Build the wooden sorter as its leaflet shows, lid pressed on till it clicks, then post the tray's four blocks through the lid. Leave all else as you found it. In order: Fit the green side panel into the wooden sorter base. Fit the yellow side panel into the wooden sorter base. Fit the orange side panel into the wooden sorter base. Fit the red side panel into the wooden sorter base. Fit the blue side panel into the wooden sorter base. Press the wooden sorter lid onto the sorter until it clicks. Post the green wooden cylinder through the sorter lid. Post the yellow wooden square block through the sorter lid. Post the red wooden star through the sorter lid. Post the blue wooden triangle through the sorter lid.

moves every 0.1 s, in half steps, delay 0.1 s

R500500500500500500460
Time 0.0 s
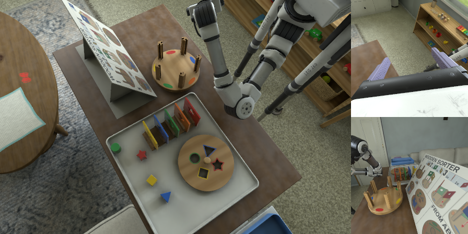C568 R535674438513556582593465509110e569703339

R497502487496500499460
R490504465492498500460
R482506436484496498500
R477508415478496499460
R473510402474496498460
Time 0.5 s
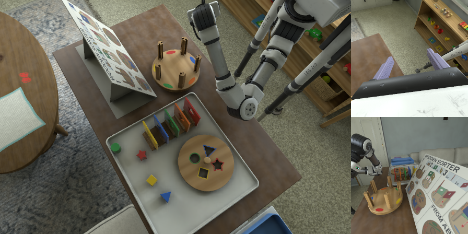C568 R532675429512562578593465513082e571700336

R471512395472494498460
R471512393471494500460e536442467
R471510393471494500467e553412459
R469510392471494500500e561390459
R470510390471494500500
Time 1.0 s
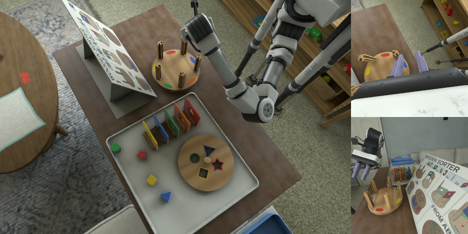C568 R524678399510580559592469526027e583681326

R470512390471494500500e562378479
R470510390471492500500e560376487
R470508388471492502500e548388499
R467510392473494502500e525428506
R468510390471492502500e520428511
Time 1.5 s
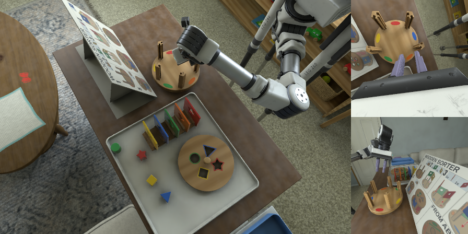C568 R516680371507592539590477538027e595656324

R470508390470492503500e512446511
R470508390470492503500e500464510
R468508390472492504500e492478508
R468508390472492504500
R468508390472492504500
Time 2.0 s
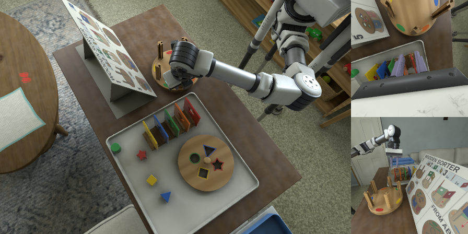C568 R509682343503599516587490548027e595646326

R470514399474494504500
R472520407477494503500
R477528429483496502500
R484536455491498502500
R491532477
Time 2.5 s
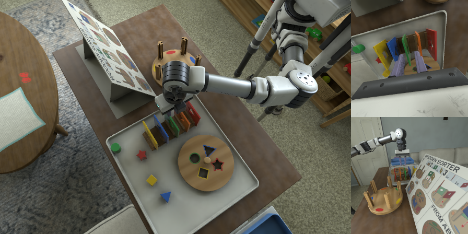C568 R504688322501600500585499553027e592647327

hold
hold
R498500502
hold
hold
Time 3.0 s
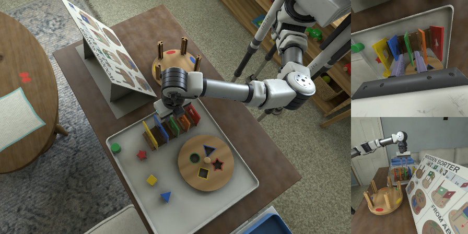C568 R503690321500600500585500553027e592648327

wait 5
R501514496
R501528494
R503542495
R503544497
R500540498
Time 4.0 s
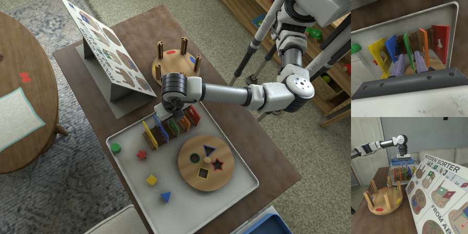C568 R503697320500600500585500553027e593651326

R498532500
R500520502
hold
R500500500
R500498500500500502472
R500500500
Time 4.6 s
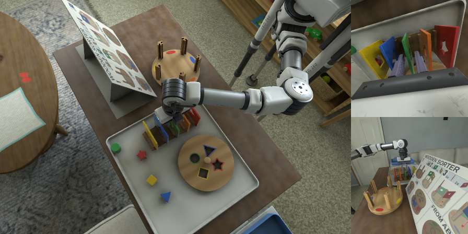C568 R503701320500600500585500553027e593653325

hold
hold
hold
hold
hold
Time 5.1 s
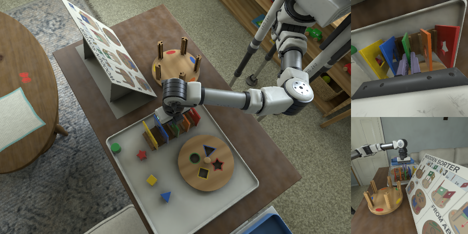C568 R503701320499600500585501553006e593653325

hold
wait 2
R500476500
R500450500
R497420503
R494406509
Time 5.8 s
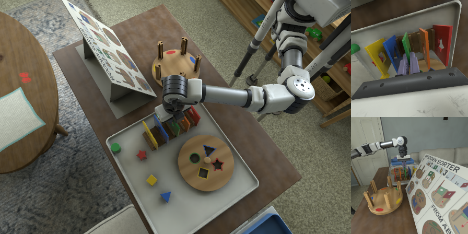C568 R503695320499600500585501553006e593651325

R488396518
R485400529500496498500
R486422552500488498500
R492450572500476500500
R497476583500468500500
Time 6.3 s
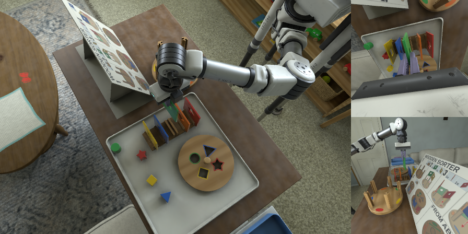C568 R500672328500600500582500558006e587640331

R503492587500462500500
R504502589502460498500
R504502589502460500500
R502502591502462500500
R502502589502462500500e486492509
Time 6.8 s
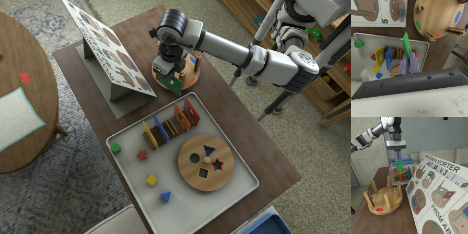C568 R501670353500600500555500583006e587633335

R502502580502466498500e478506505
R502504570500472498500e480506506
R501508560500484500500
R499508549500492500500
R500506527
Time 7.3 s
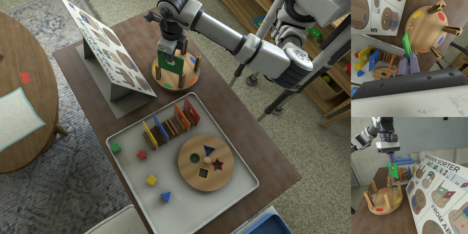C568 R501672369500600500538500593006e583633336

R500502510
R500500500
hold
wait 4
R498504498500500502500
R497508497502500502500
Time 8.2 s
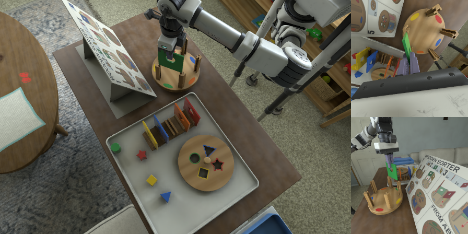C568 R501672371500600500537500593006e582633337

R498514498
R500520500
R500532500
R500544500
R500564500
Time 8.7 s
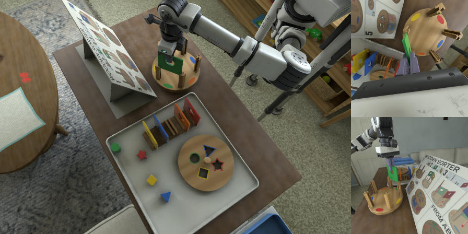C568 R500679371500600501537500593006e582636335

R500580500
R500580500
R500570500
R500552500
R500538500
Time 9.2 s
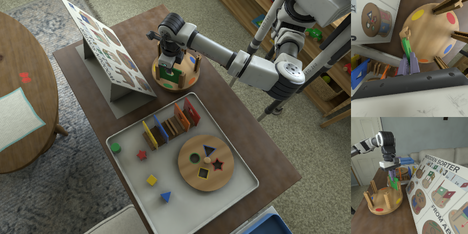C568 R500696371500600500537500593006e582643332

R500520500
hold
hold
R502502500500500500522
hold
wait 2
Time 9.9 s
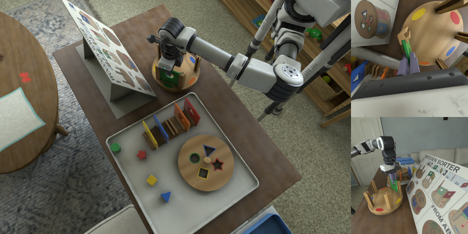C568 R500699371499600500537500593006e582645332

hold
R500500500
hold
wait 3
R500478500
R500454498
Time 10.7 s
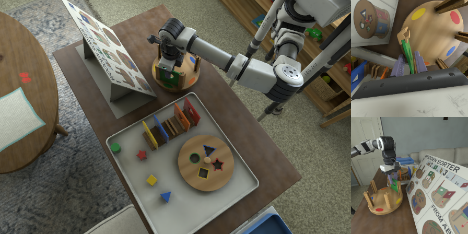C568 R501700371500600500537500593028e582645331

R497430493500502500500
R494422480500506500500
R486438452500514500500
R479462423500522500500
R475486404500528500500
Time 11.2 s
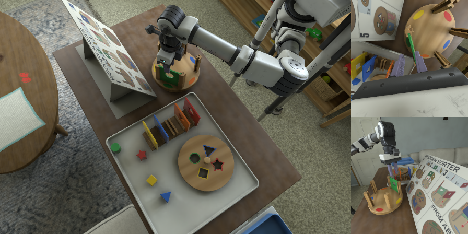C568 R499683364499600500543500590028e583640333

R474498400498532500500
R472502397498532500500
R472502399498530500500
R472504399498530500500
R472504399498530502500
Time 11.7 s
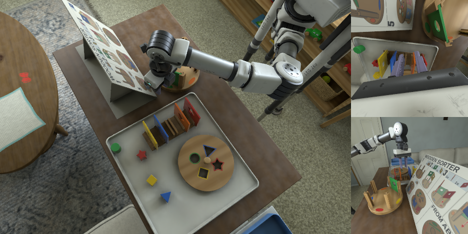C568 R492683339500600501566499575028e579644333

R470502397498530502500
R472504399498530502500
R474512408498526500500
R477522421498520500500
R482530443498512502500
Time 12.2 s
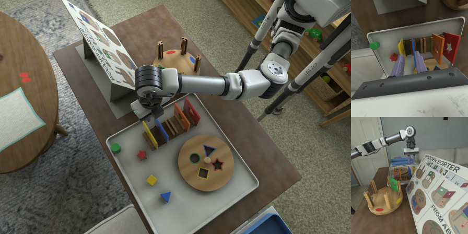C568 R486684316500600501581499558028e572647336

R488534462498506502500
R494522482
hold
hold
hold
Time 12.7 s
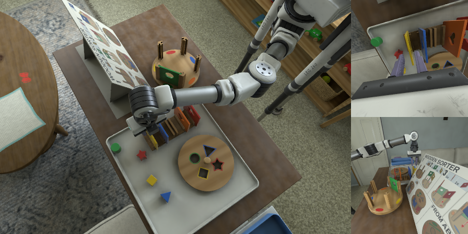C568 R484690308500600500585500553028e567651338

hold
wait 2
R500524502
R500548502
R500560500
R500552500
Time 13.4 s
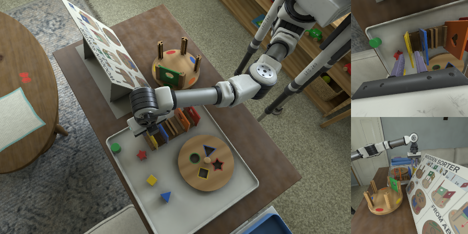C568 R484694308500600500585500553028e568653337

R500532502
hold
R500500500
R500500500500500500472
hold
R500500500
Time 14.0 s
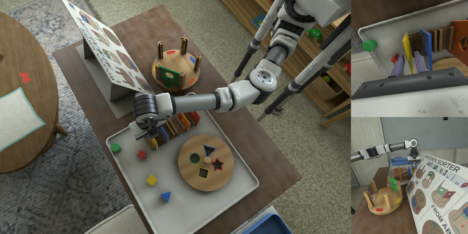C568 R484701308500600500585500553028e569656335

hold
hold
hold
hold
hold
R500476500
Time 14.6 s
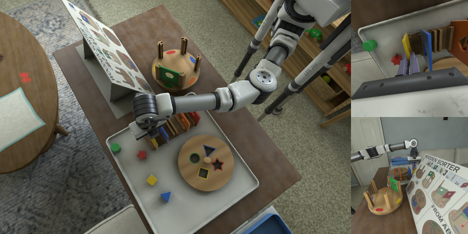C568 R484701308500600500585500553005e569656335

R500450500
R497422503
R494408507
R490396518
R487398530
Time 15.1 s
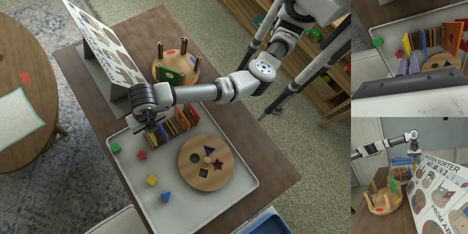C568 R483685309500600500585500553005e566650339

R489420555498508500500
R496448579498516500500
R507476596500522500500
R513492606502526498500
R514500610502528498500
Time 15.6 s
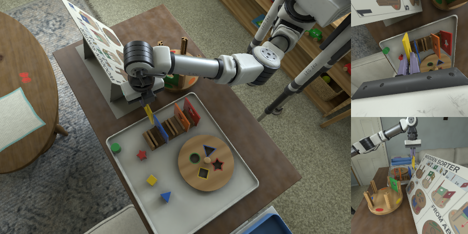C568 R482670326499600499590501543005e565640343

R513502612502528498500
R513502612500528500500
R513502612502528500500
R513502612502528500500
R513502612502528498500
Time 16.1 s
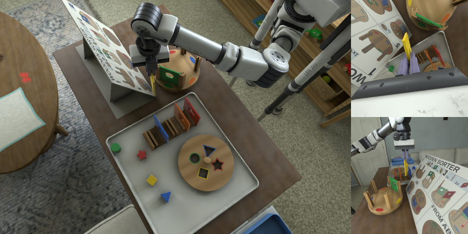C568 R485670357499600500598501517005e570639340

R513502612500528498500
R514500610500526498500
R512502597500522500500
R510504582502518500500
R506508563502512500500
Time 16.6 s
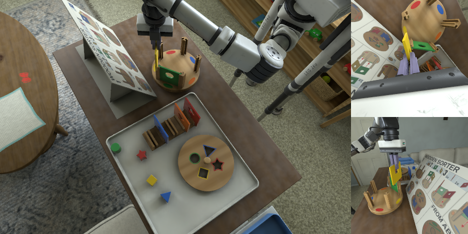C568 R488670383500600500600500496005e566638344

R503508548
R502506525
R502502511
hold
hold
hold
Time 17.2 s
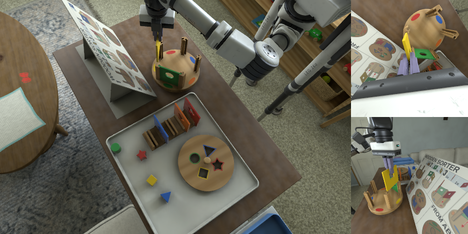C568 R489672390500600500600500494005e564638345

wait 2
R498506500500500498500
R498512500
R498518502500502498500
R500522500
R500532500500500500500
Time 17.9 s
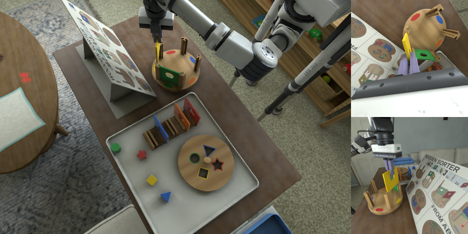C568 R489675390501600500600499493005e563640345

R500544500
R500564500
R500578500
R500580498
R502570500
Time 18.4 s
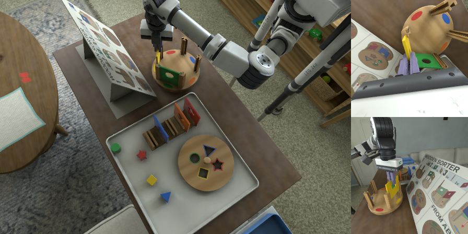C568 R489689390501600500600499493005e563645342

R502554500
R500538500
R500520500
hold
hold
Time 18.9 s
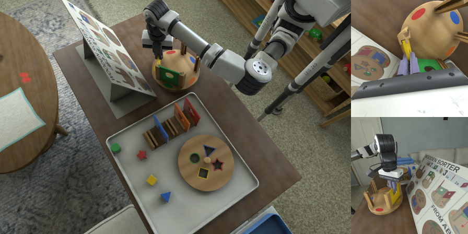C568 R489699390501600500600499493005e564651340

R500504500500500500522
hold
hold
hold
hold
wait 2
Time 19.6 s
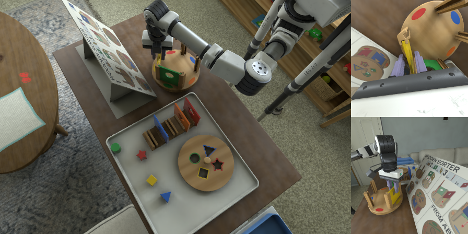C568 R489700390501600500600499493027e564652340

hold
R500478500
R500452498
R504426493500498500500
R509420479500494500500
R518438451500484500500
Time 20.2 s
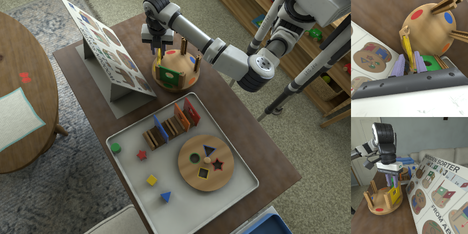C568 R489689389501600500600499495027e564648341

R529464420500476500500
R537488404500472498500
R537496400500470500500
R537500400498470500500
R537502400498470500500
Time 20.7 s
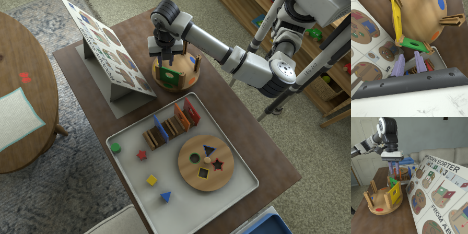C568 R497682367500600501599500517027e577644334

R537502400500470500500
R537502400500470500500
R537500400500470500500
R537502402500470500500
R535510410500474500500
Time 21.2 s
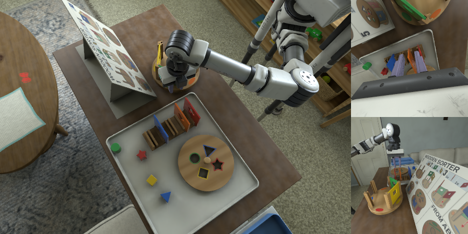C568 R508683339500600501590500544027e595645327

R531520421498480500500
R522528441498488500500
R512532464
R506522483500498500500
hold
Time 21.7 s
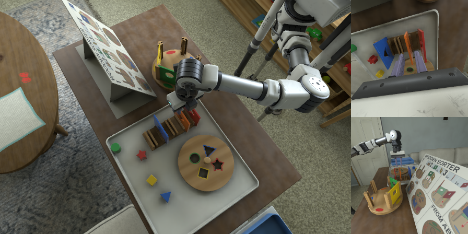C568 R513689326500600500585500553027e602648324

R500500500
hold
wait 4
R500516500
R500532500
R498544500
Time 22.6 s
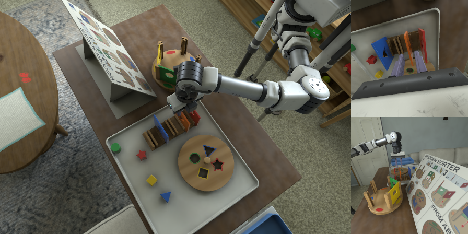C568 R513692326500600500585500553027e602650324

R498546500
R498542498
R500534498
R500520500
hold
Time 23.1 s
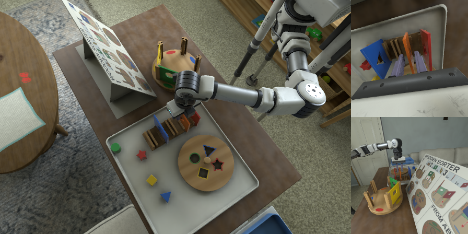C568 R513701326500600500585500553027e602654323

hold
R500498500500500500473
hold
hold
hold
hold
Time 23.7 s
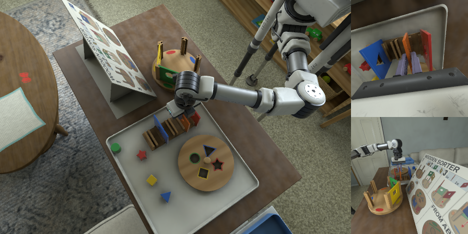C568 R513701326500600500585500553006e602654323

hold
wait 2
R500476500
R500450500
R499420504
R496404509
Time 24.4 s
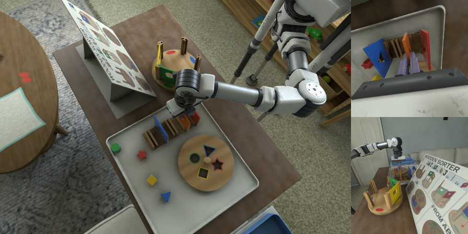C568 R513695326500600500585499553006e602650324

R489392520
R485396529500504500500
R491424541498516500500
R499454547498528500500
R508482547500536500500
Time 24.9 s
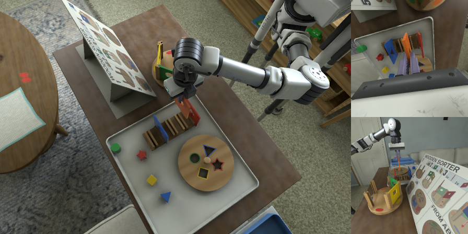C568 R510671333500600500588500547006e597639329

R512494546500540500500
R514502546500540500500
R514500546500540498500
R512500544500540498500
R512500544500540500500
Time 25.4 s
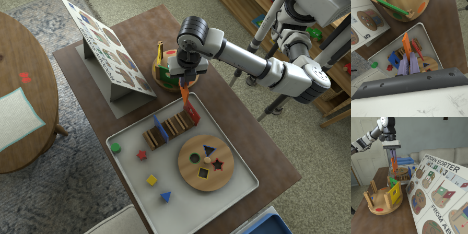C568 R513670345500600500599500514006e597640328

R512502544500540500500
R514500544500540500500
R514502546500540498500
R514500546500540500500e502494502
R512500546500540500500e505480507
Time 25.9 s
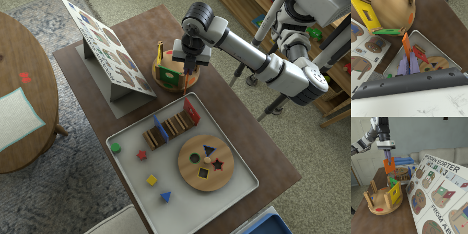C568 R516670355500600499598500482006e597642328

R514500544500540500500e503484505
R514502544500540498500e496498501
R512502544500540498500
R512500544500536500500
R512502544500530500500
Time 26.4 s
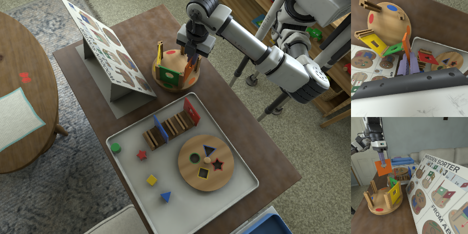C568 R520670368500600499584500446006e596640328

R511506543502520500500
R509510541
R504508526500502500500
hold
hold
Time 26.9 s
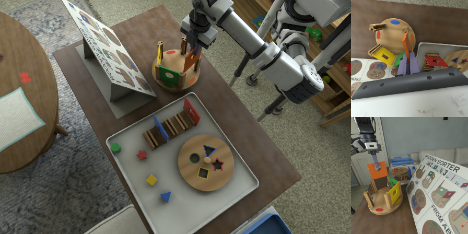C568 R522672377500600500577500436006e594641329

R500498500
hold
hold
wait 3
R498504500500500498500
R498510500501502496500
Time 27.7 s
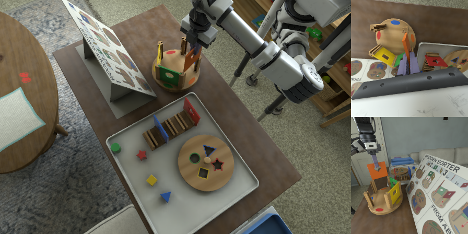C568 R522671377500600500577500436006e594641329

R498516500
R500520500
R500532500
R500546500
R500566500
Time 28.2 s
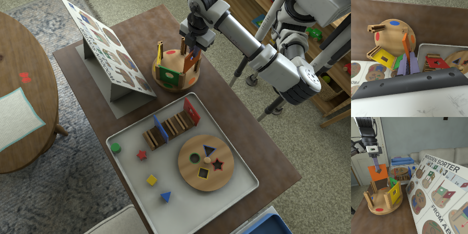C568 R522676377501600500576499436006e593643328

R500578500
R502580500502500500500
R502570500
R502552500
R502536500
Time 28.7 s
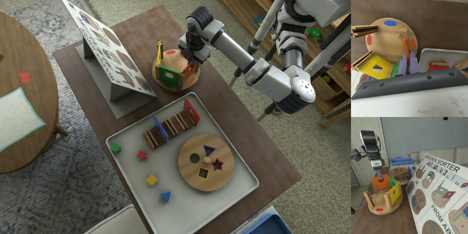C568 R522696377501600500577500436006e594653325

R500520500
hold
hold
R500504500500500498522
hold
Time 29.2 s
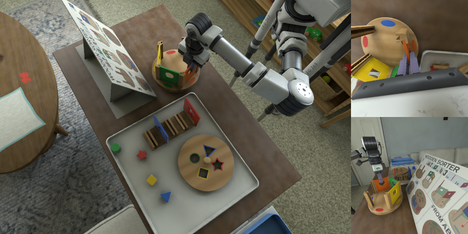C568 R522699377501600500577499436006e594654324

hold
hold
hold
hold
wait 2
R500478500
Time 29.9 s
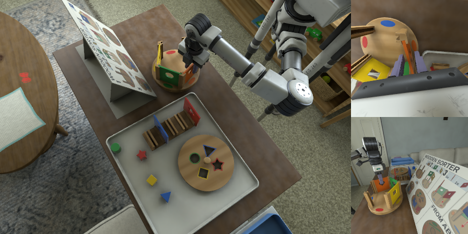C568 R522699377502600501577499436028e594655324

R500452500
R501424496500496500500
R501416488500490500500
R500436475500478500500
R500468463498468500500
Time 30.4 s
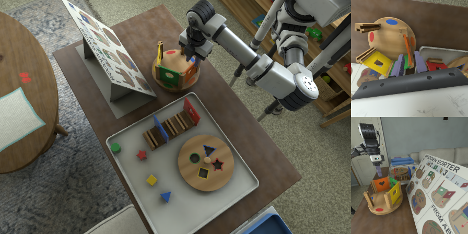C568 R522683374501600501581499442028e595647326

R500492457498462500500
R500500455500460500500
R500502455500460502500
R502500455500462502500
R502500457500462500500
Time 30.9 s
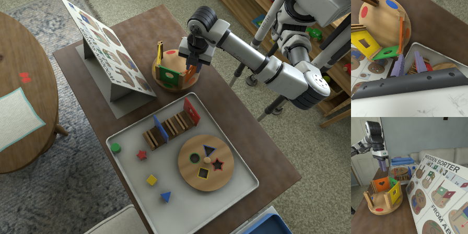C568 R522682363501600500596499472028e602644326

R500500457500462500500
R500502457498462500500
R500502457498462502500
R500502457500462502500
R502500457500462500500
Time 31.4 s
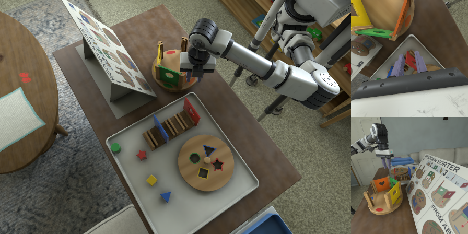C568 R522683352500600500600500506028e606643325

R502500457500462500500e518486504
R500500457500462500500
R500500455500462502500
R500504455500462502500
R500510455500464502500
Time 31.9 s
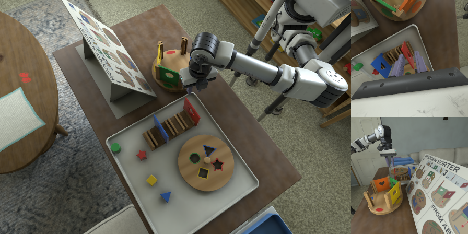C568 R522683341500600500592500539028e610641326

R500518455500468500500
R501528461500480500500
R500532471
R500524484
hold
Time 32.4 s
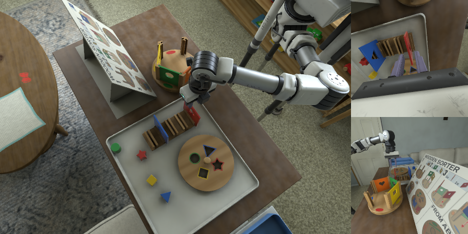C568 R523689332500600500585500553028e612643325

hold
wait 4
R500514500500498500500
R500530500
R500544500
R500546500
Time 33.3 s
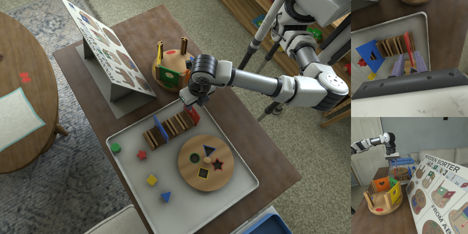C568 R522693332500600500585500553028e612646324

R500540500
R500532498
R500518500
hold
hold
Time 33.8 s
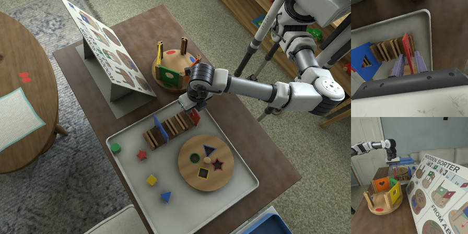C568 R522701332500600500585500553028e613649323

R500500500500500500472
hold
hold
hold
hold
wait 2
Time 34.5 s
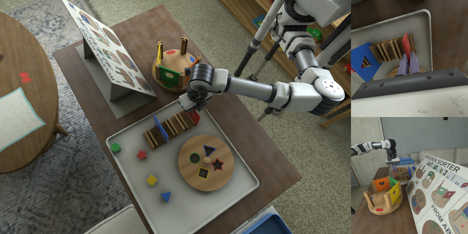C568 R522701332500600500585500553006e612649323

hold
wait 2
R500476500
R500448500
R497418503
R494402509
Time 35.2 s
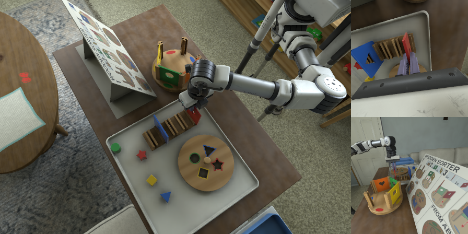C568 R522694332500600500585500553006e612646324

R487394520
R482398533500498498500
R480424551500486498500
R479456565500472500500
R481482572500464500500e471488510
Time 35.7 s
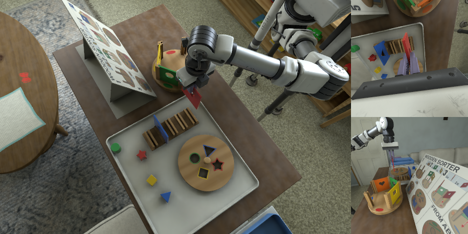C568 R518670342500600500579500561006e605633330

R483494572500460500500e468500505
R483502572500460500500
R483502572502460500500e469494509
R483500572502460500500e464504506
R483500572502458500500e461502509
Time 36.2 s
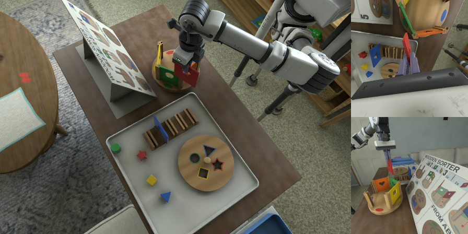C568 R514670361500600500553500585006e597632332

R483502572500458500500e458504511
R483500572500460500500e458500513
R483502572500460500500e456500514
R483500572500460500500e453504516
R483502572502460500500e454500520
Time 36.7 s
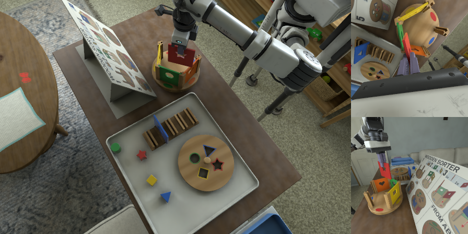C568 R510670377500600500523500597006e588632335

R483500572502460500500e454502520
R483500572500458500500e449504523
R484500570500460500500e453500526
R483502566502464500500e451508526
R486502562502470500500e453510524
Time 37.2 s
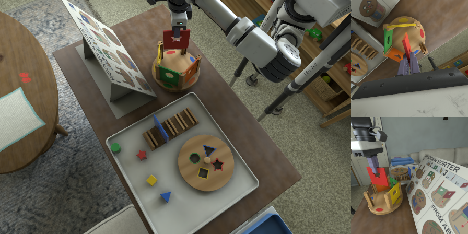C568 R505670397500600500484500599006e573633342

R487506555500480500500e460506524
R490510545
R494508527
hold
hold
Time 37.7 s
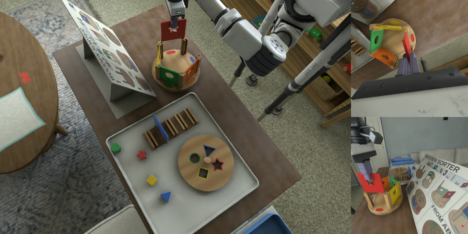C568 R503672407500600500476500597006e567633346

R500498500
hold
R500500500500498500500
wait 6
R498502500
R497506497
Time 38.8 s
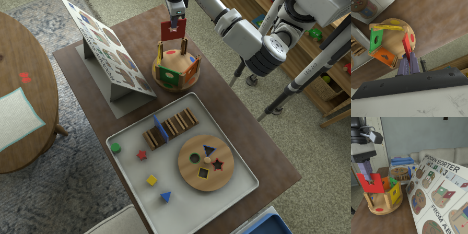C568 R503672407500600500475500597006e567633346

R497512497
R498520498
R500532500
R500546500
R500564500
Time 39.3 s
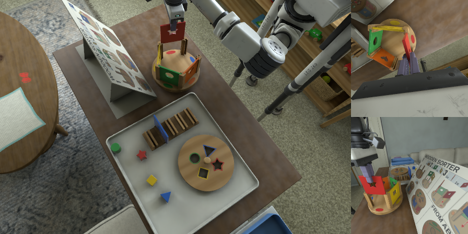C568 R502677406500600500475500597006e566636345

R500578500
R500580500
R500570500
R500552500
R500538500
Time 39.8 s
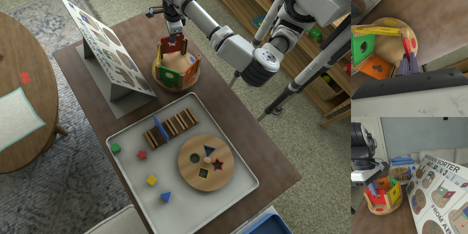C568 R502696406501600500475500597006e565643342

R500520500
hold
R500502500
hold
R500502500500500500522
hold
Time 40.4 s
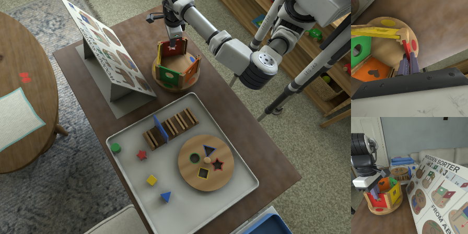C568 R502699406500600500475500597006e565644341

hold
hold
hold
hold
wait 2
R500476500
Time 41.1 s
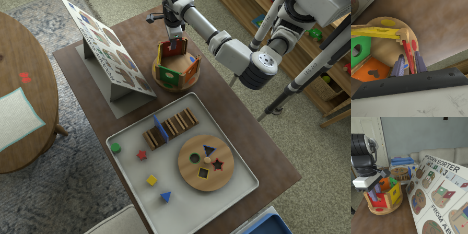C568 R502699406500600500475500597028e565644341

R500452498
R498426489500504500500
R498418475500512500500
R494438447500522500500
R492468420500532500500
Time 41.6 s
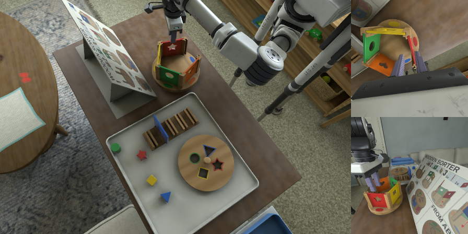C568 R502684403500600500480500598028e567639342

R491492406500538500500e528530467
R489500403500540500500
R489502405500540500500
R489502403498538500500
R489502405498538502500
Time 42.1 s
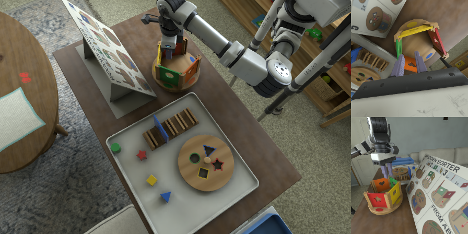C568 R499682377500600501517499599028e576646334

R489502405498540502500e528504484
R489502405500540500500e527492490
R491502404500540500500e523496491
R491502404500538500500
R489502403498540502500
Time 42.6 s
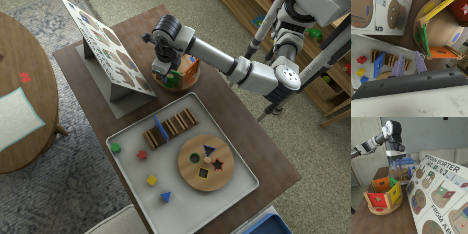C568 R497683352500600501550499587028e582647331

R489502405498540502500
R489502405498540502500
R489502403498538500500
R489504405498538500500e492488506
R490510409500536500500e494488507
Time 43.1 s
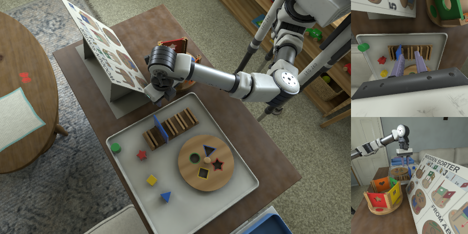C568 R495683330500600501574499567028e582649330

R492516418500530502500
R494528439498518502500
R494534462498508500500
R496524483
hold
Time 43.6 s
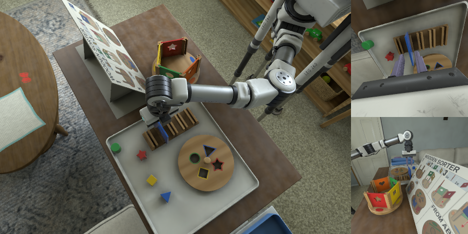C568 R493689314500600501585499553028e580650331

hold
hold
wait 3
R500514498
R502530498
R502544498500500502500
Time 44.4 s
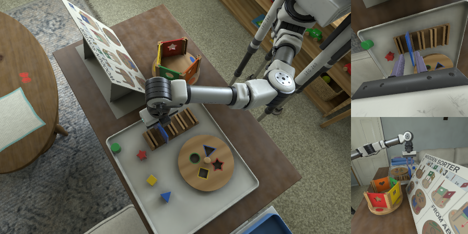C568 R493690314500600500585500553028e580651330

R502544498
R502540498
R502532498500498500500
R500518500
hold
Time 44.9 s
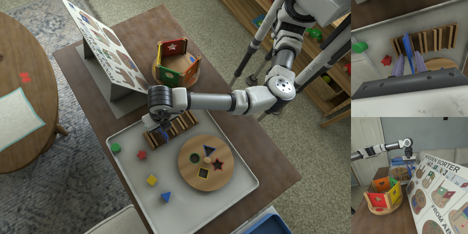C568 R494701313500600500584500554028e582657328

hold
R500500500500500500472
hold
hold
hold
hold
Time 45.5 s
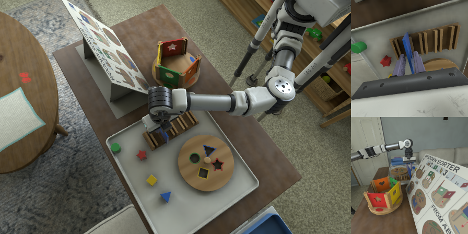C568 R493702313499600500584500554015e582657328

hold
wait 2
R500478500
R500452502
R499424504
R496408507
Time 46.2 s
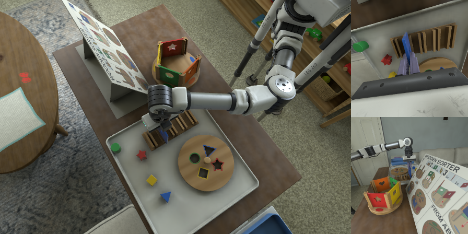C568 R493695314499600500584500554005e581652329

R490398516
R487400528
R497420551
R511444570
R527470586
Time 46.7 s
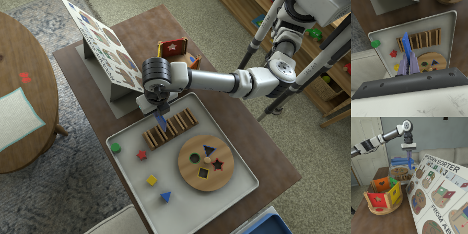C568 R492673321499600500584501554005e578641335

R540490595
R542500602
R544502603
R544502603
R545502601
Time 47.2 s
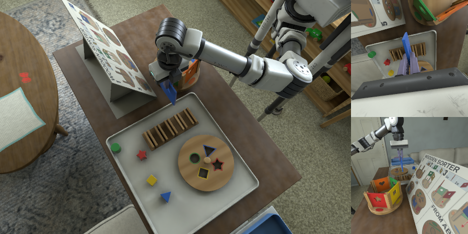C568 R502670346499600499584501554005e588639332

R543502600
R542502602
R544502603
R544502603502500498500
R543502600
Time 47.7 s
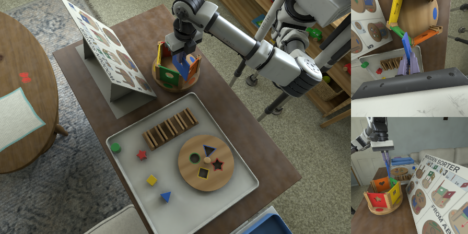C568 R511670369499600499584501554005e590636332

R541502598
R537502589
R532504577
R523508559e476508505
R516510545e469526499
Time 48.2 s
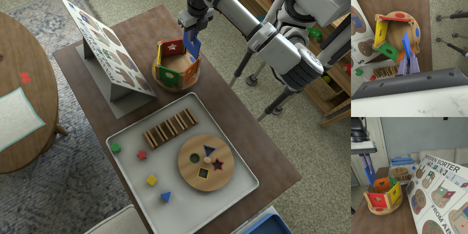C568 R521670392499600500584501554005e589631335

R509508525e476524497
hold
hold
hold
hold
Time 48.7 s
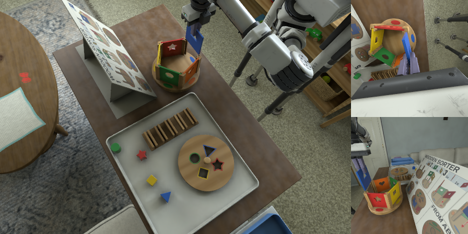C568 R523672398499600500584500554005e584635335

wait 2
R500502500500502498500
R498506502
R498514502
R500520500
R500532498
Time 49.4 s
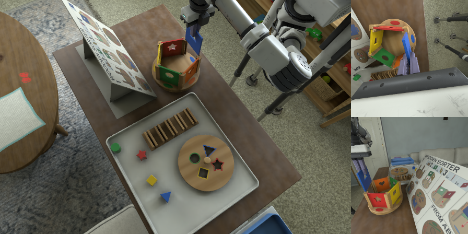C568 R523674398500600500585500553005e584636335

R500544500
R500564500
R502580500
R502580500
R500570500
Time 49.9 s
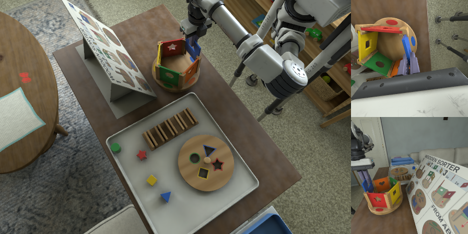C568 R523691398500600500585500553005e583643332

R500552500
R502536500
R502518500
hold
R500502500
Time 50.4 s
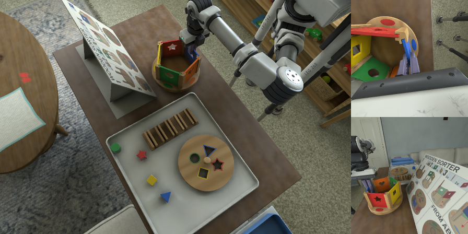C568 R523699398500600500585500553005e583646330

hold
R500502500500502500522
hold
hold
hold
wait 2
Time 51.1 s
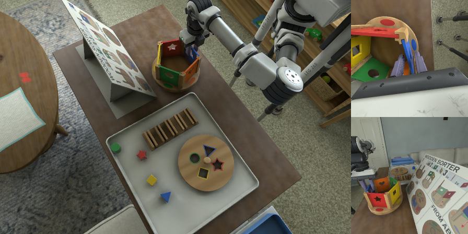C568 R523699398500600500585500553027e583647330

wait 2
R500476500
R500452498
R502426490500498502500
R506420475501494504527
R513442442504490509500
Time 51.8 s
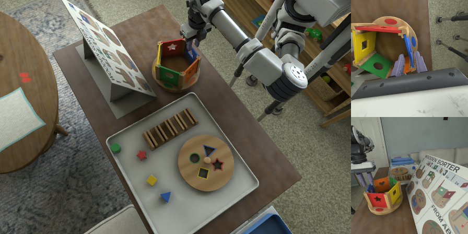C568 R523688397499600500585500553027e584643331

R518474412505484513500
R522498396507482516500
R522504394507482516500
R525508393507482516500
R523508392507482516500
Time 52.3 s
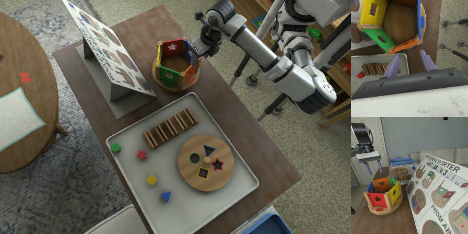C568 R529684371485599505575508566054e612651322

R522508394509482516500
R522506394509482514500
R522506394509482514500
R524506395511482515500
R523506392511482517500
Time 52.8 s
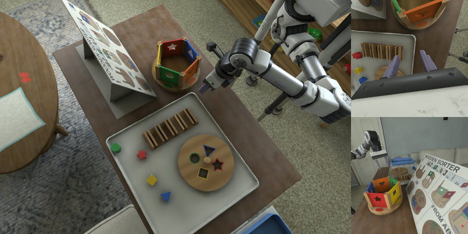C568 R535686344470595510562511578054e634665322

R523506392511482515500
R522506394511482515500
R524506395511482515500
R525506393513482515500
R523504392513484515500
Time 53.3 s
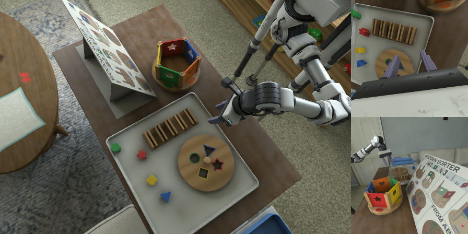C568 R541688317456589515547509588054e646676324

R523504392513484513500
R522506394513484513500
R522510396513484513500
R519516402513484513500
R505536423512488511500
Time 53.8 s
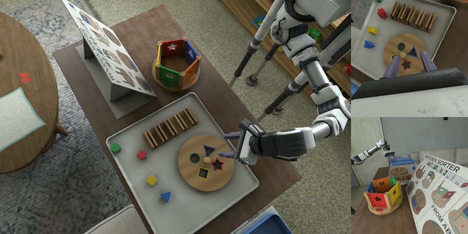C568 R547690292444581518535503593054e648682325

R493552449506492508500
R485558478503496503500
R485548494
R489530502
R496510501
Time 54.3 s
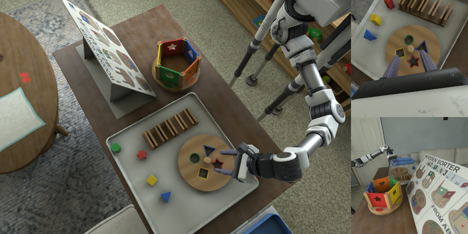C568 R545702284440578520531499595054e645689325

hold
hold
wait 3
R491514504
R482528508500500502500
R475536511
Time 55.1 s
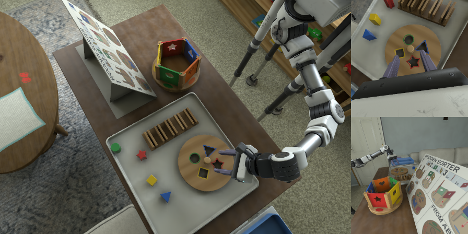C568 R543704284440578519531500595054e644691325

R475536511
R475534509
R475532509
R478530507
R480526508
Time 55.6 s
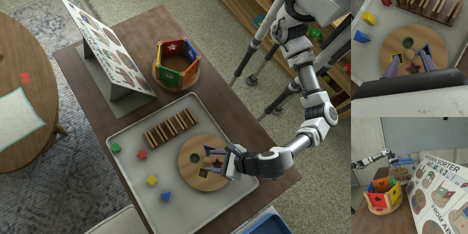C568 R537712286440577519531500595054e642696326

R487516503
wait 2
R502500500500500500460
R502500500500500500460
R500500500500500500460
hold
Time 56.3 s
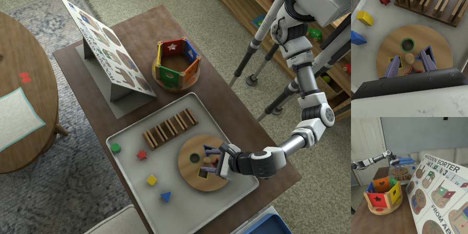C568 R535715287440577519531500595054e641697326

hold
R500500500500500500460
R500500500500500500472
hold
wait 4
R500476502
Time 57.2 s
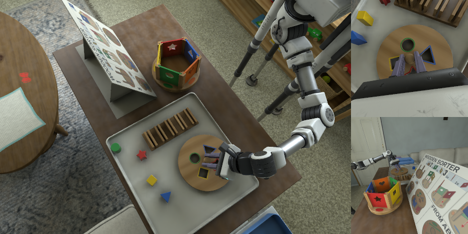C568 R535715287440577519531500595025e641697326

R498452510500496500500
R490436533500484500500e511482498
R483436556502474500500e522486503
R477440575502466502500
R475442581502464502500
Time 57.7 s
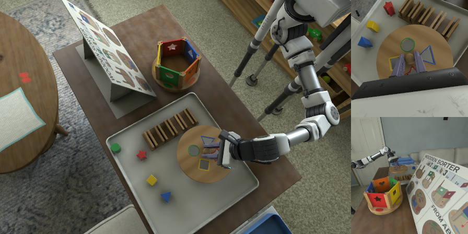C568 R532701297437577509514500599025e644692326

R474446584500462500500
R474446584502462500500
R474446584502462500500
R477448583502462500500
R477450583500462500500e466432486
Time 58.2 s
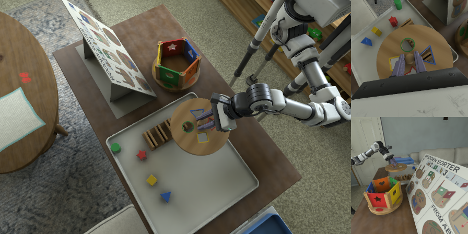C568 R526689316437577489483500599025e646682325

R477456581502462500500e454430487
R477466581502460500500e443432487
R478480579502460500500e434428491
R478492577500462500500e425430495
R479498575500462500500
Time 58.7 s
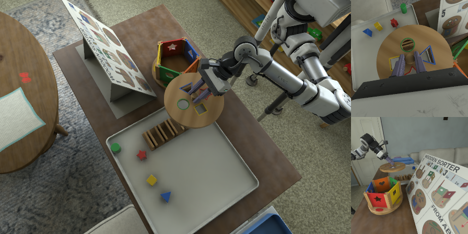C568 R520680338446577467448500585025e630661321

R479500575500462500500
R479502575502462500500
R479502575502460500500
R479502575500460500500
R481500576500460500500
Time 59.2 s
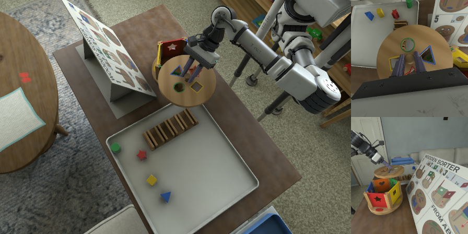C568 R514680357461577450422500562025e603644326

R480502578500462500500
R480500578502462500500
R481500576502462500500e390476559
R484502570500466500500
R485504564500472498500
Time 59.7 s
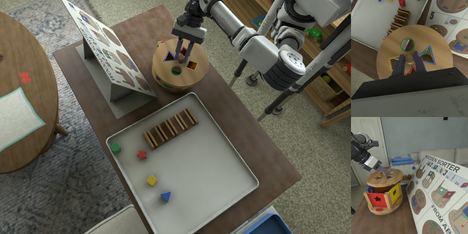C568 R509681377480577440406500533025e575636339

R485508554500482500500
R488510544
R492508525
R498502510
hold
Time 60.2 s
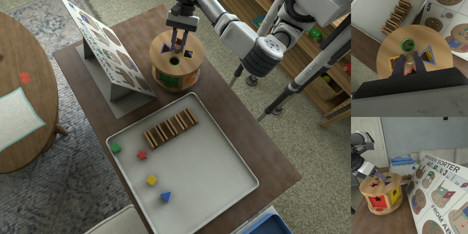C568 R507682386484577438403501525025e565635346

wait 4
R500504500
R500510502498498500500
R500516502
R500518502498500500500
R502520500
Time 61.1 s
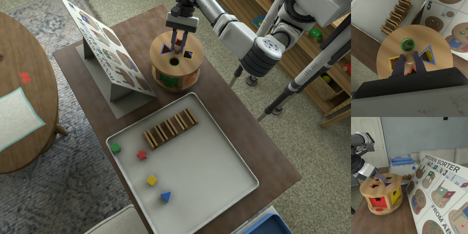C568 R507685386485577437403501524025e564636347

R502518500
R500516500
R500520500
R500526500
R500530500
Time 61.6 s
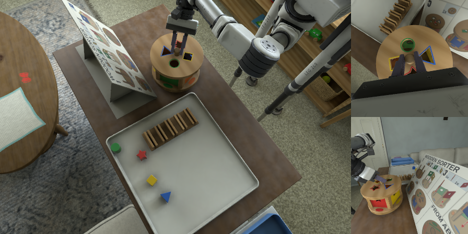C568 R507687386484575436403500525025e563637347

R500526500
R500520498
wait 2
R500512498
R500502498
R500494498
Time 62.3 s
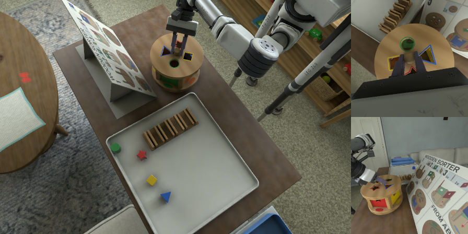C568 R507689386484575436403501525025e563637347

R500486498
R500484498
hold
hold
hold
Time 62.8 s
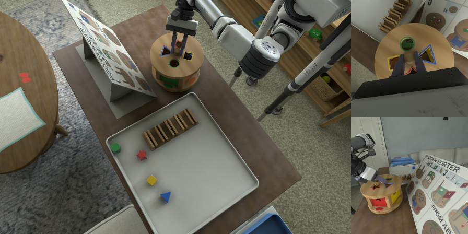C568 R507688386485577438403501525025e564636346

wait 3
R500498502
R500502502
R502506502
R502506502500500500530
R502502500
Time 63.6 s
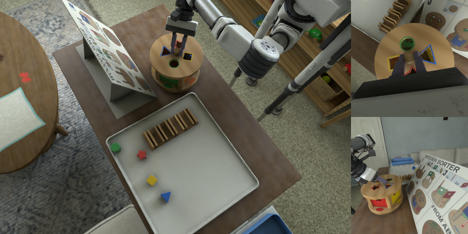C568 R507689386485576437403501525025e564637346

hold
hold
hold
R500502500
hold
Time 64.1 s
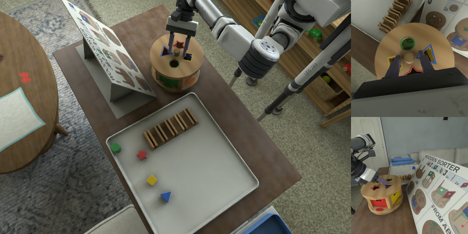C568 R507689386485577438403501525054e564637346

hold
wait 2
R500480508
R500460508500502500500
R487462476502510500500
R472482434502518498500
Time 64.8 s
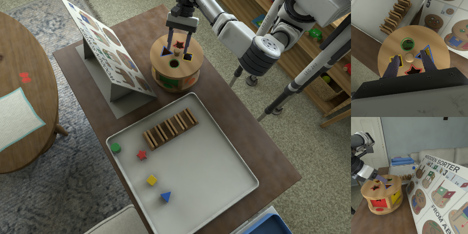C568 R507684387484577438403501526055e564635347

R460502405502524498500
R458508398502526500500
R456512396502526502500
R456512396502526502500
R454514395500526502500
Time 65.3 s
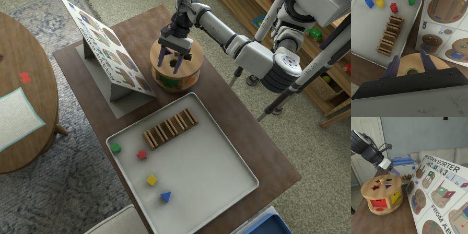C568 R495685360471578445412501547055e581640334

R452514397499526504500
R450514398499526504500
R450512398497526503500
R448512398497528503500
R445512399497528505500
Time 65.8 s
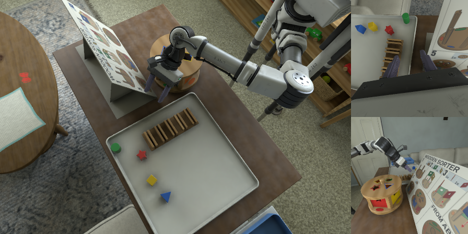C568 R484688336459577451423500564055e590647328

R443512401497526505500
R440514404494524507500
R434520413494524507500
R432528423495522505500
R438542441495516505500
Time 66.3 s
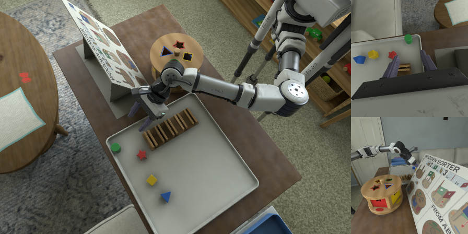C568 R469693312446574459439500580055e591656325

R447552461
R462554479498504502500
R472546489500502502500
R484528496
hold
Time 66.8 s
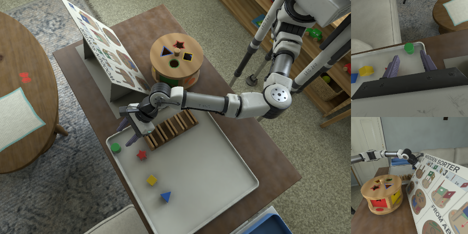C568 R459704304443572461444500583055e584665326

hold
R500500500
hold
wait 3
R490518490
R478534479
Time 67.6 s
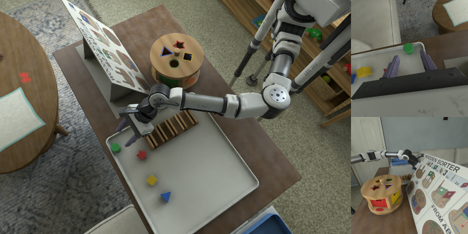C568 R458706303442572461444500583055e582667326

R471542475
R470538477500502500500
R472534479
R475530482
R484520490
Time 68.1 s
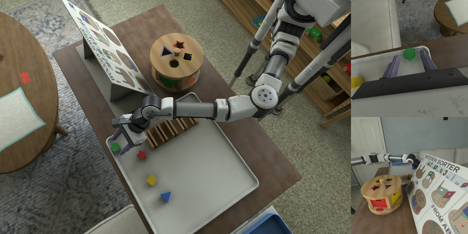C568 R452715298442572462445500583055e576671329

hold
hold
R500500502500500500460
R500500500500500500460
R500500500500500500460
hold
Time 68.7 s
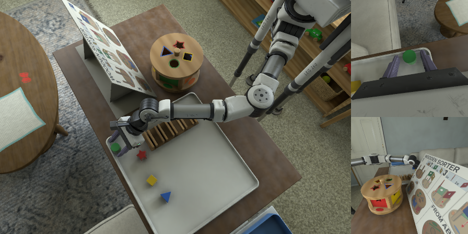C568 R450717297442572462445500583044e574673330

R500500500500500500460
R500500500500500500467
hold
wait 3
R500474502
R505448505
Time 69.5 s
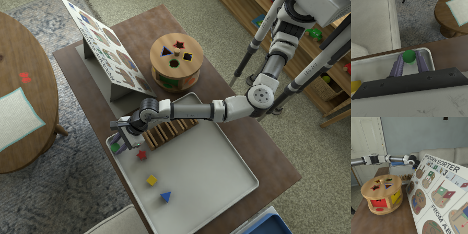C568 R450715297442572462445500583032e574672330

R526428520500498500500
R546428539500496500500
R563432556500494500500
R569438567500494498500
R569444575500494498500
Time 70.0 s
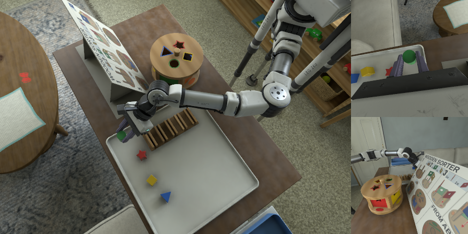C568 R462698308443572459442500581032e585662326

R566444581500494498500
R563444584502494498500
R558444585502494498500
R558448587500492498500
R557454591500492500500
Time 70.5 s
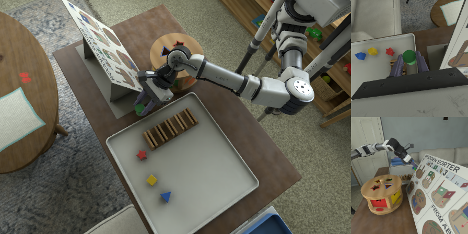C568 R477683329446572457438500578032e594650325

R558464595500492500500
R558474597500490498500
R557486599500488498500e487476511
R557494601500488498500e472498508
R556502603502488500500
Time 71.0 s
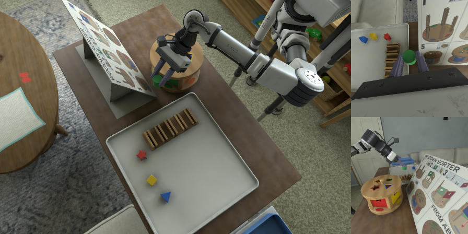C568 R490677351449572452432500573032e595643327

R554504603502488500500
R547510591500490498500
R538516574500492498500
R527528553
R517532535
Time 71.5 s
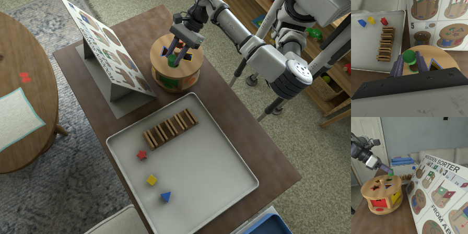C568 R503680374453572448426500567032e585640332

R509522516
hold
hold
hold
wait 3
R498506500
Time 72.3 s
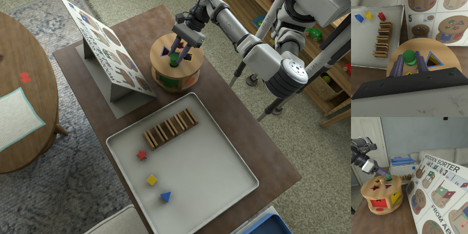C568 R504683376454572449426500567032e583641333

R498512498
R498516498
R500516500
R500516500
R500518500
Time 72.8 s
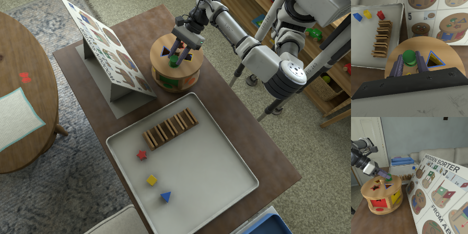C568 R504686376454572448426500567032e583642332

hold
hold
hold
R500500500500498500510
hold
R500500500500500500500
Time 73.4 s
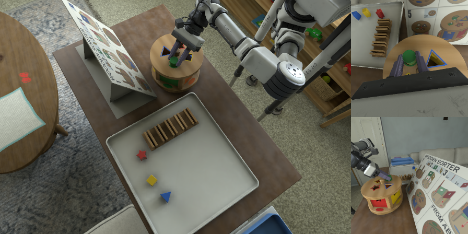C568 R504688376454572448425500566032e582642332

hold
hold
hold
hold
hold
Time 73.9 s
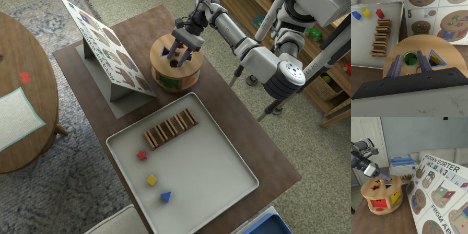C568 R504688376454572448425500567042e582643332

hold
hold
R507480506
R511462507500500500509
R508462475
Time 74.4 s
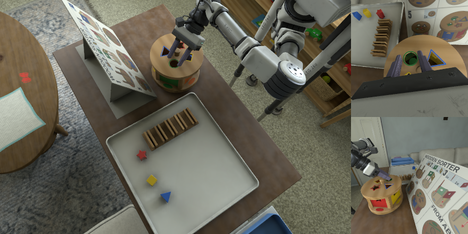C568 R505684377454572448426500567042e583641333

R499478434
R493496406500498500500
R489506397
R487512394
R488514393
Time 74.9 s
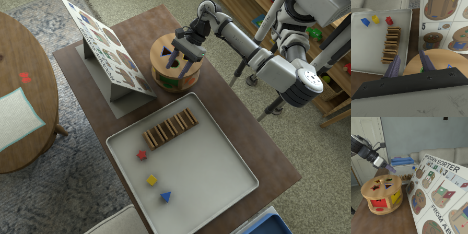C568 R503683355454572448425500566051e598645326

R490514393500498500500
R490512393
R488510393
R488512393
R488512393
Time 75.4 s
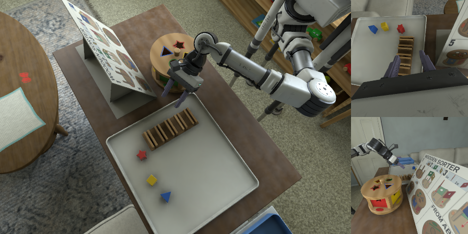C568 R500686327455573448424500565051e609652322

R488512393500498500500
R488512393
R488512393
R488512393
R487512394500498502500
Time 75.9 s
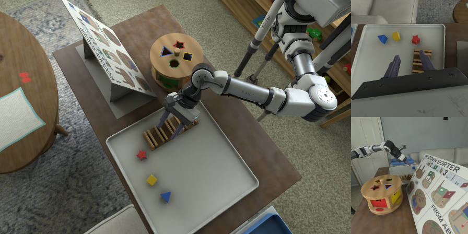C568 R497690300456573448424500565051e613658321

R486520400
R484530408
R482542426
R482550446
R483552467
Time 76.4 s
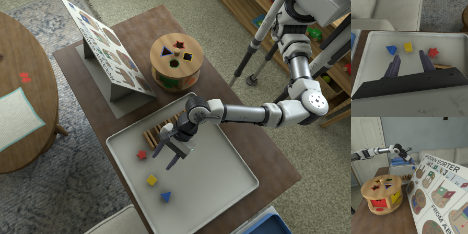C568 R494699278456573448423500564051e609665320

R486544480
R492526492
hold
R500500502
hold
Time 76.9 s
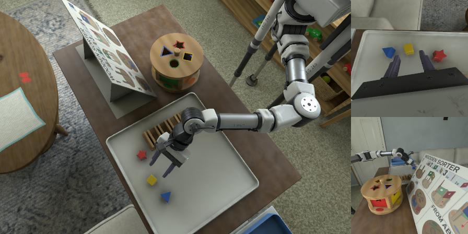C568 R492705276456573447423500564051e607668320

hold
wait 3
R493518486500496500500
R485536474500494500500
R479546468
R478542470500498500500
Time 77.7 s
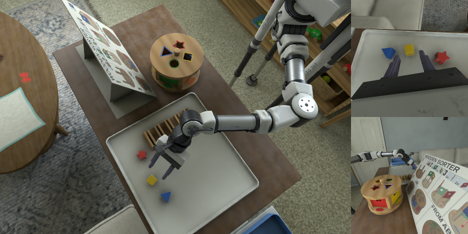C568 R490709272457573446422500562051e603671320

R480536473
R483532476
R489520485
hold
hold
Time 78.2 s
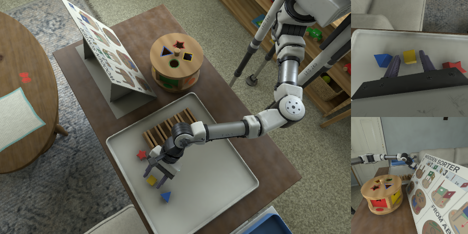C568 R486717267458573446421500562051e599675321

R500500500500500500460
R500500500500500500460
R500500500500500500460
hold
R500500500500500500460
R500500500500500500469
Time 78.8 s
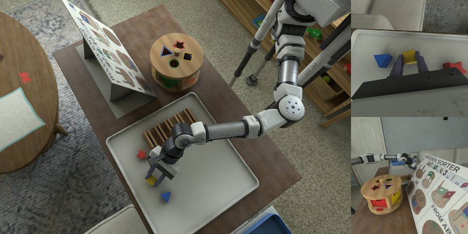C568 R486717267458573446421500562028e599675321

hold
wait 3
R500476502
R501450506
R507430532500506500500
R515430561500514500500
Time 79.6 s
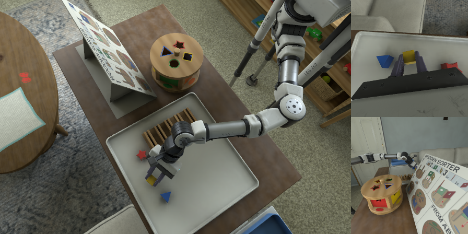C568 R486711268458573446421500562028e600671321

R524438583500520500500
R525446596500522500500
R527454605500522498500
R527454607500524498500
R527454605500524498500
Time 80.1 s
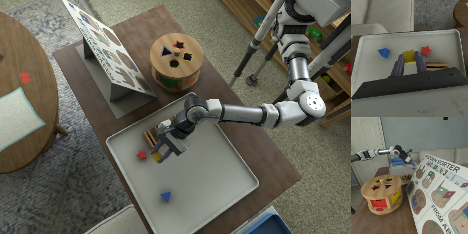C568 R491697288450572453432500573028e611665320

R527454605500524500500
R527452607500524500500
R527454607500524500500
R527456607502524498500
R529462607500526498500
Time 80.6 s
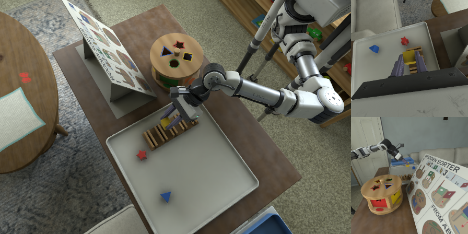C568 R499684317440572465450500587028e622658321

R530468612500530498500
R529478615500534500500
R528488617502536500500
R528496617500540500500
R530500618500542500500
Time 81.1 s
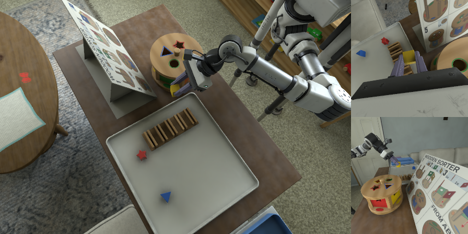C568 R505677343434573481473501596028e625657321

R531502616500542498500
R531502616502542498500
R529504613502540500500
R526510600500534500500
R522516583500528500500
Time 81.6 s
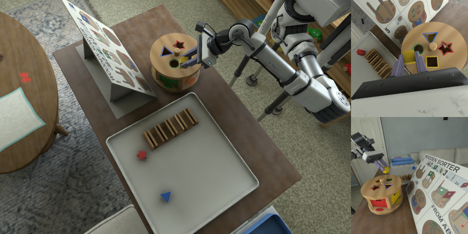C568 R513677372431573505508500600028e625660321

R517526559500518500500
R512532538
R504522517
R501508506502502498500
hold
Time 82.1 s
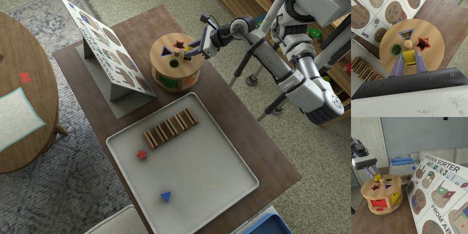C568 R516683386433573514521501598028e622663320

R500500500500500500500
hold
hold
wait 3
R501502496
R501506494500500498500
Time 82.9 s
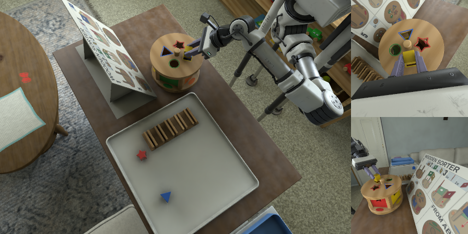C568 R516683386433573515522500598028e622663320

R501512494
R500514498
R500516500
R500516500
hold
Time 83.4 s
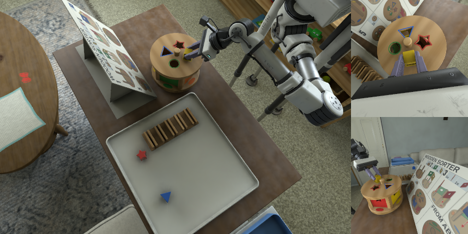C568 R517686385434573515522500598028e623665320

R500504500
hold
hold
R500500500500500500510
hold
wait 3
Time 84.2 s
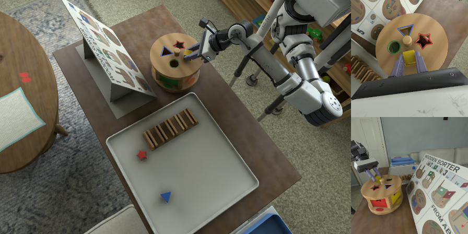C568 R517688385434573515522500598031e623665320

hold
hold
hold
hold
R509476498
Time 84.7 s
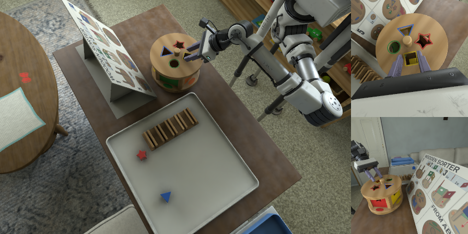C568 R517688385434573515522500598038e623665320

R514458491500498498522
R502462464501486494500
R482484436503474488500
R467502421501464486500
R462510417501462486500
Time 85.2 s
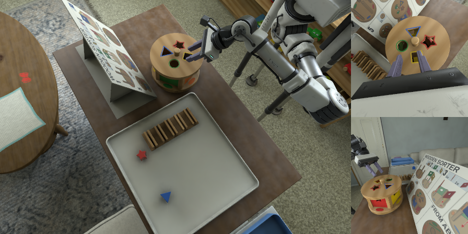C568 R517681378435576510513498599046e625660321

R460514415501460488500
R459514412500460490500
R458514414499460494500
R460514415497460495500
R460514415497458495500
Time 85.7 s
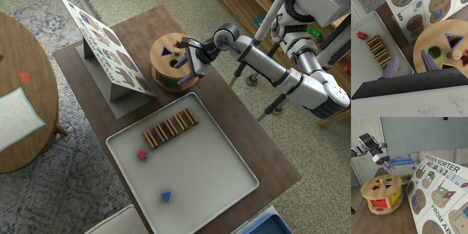C568 R506685355445582487475498597060e617651322

R460512415497458497500
R458512414496458499500
R461512413496460501500
R460512415493460503500
R460512415493460505500
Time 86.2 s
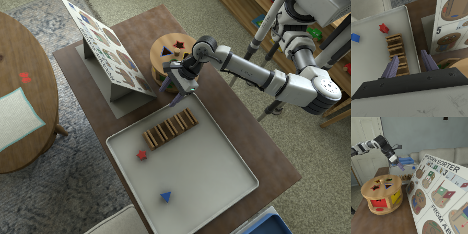C568 R497688335454583469445501583060e609648323

R458512414492460506500
R458512414492460508500
R458516414490462510500
R460524417489464512500
R465540428491472510500
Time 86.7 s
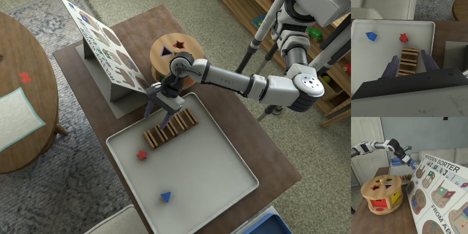C568 R486691313464578449419502559060e596648326

R472554444494482507500
R480556463497492503500
R487550476
R494530488
hold
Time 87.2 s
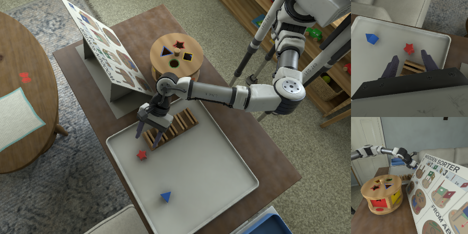C568 R480703300469574440411500547060e588655326

hold
hold
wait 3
R495516485500498500500
R491534469
R488544462500498502500
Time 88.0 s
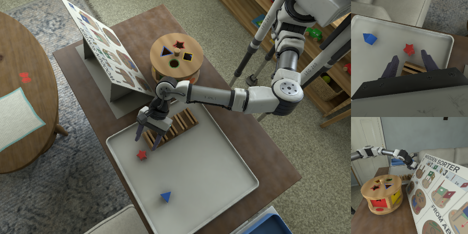C568 R479708296469574440411500546060e587658326

R485540466500498502500
R484536470
R485532474
R491520484
hold
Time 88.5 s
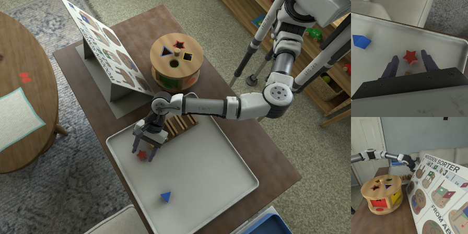C568 R476716289469574440411500545060e584664326

hold
R500500500500500500460
R500500500500500500460
R500500500500500500460
hold
R500500500500500500460
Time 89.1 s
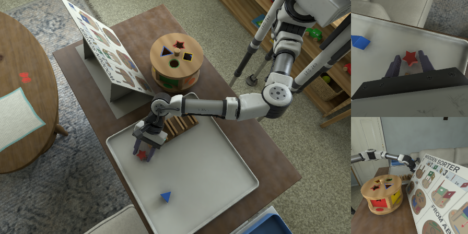C568 R476716289469573440411500545037e584664326

R500500500500500500490
R500500500500500500490
R500500500500500500490
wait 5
R502476500
R503450505
R508426527
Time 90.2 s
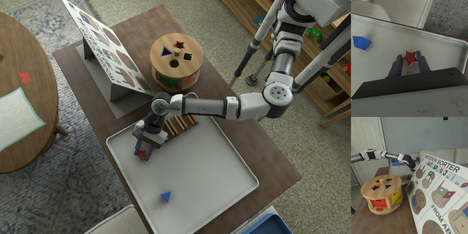C568 R476712289469574440411500545036e585662326

R515420551
R522424573500502500500
R526428582
R528432591
R528434591500500498500
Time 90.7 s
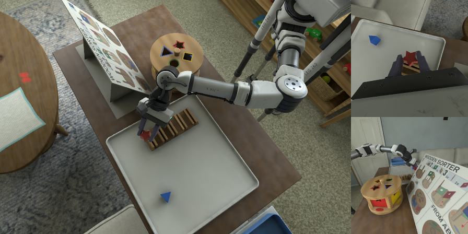C568 R481694305468573440411499546036e589652327

R528434591
R528436591500502498500e502468511
R529442595e499484506
R530452599e494484509
R533466604e489478512
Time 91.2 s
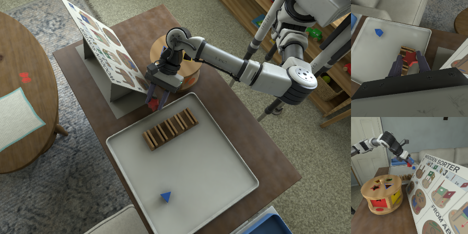C568 R488678328468573440412500547036e590643329

R535478609500502500500
R534490610
R534498612500502498500
R534502612500502498500
R534504610
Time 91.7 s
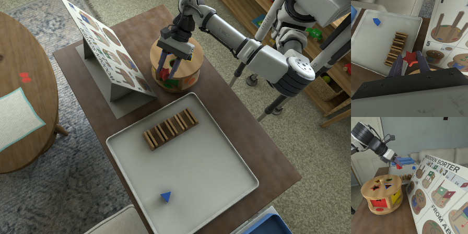C568 R497674359467573441413500549036e584637334

R534504610502502500500
R534504610
R535504609500502498500
R532506602500502498500e454468549
R524518582
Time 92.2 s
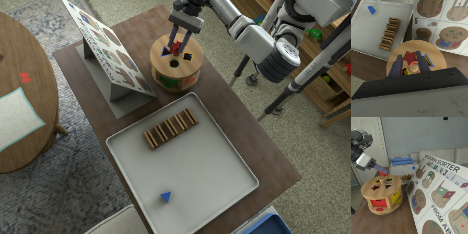C568 R505675384466573441414500550036e575633341

R519528560
R511538540
R509540525
R505526513
R501510504
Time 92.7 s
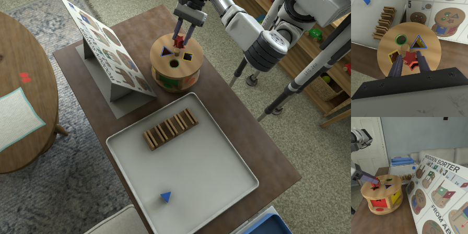C568 R509683396466573441414500551036e566631348

hold
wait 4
R500502502
R501506504
R501510504
R500516502
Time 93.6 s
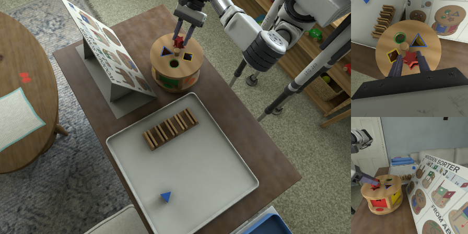C568 R509683397466574442414500551036e566631349

R500518500
R500518500
hold
R500504500
hold
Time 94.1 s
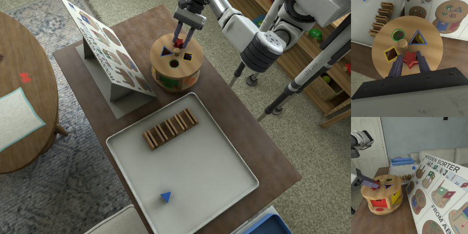C568 R509687397465573442414500551036e564632349

hold
R500500500500500500510
hold
hold
hold
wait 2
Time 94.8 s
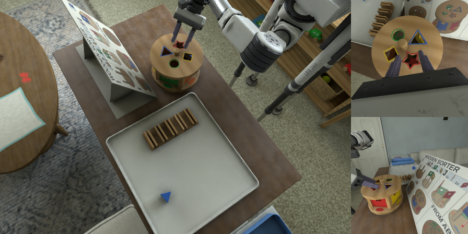C568 R509687397465573442414500551046e564632349

hold
hold
hold
R505478507
R509460506500500500510
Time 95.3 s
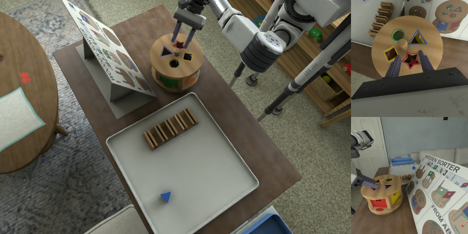C568 R509686397466574442414500551046e565632349

R506460475502500500500
R501476434504496499500
R495494405507494497500
R491504395507496497500
R490508391507496497500
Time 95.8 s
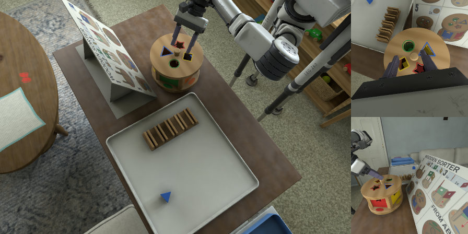C568 R509681381468576444412499548056e578633339

R492506391507494497500
R492506391505494497500
R492508391505494497500
R490508391504494499500
R490508391506494499500e549534472
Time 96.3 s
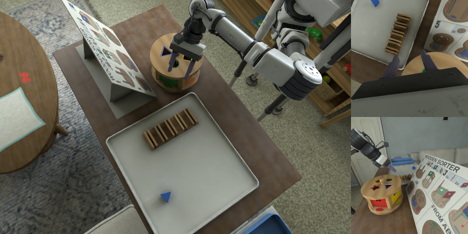C568 R507683353473580447410499544056e594640329

R490508391507496497500
R492508391507496497500
R490506391504494499500
R490506391504494499500
R490508391505494497500
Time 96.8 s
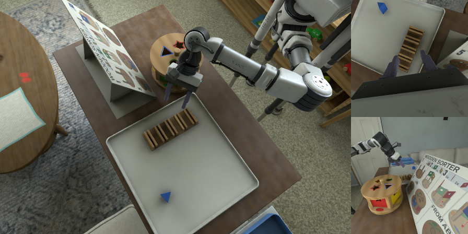C568 R505685328477583450408498540056e602646325

R492508391505494497500
R492508391505494497500
R490506391504494499500
R490506391504494499500
R490506393504496499500
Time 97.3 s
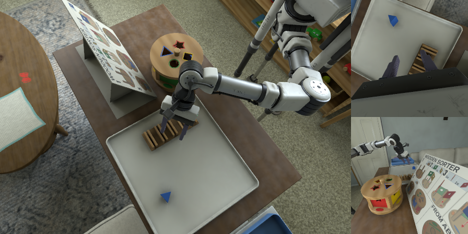C568 R503687300482587453406499535056e604650323

R490508393505496497500
R488508391505494497500
R487514394505494497500
R490522401502494498500
R490538420502496498500
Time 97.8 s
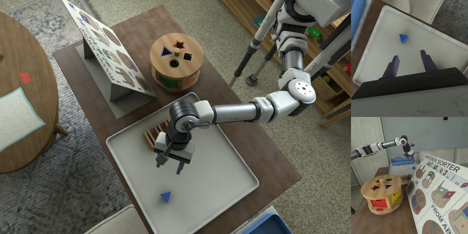C568 R501690272486589457405500530056e595654324

R491548442
R492552465
R492546480
R494528492
R496512499
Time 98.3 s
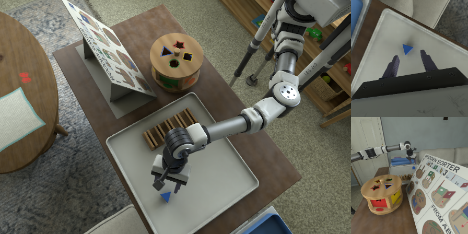C568 R499702261487590458404500529056e587661325

hold
hold
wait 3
R502520492500498500500
R502542482500496500500
R501554478
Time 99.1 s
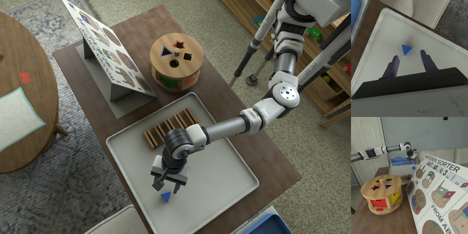C568 R500705260488590458404500528056e587663325

R497552479
R497546479
R496542481
R497524487
hold
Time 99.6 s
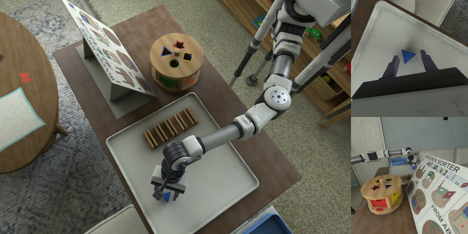C568 R499717255488590458404500527056e583668326

R500500500
R500500500500500500460
R500502500502500500460
R500500500502500500460
hold
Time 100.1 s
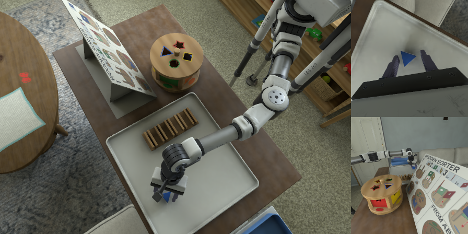C568 R499717254488590458404500528056e583668326

hold
R500500500500500500460
R500500500500498500466
hold
hold
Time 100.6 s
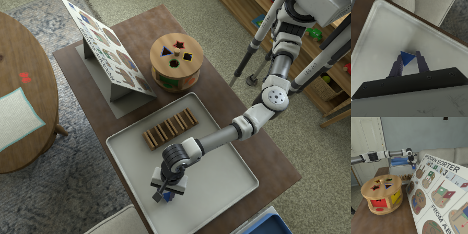C568 R499717254488590458404500527034e583668326

hold
R500478500
R501454506498502500500
R499434531498506500500
R499434557500510500500
R500442582502514500500
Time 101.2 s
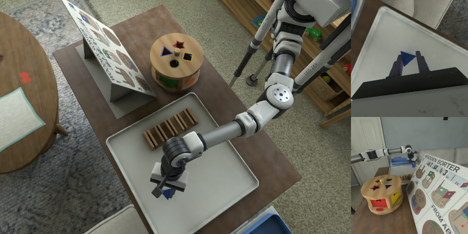C568 R499708258487590458404500529034e585664326

R500452597502516500500
R499460602500516498500
R499460604500518498500e532480495
R498460606502518498500e530486497
R498460606502518500500e521482499
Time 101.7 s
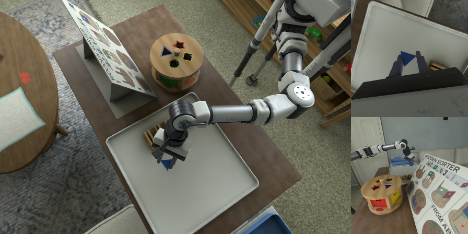C568 R498696283481590460410500543034e596657323

R497460604502516500500
R497460604500516500500
R499460604500518498500
R498460606500518498500
R498462606502518500500
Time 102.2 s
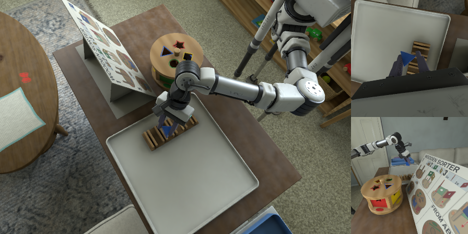C568 R498685309476590463417501556034e600652324

R498466606502520500500
R498472608502522498500
R497478610500524498500
R497488612500526500500
R499496613500528500500
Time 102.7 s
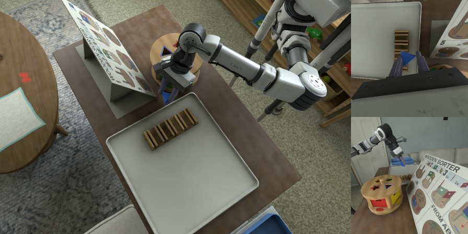C568 R497678339468590469431500572034e598645326

R499500613500530498500
R497502612500530498500
R497502612502530500500e463506508
R499502613502530500500
R499504611500530500500
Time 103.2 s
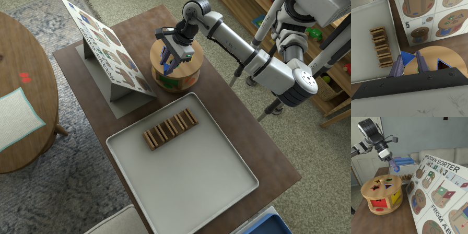C568 R496678368462590479452500588034e590645328

R498504608500530500500
R499508594500526500500
R499516576502518498500
R500526553502510498500
R499530533
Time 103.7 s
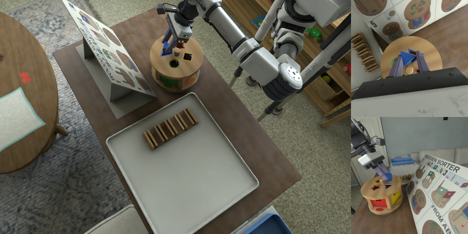C568 R496680389459590486469500595034e581644332

R500520516500502500500
hold
hold
hold
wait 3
R495502497500502500500
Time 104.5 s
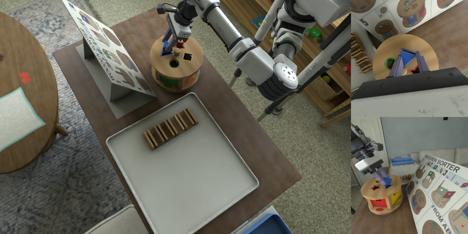C568 R496684392459590487470500595034e579645333

R493506494
R495512497500502500500
R498516500
R500518500
R500516500
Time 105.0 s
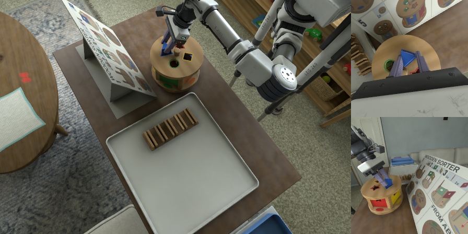C568 R495687391459590487471500596034e579647332

R500510500
R500504500
hold
hold
R500500500500500500510
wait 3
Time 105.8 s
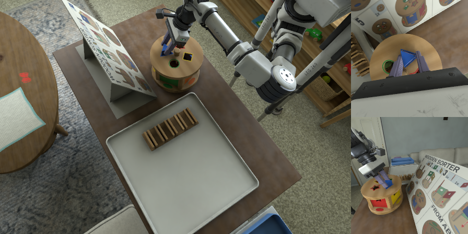C568 R495688391459590487471500596034e579648332

hold
hold
hold
hold
hold
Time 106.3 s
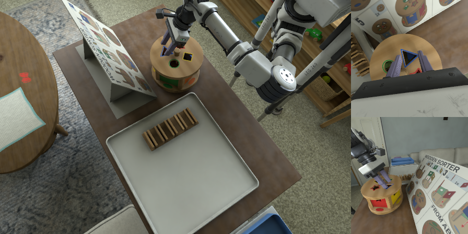C568 R495688391459590487471500596044e579648332

hold
R500496500
R500482500
R502464500500500500539
R508446502
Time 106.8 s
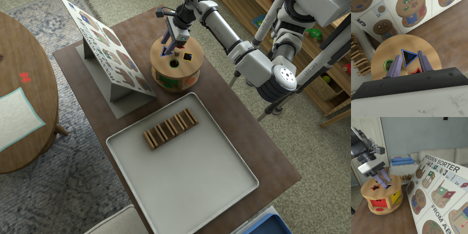C568 R495686391459590487471500596044e579647332

R512434503
R518432504
R519436506
R519446506
R514460503
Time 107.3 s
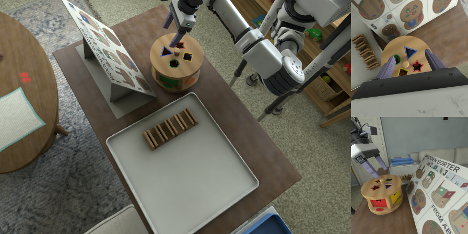C568 R499669393459590488471500596083e581640334

R508478502
hold
hold
hold
hold
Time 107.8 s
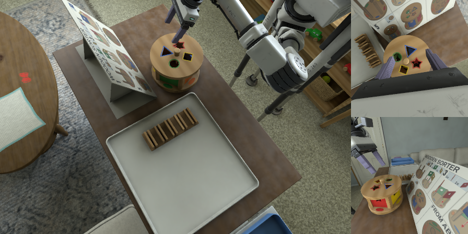C568 R500665393459590488471500596083e582637335

hold
hold
hold
hold
hold
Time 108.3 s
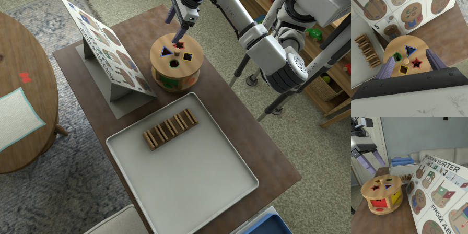C568 R500666393459590488471500596083e582637335

done
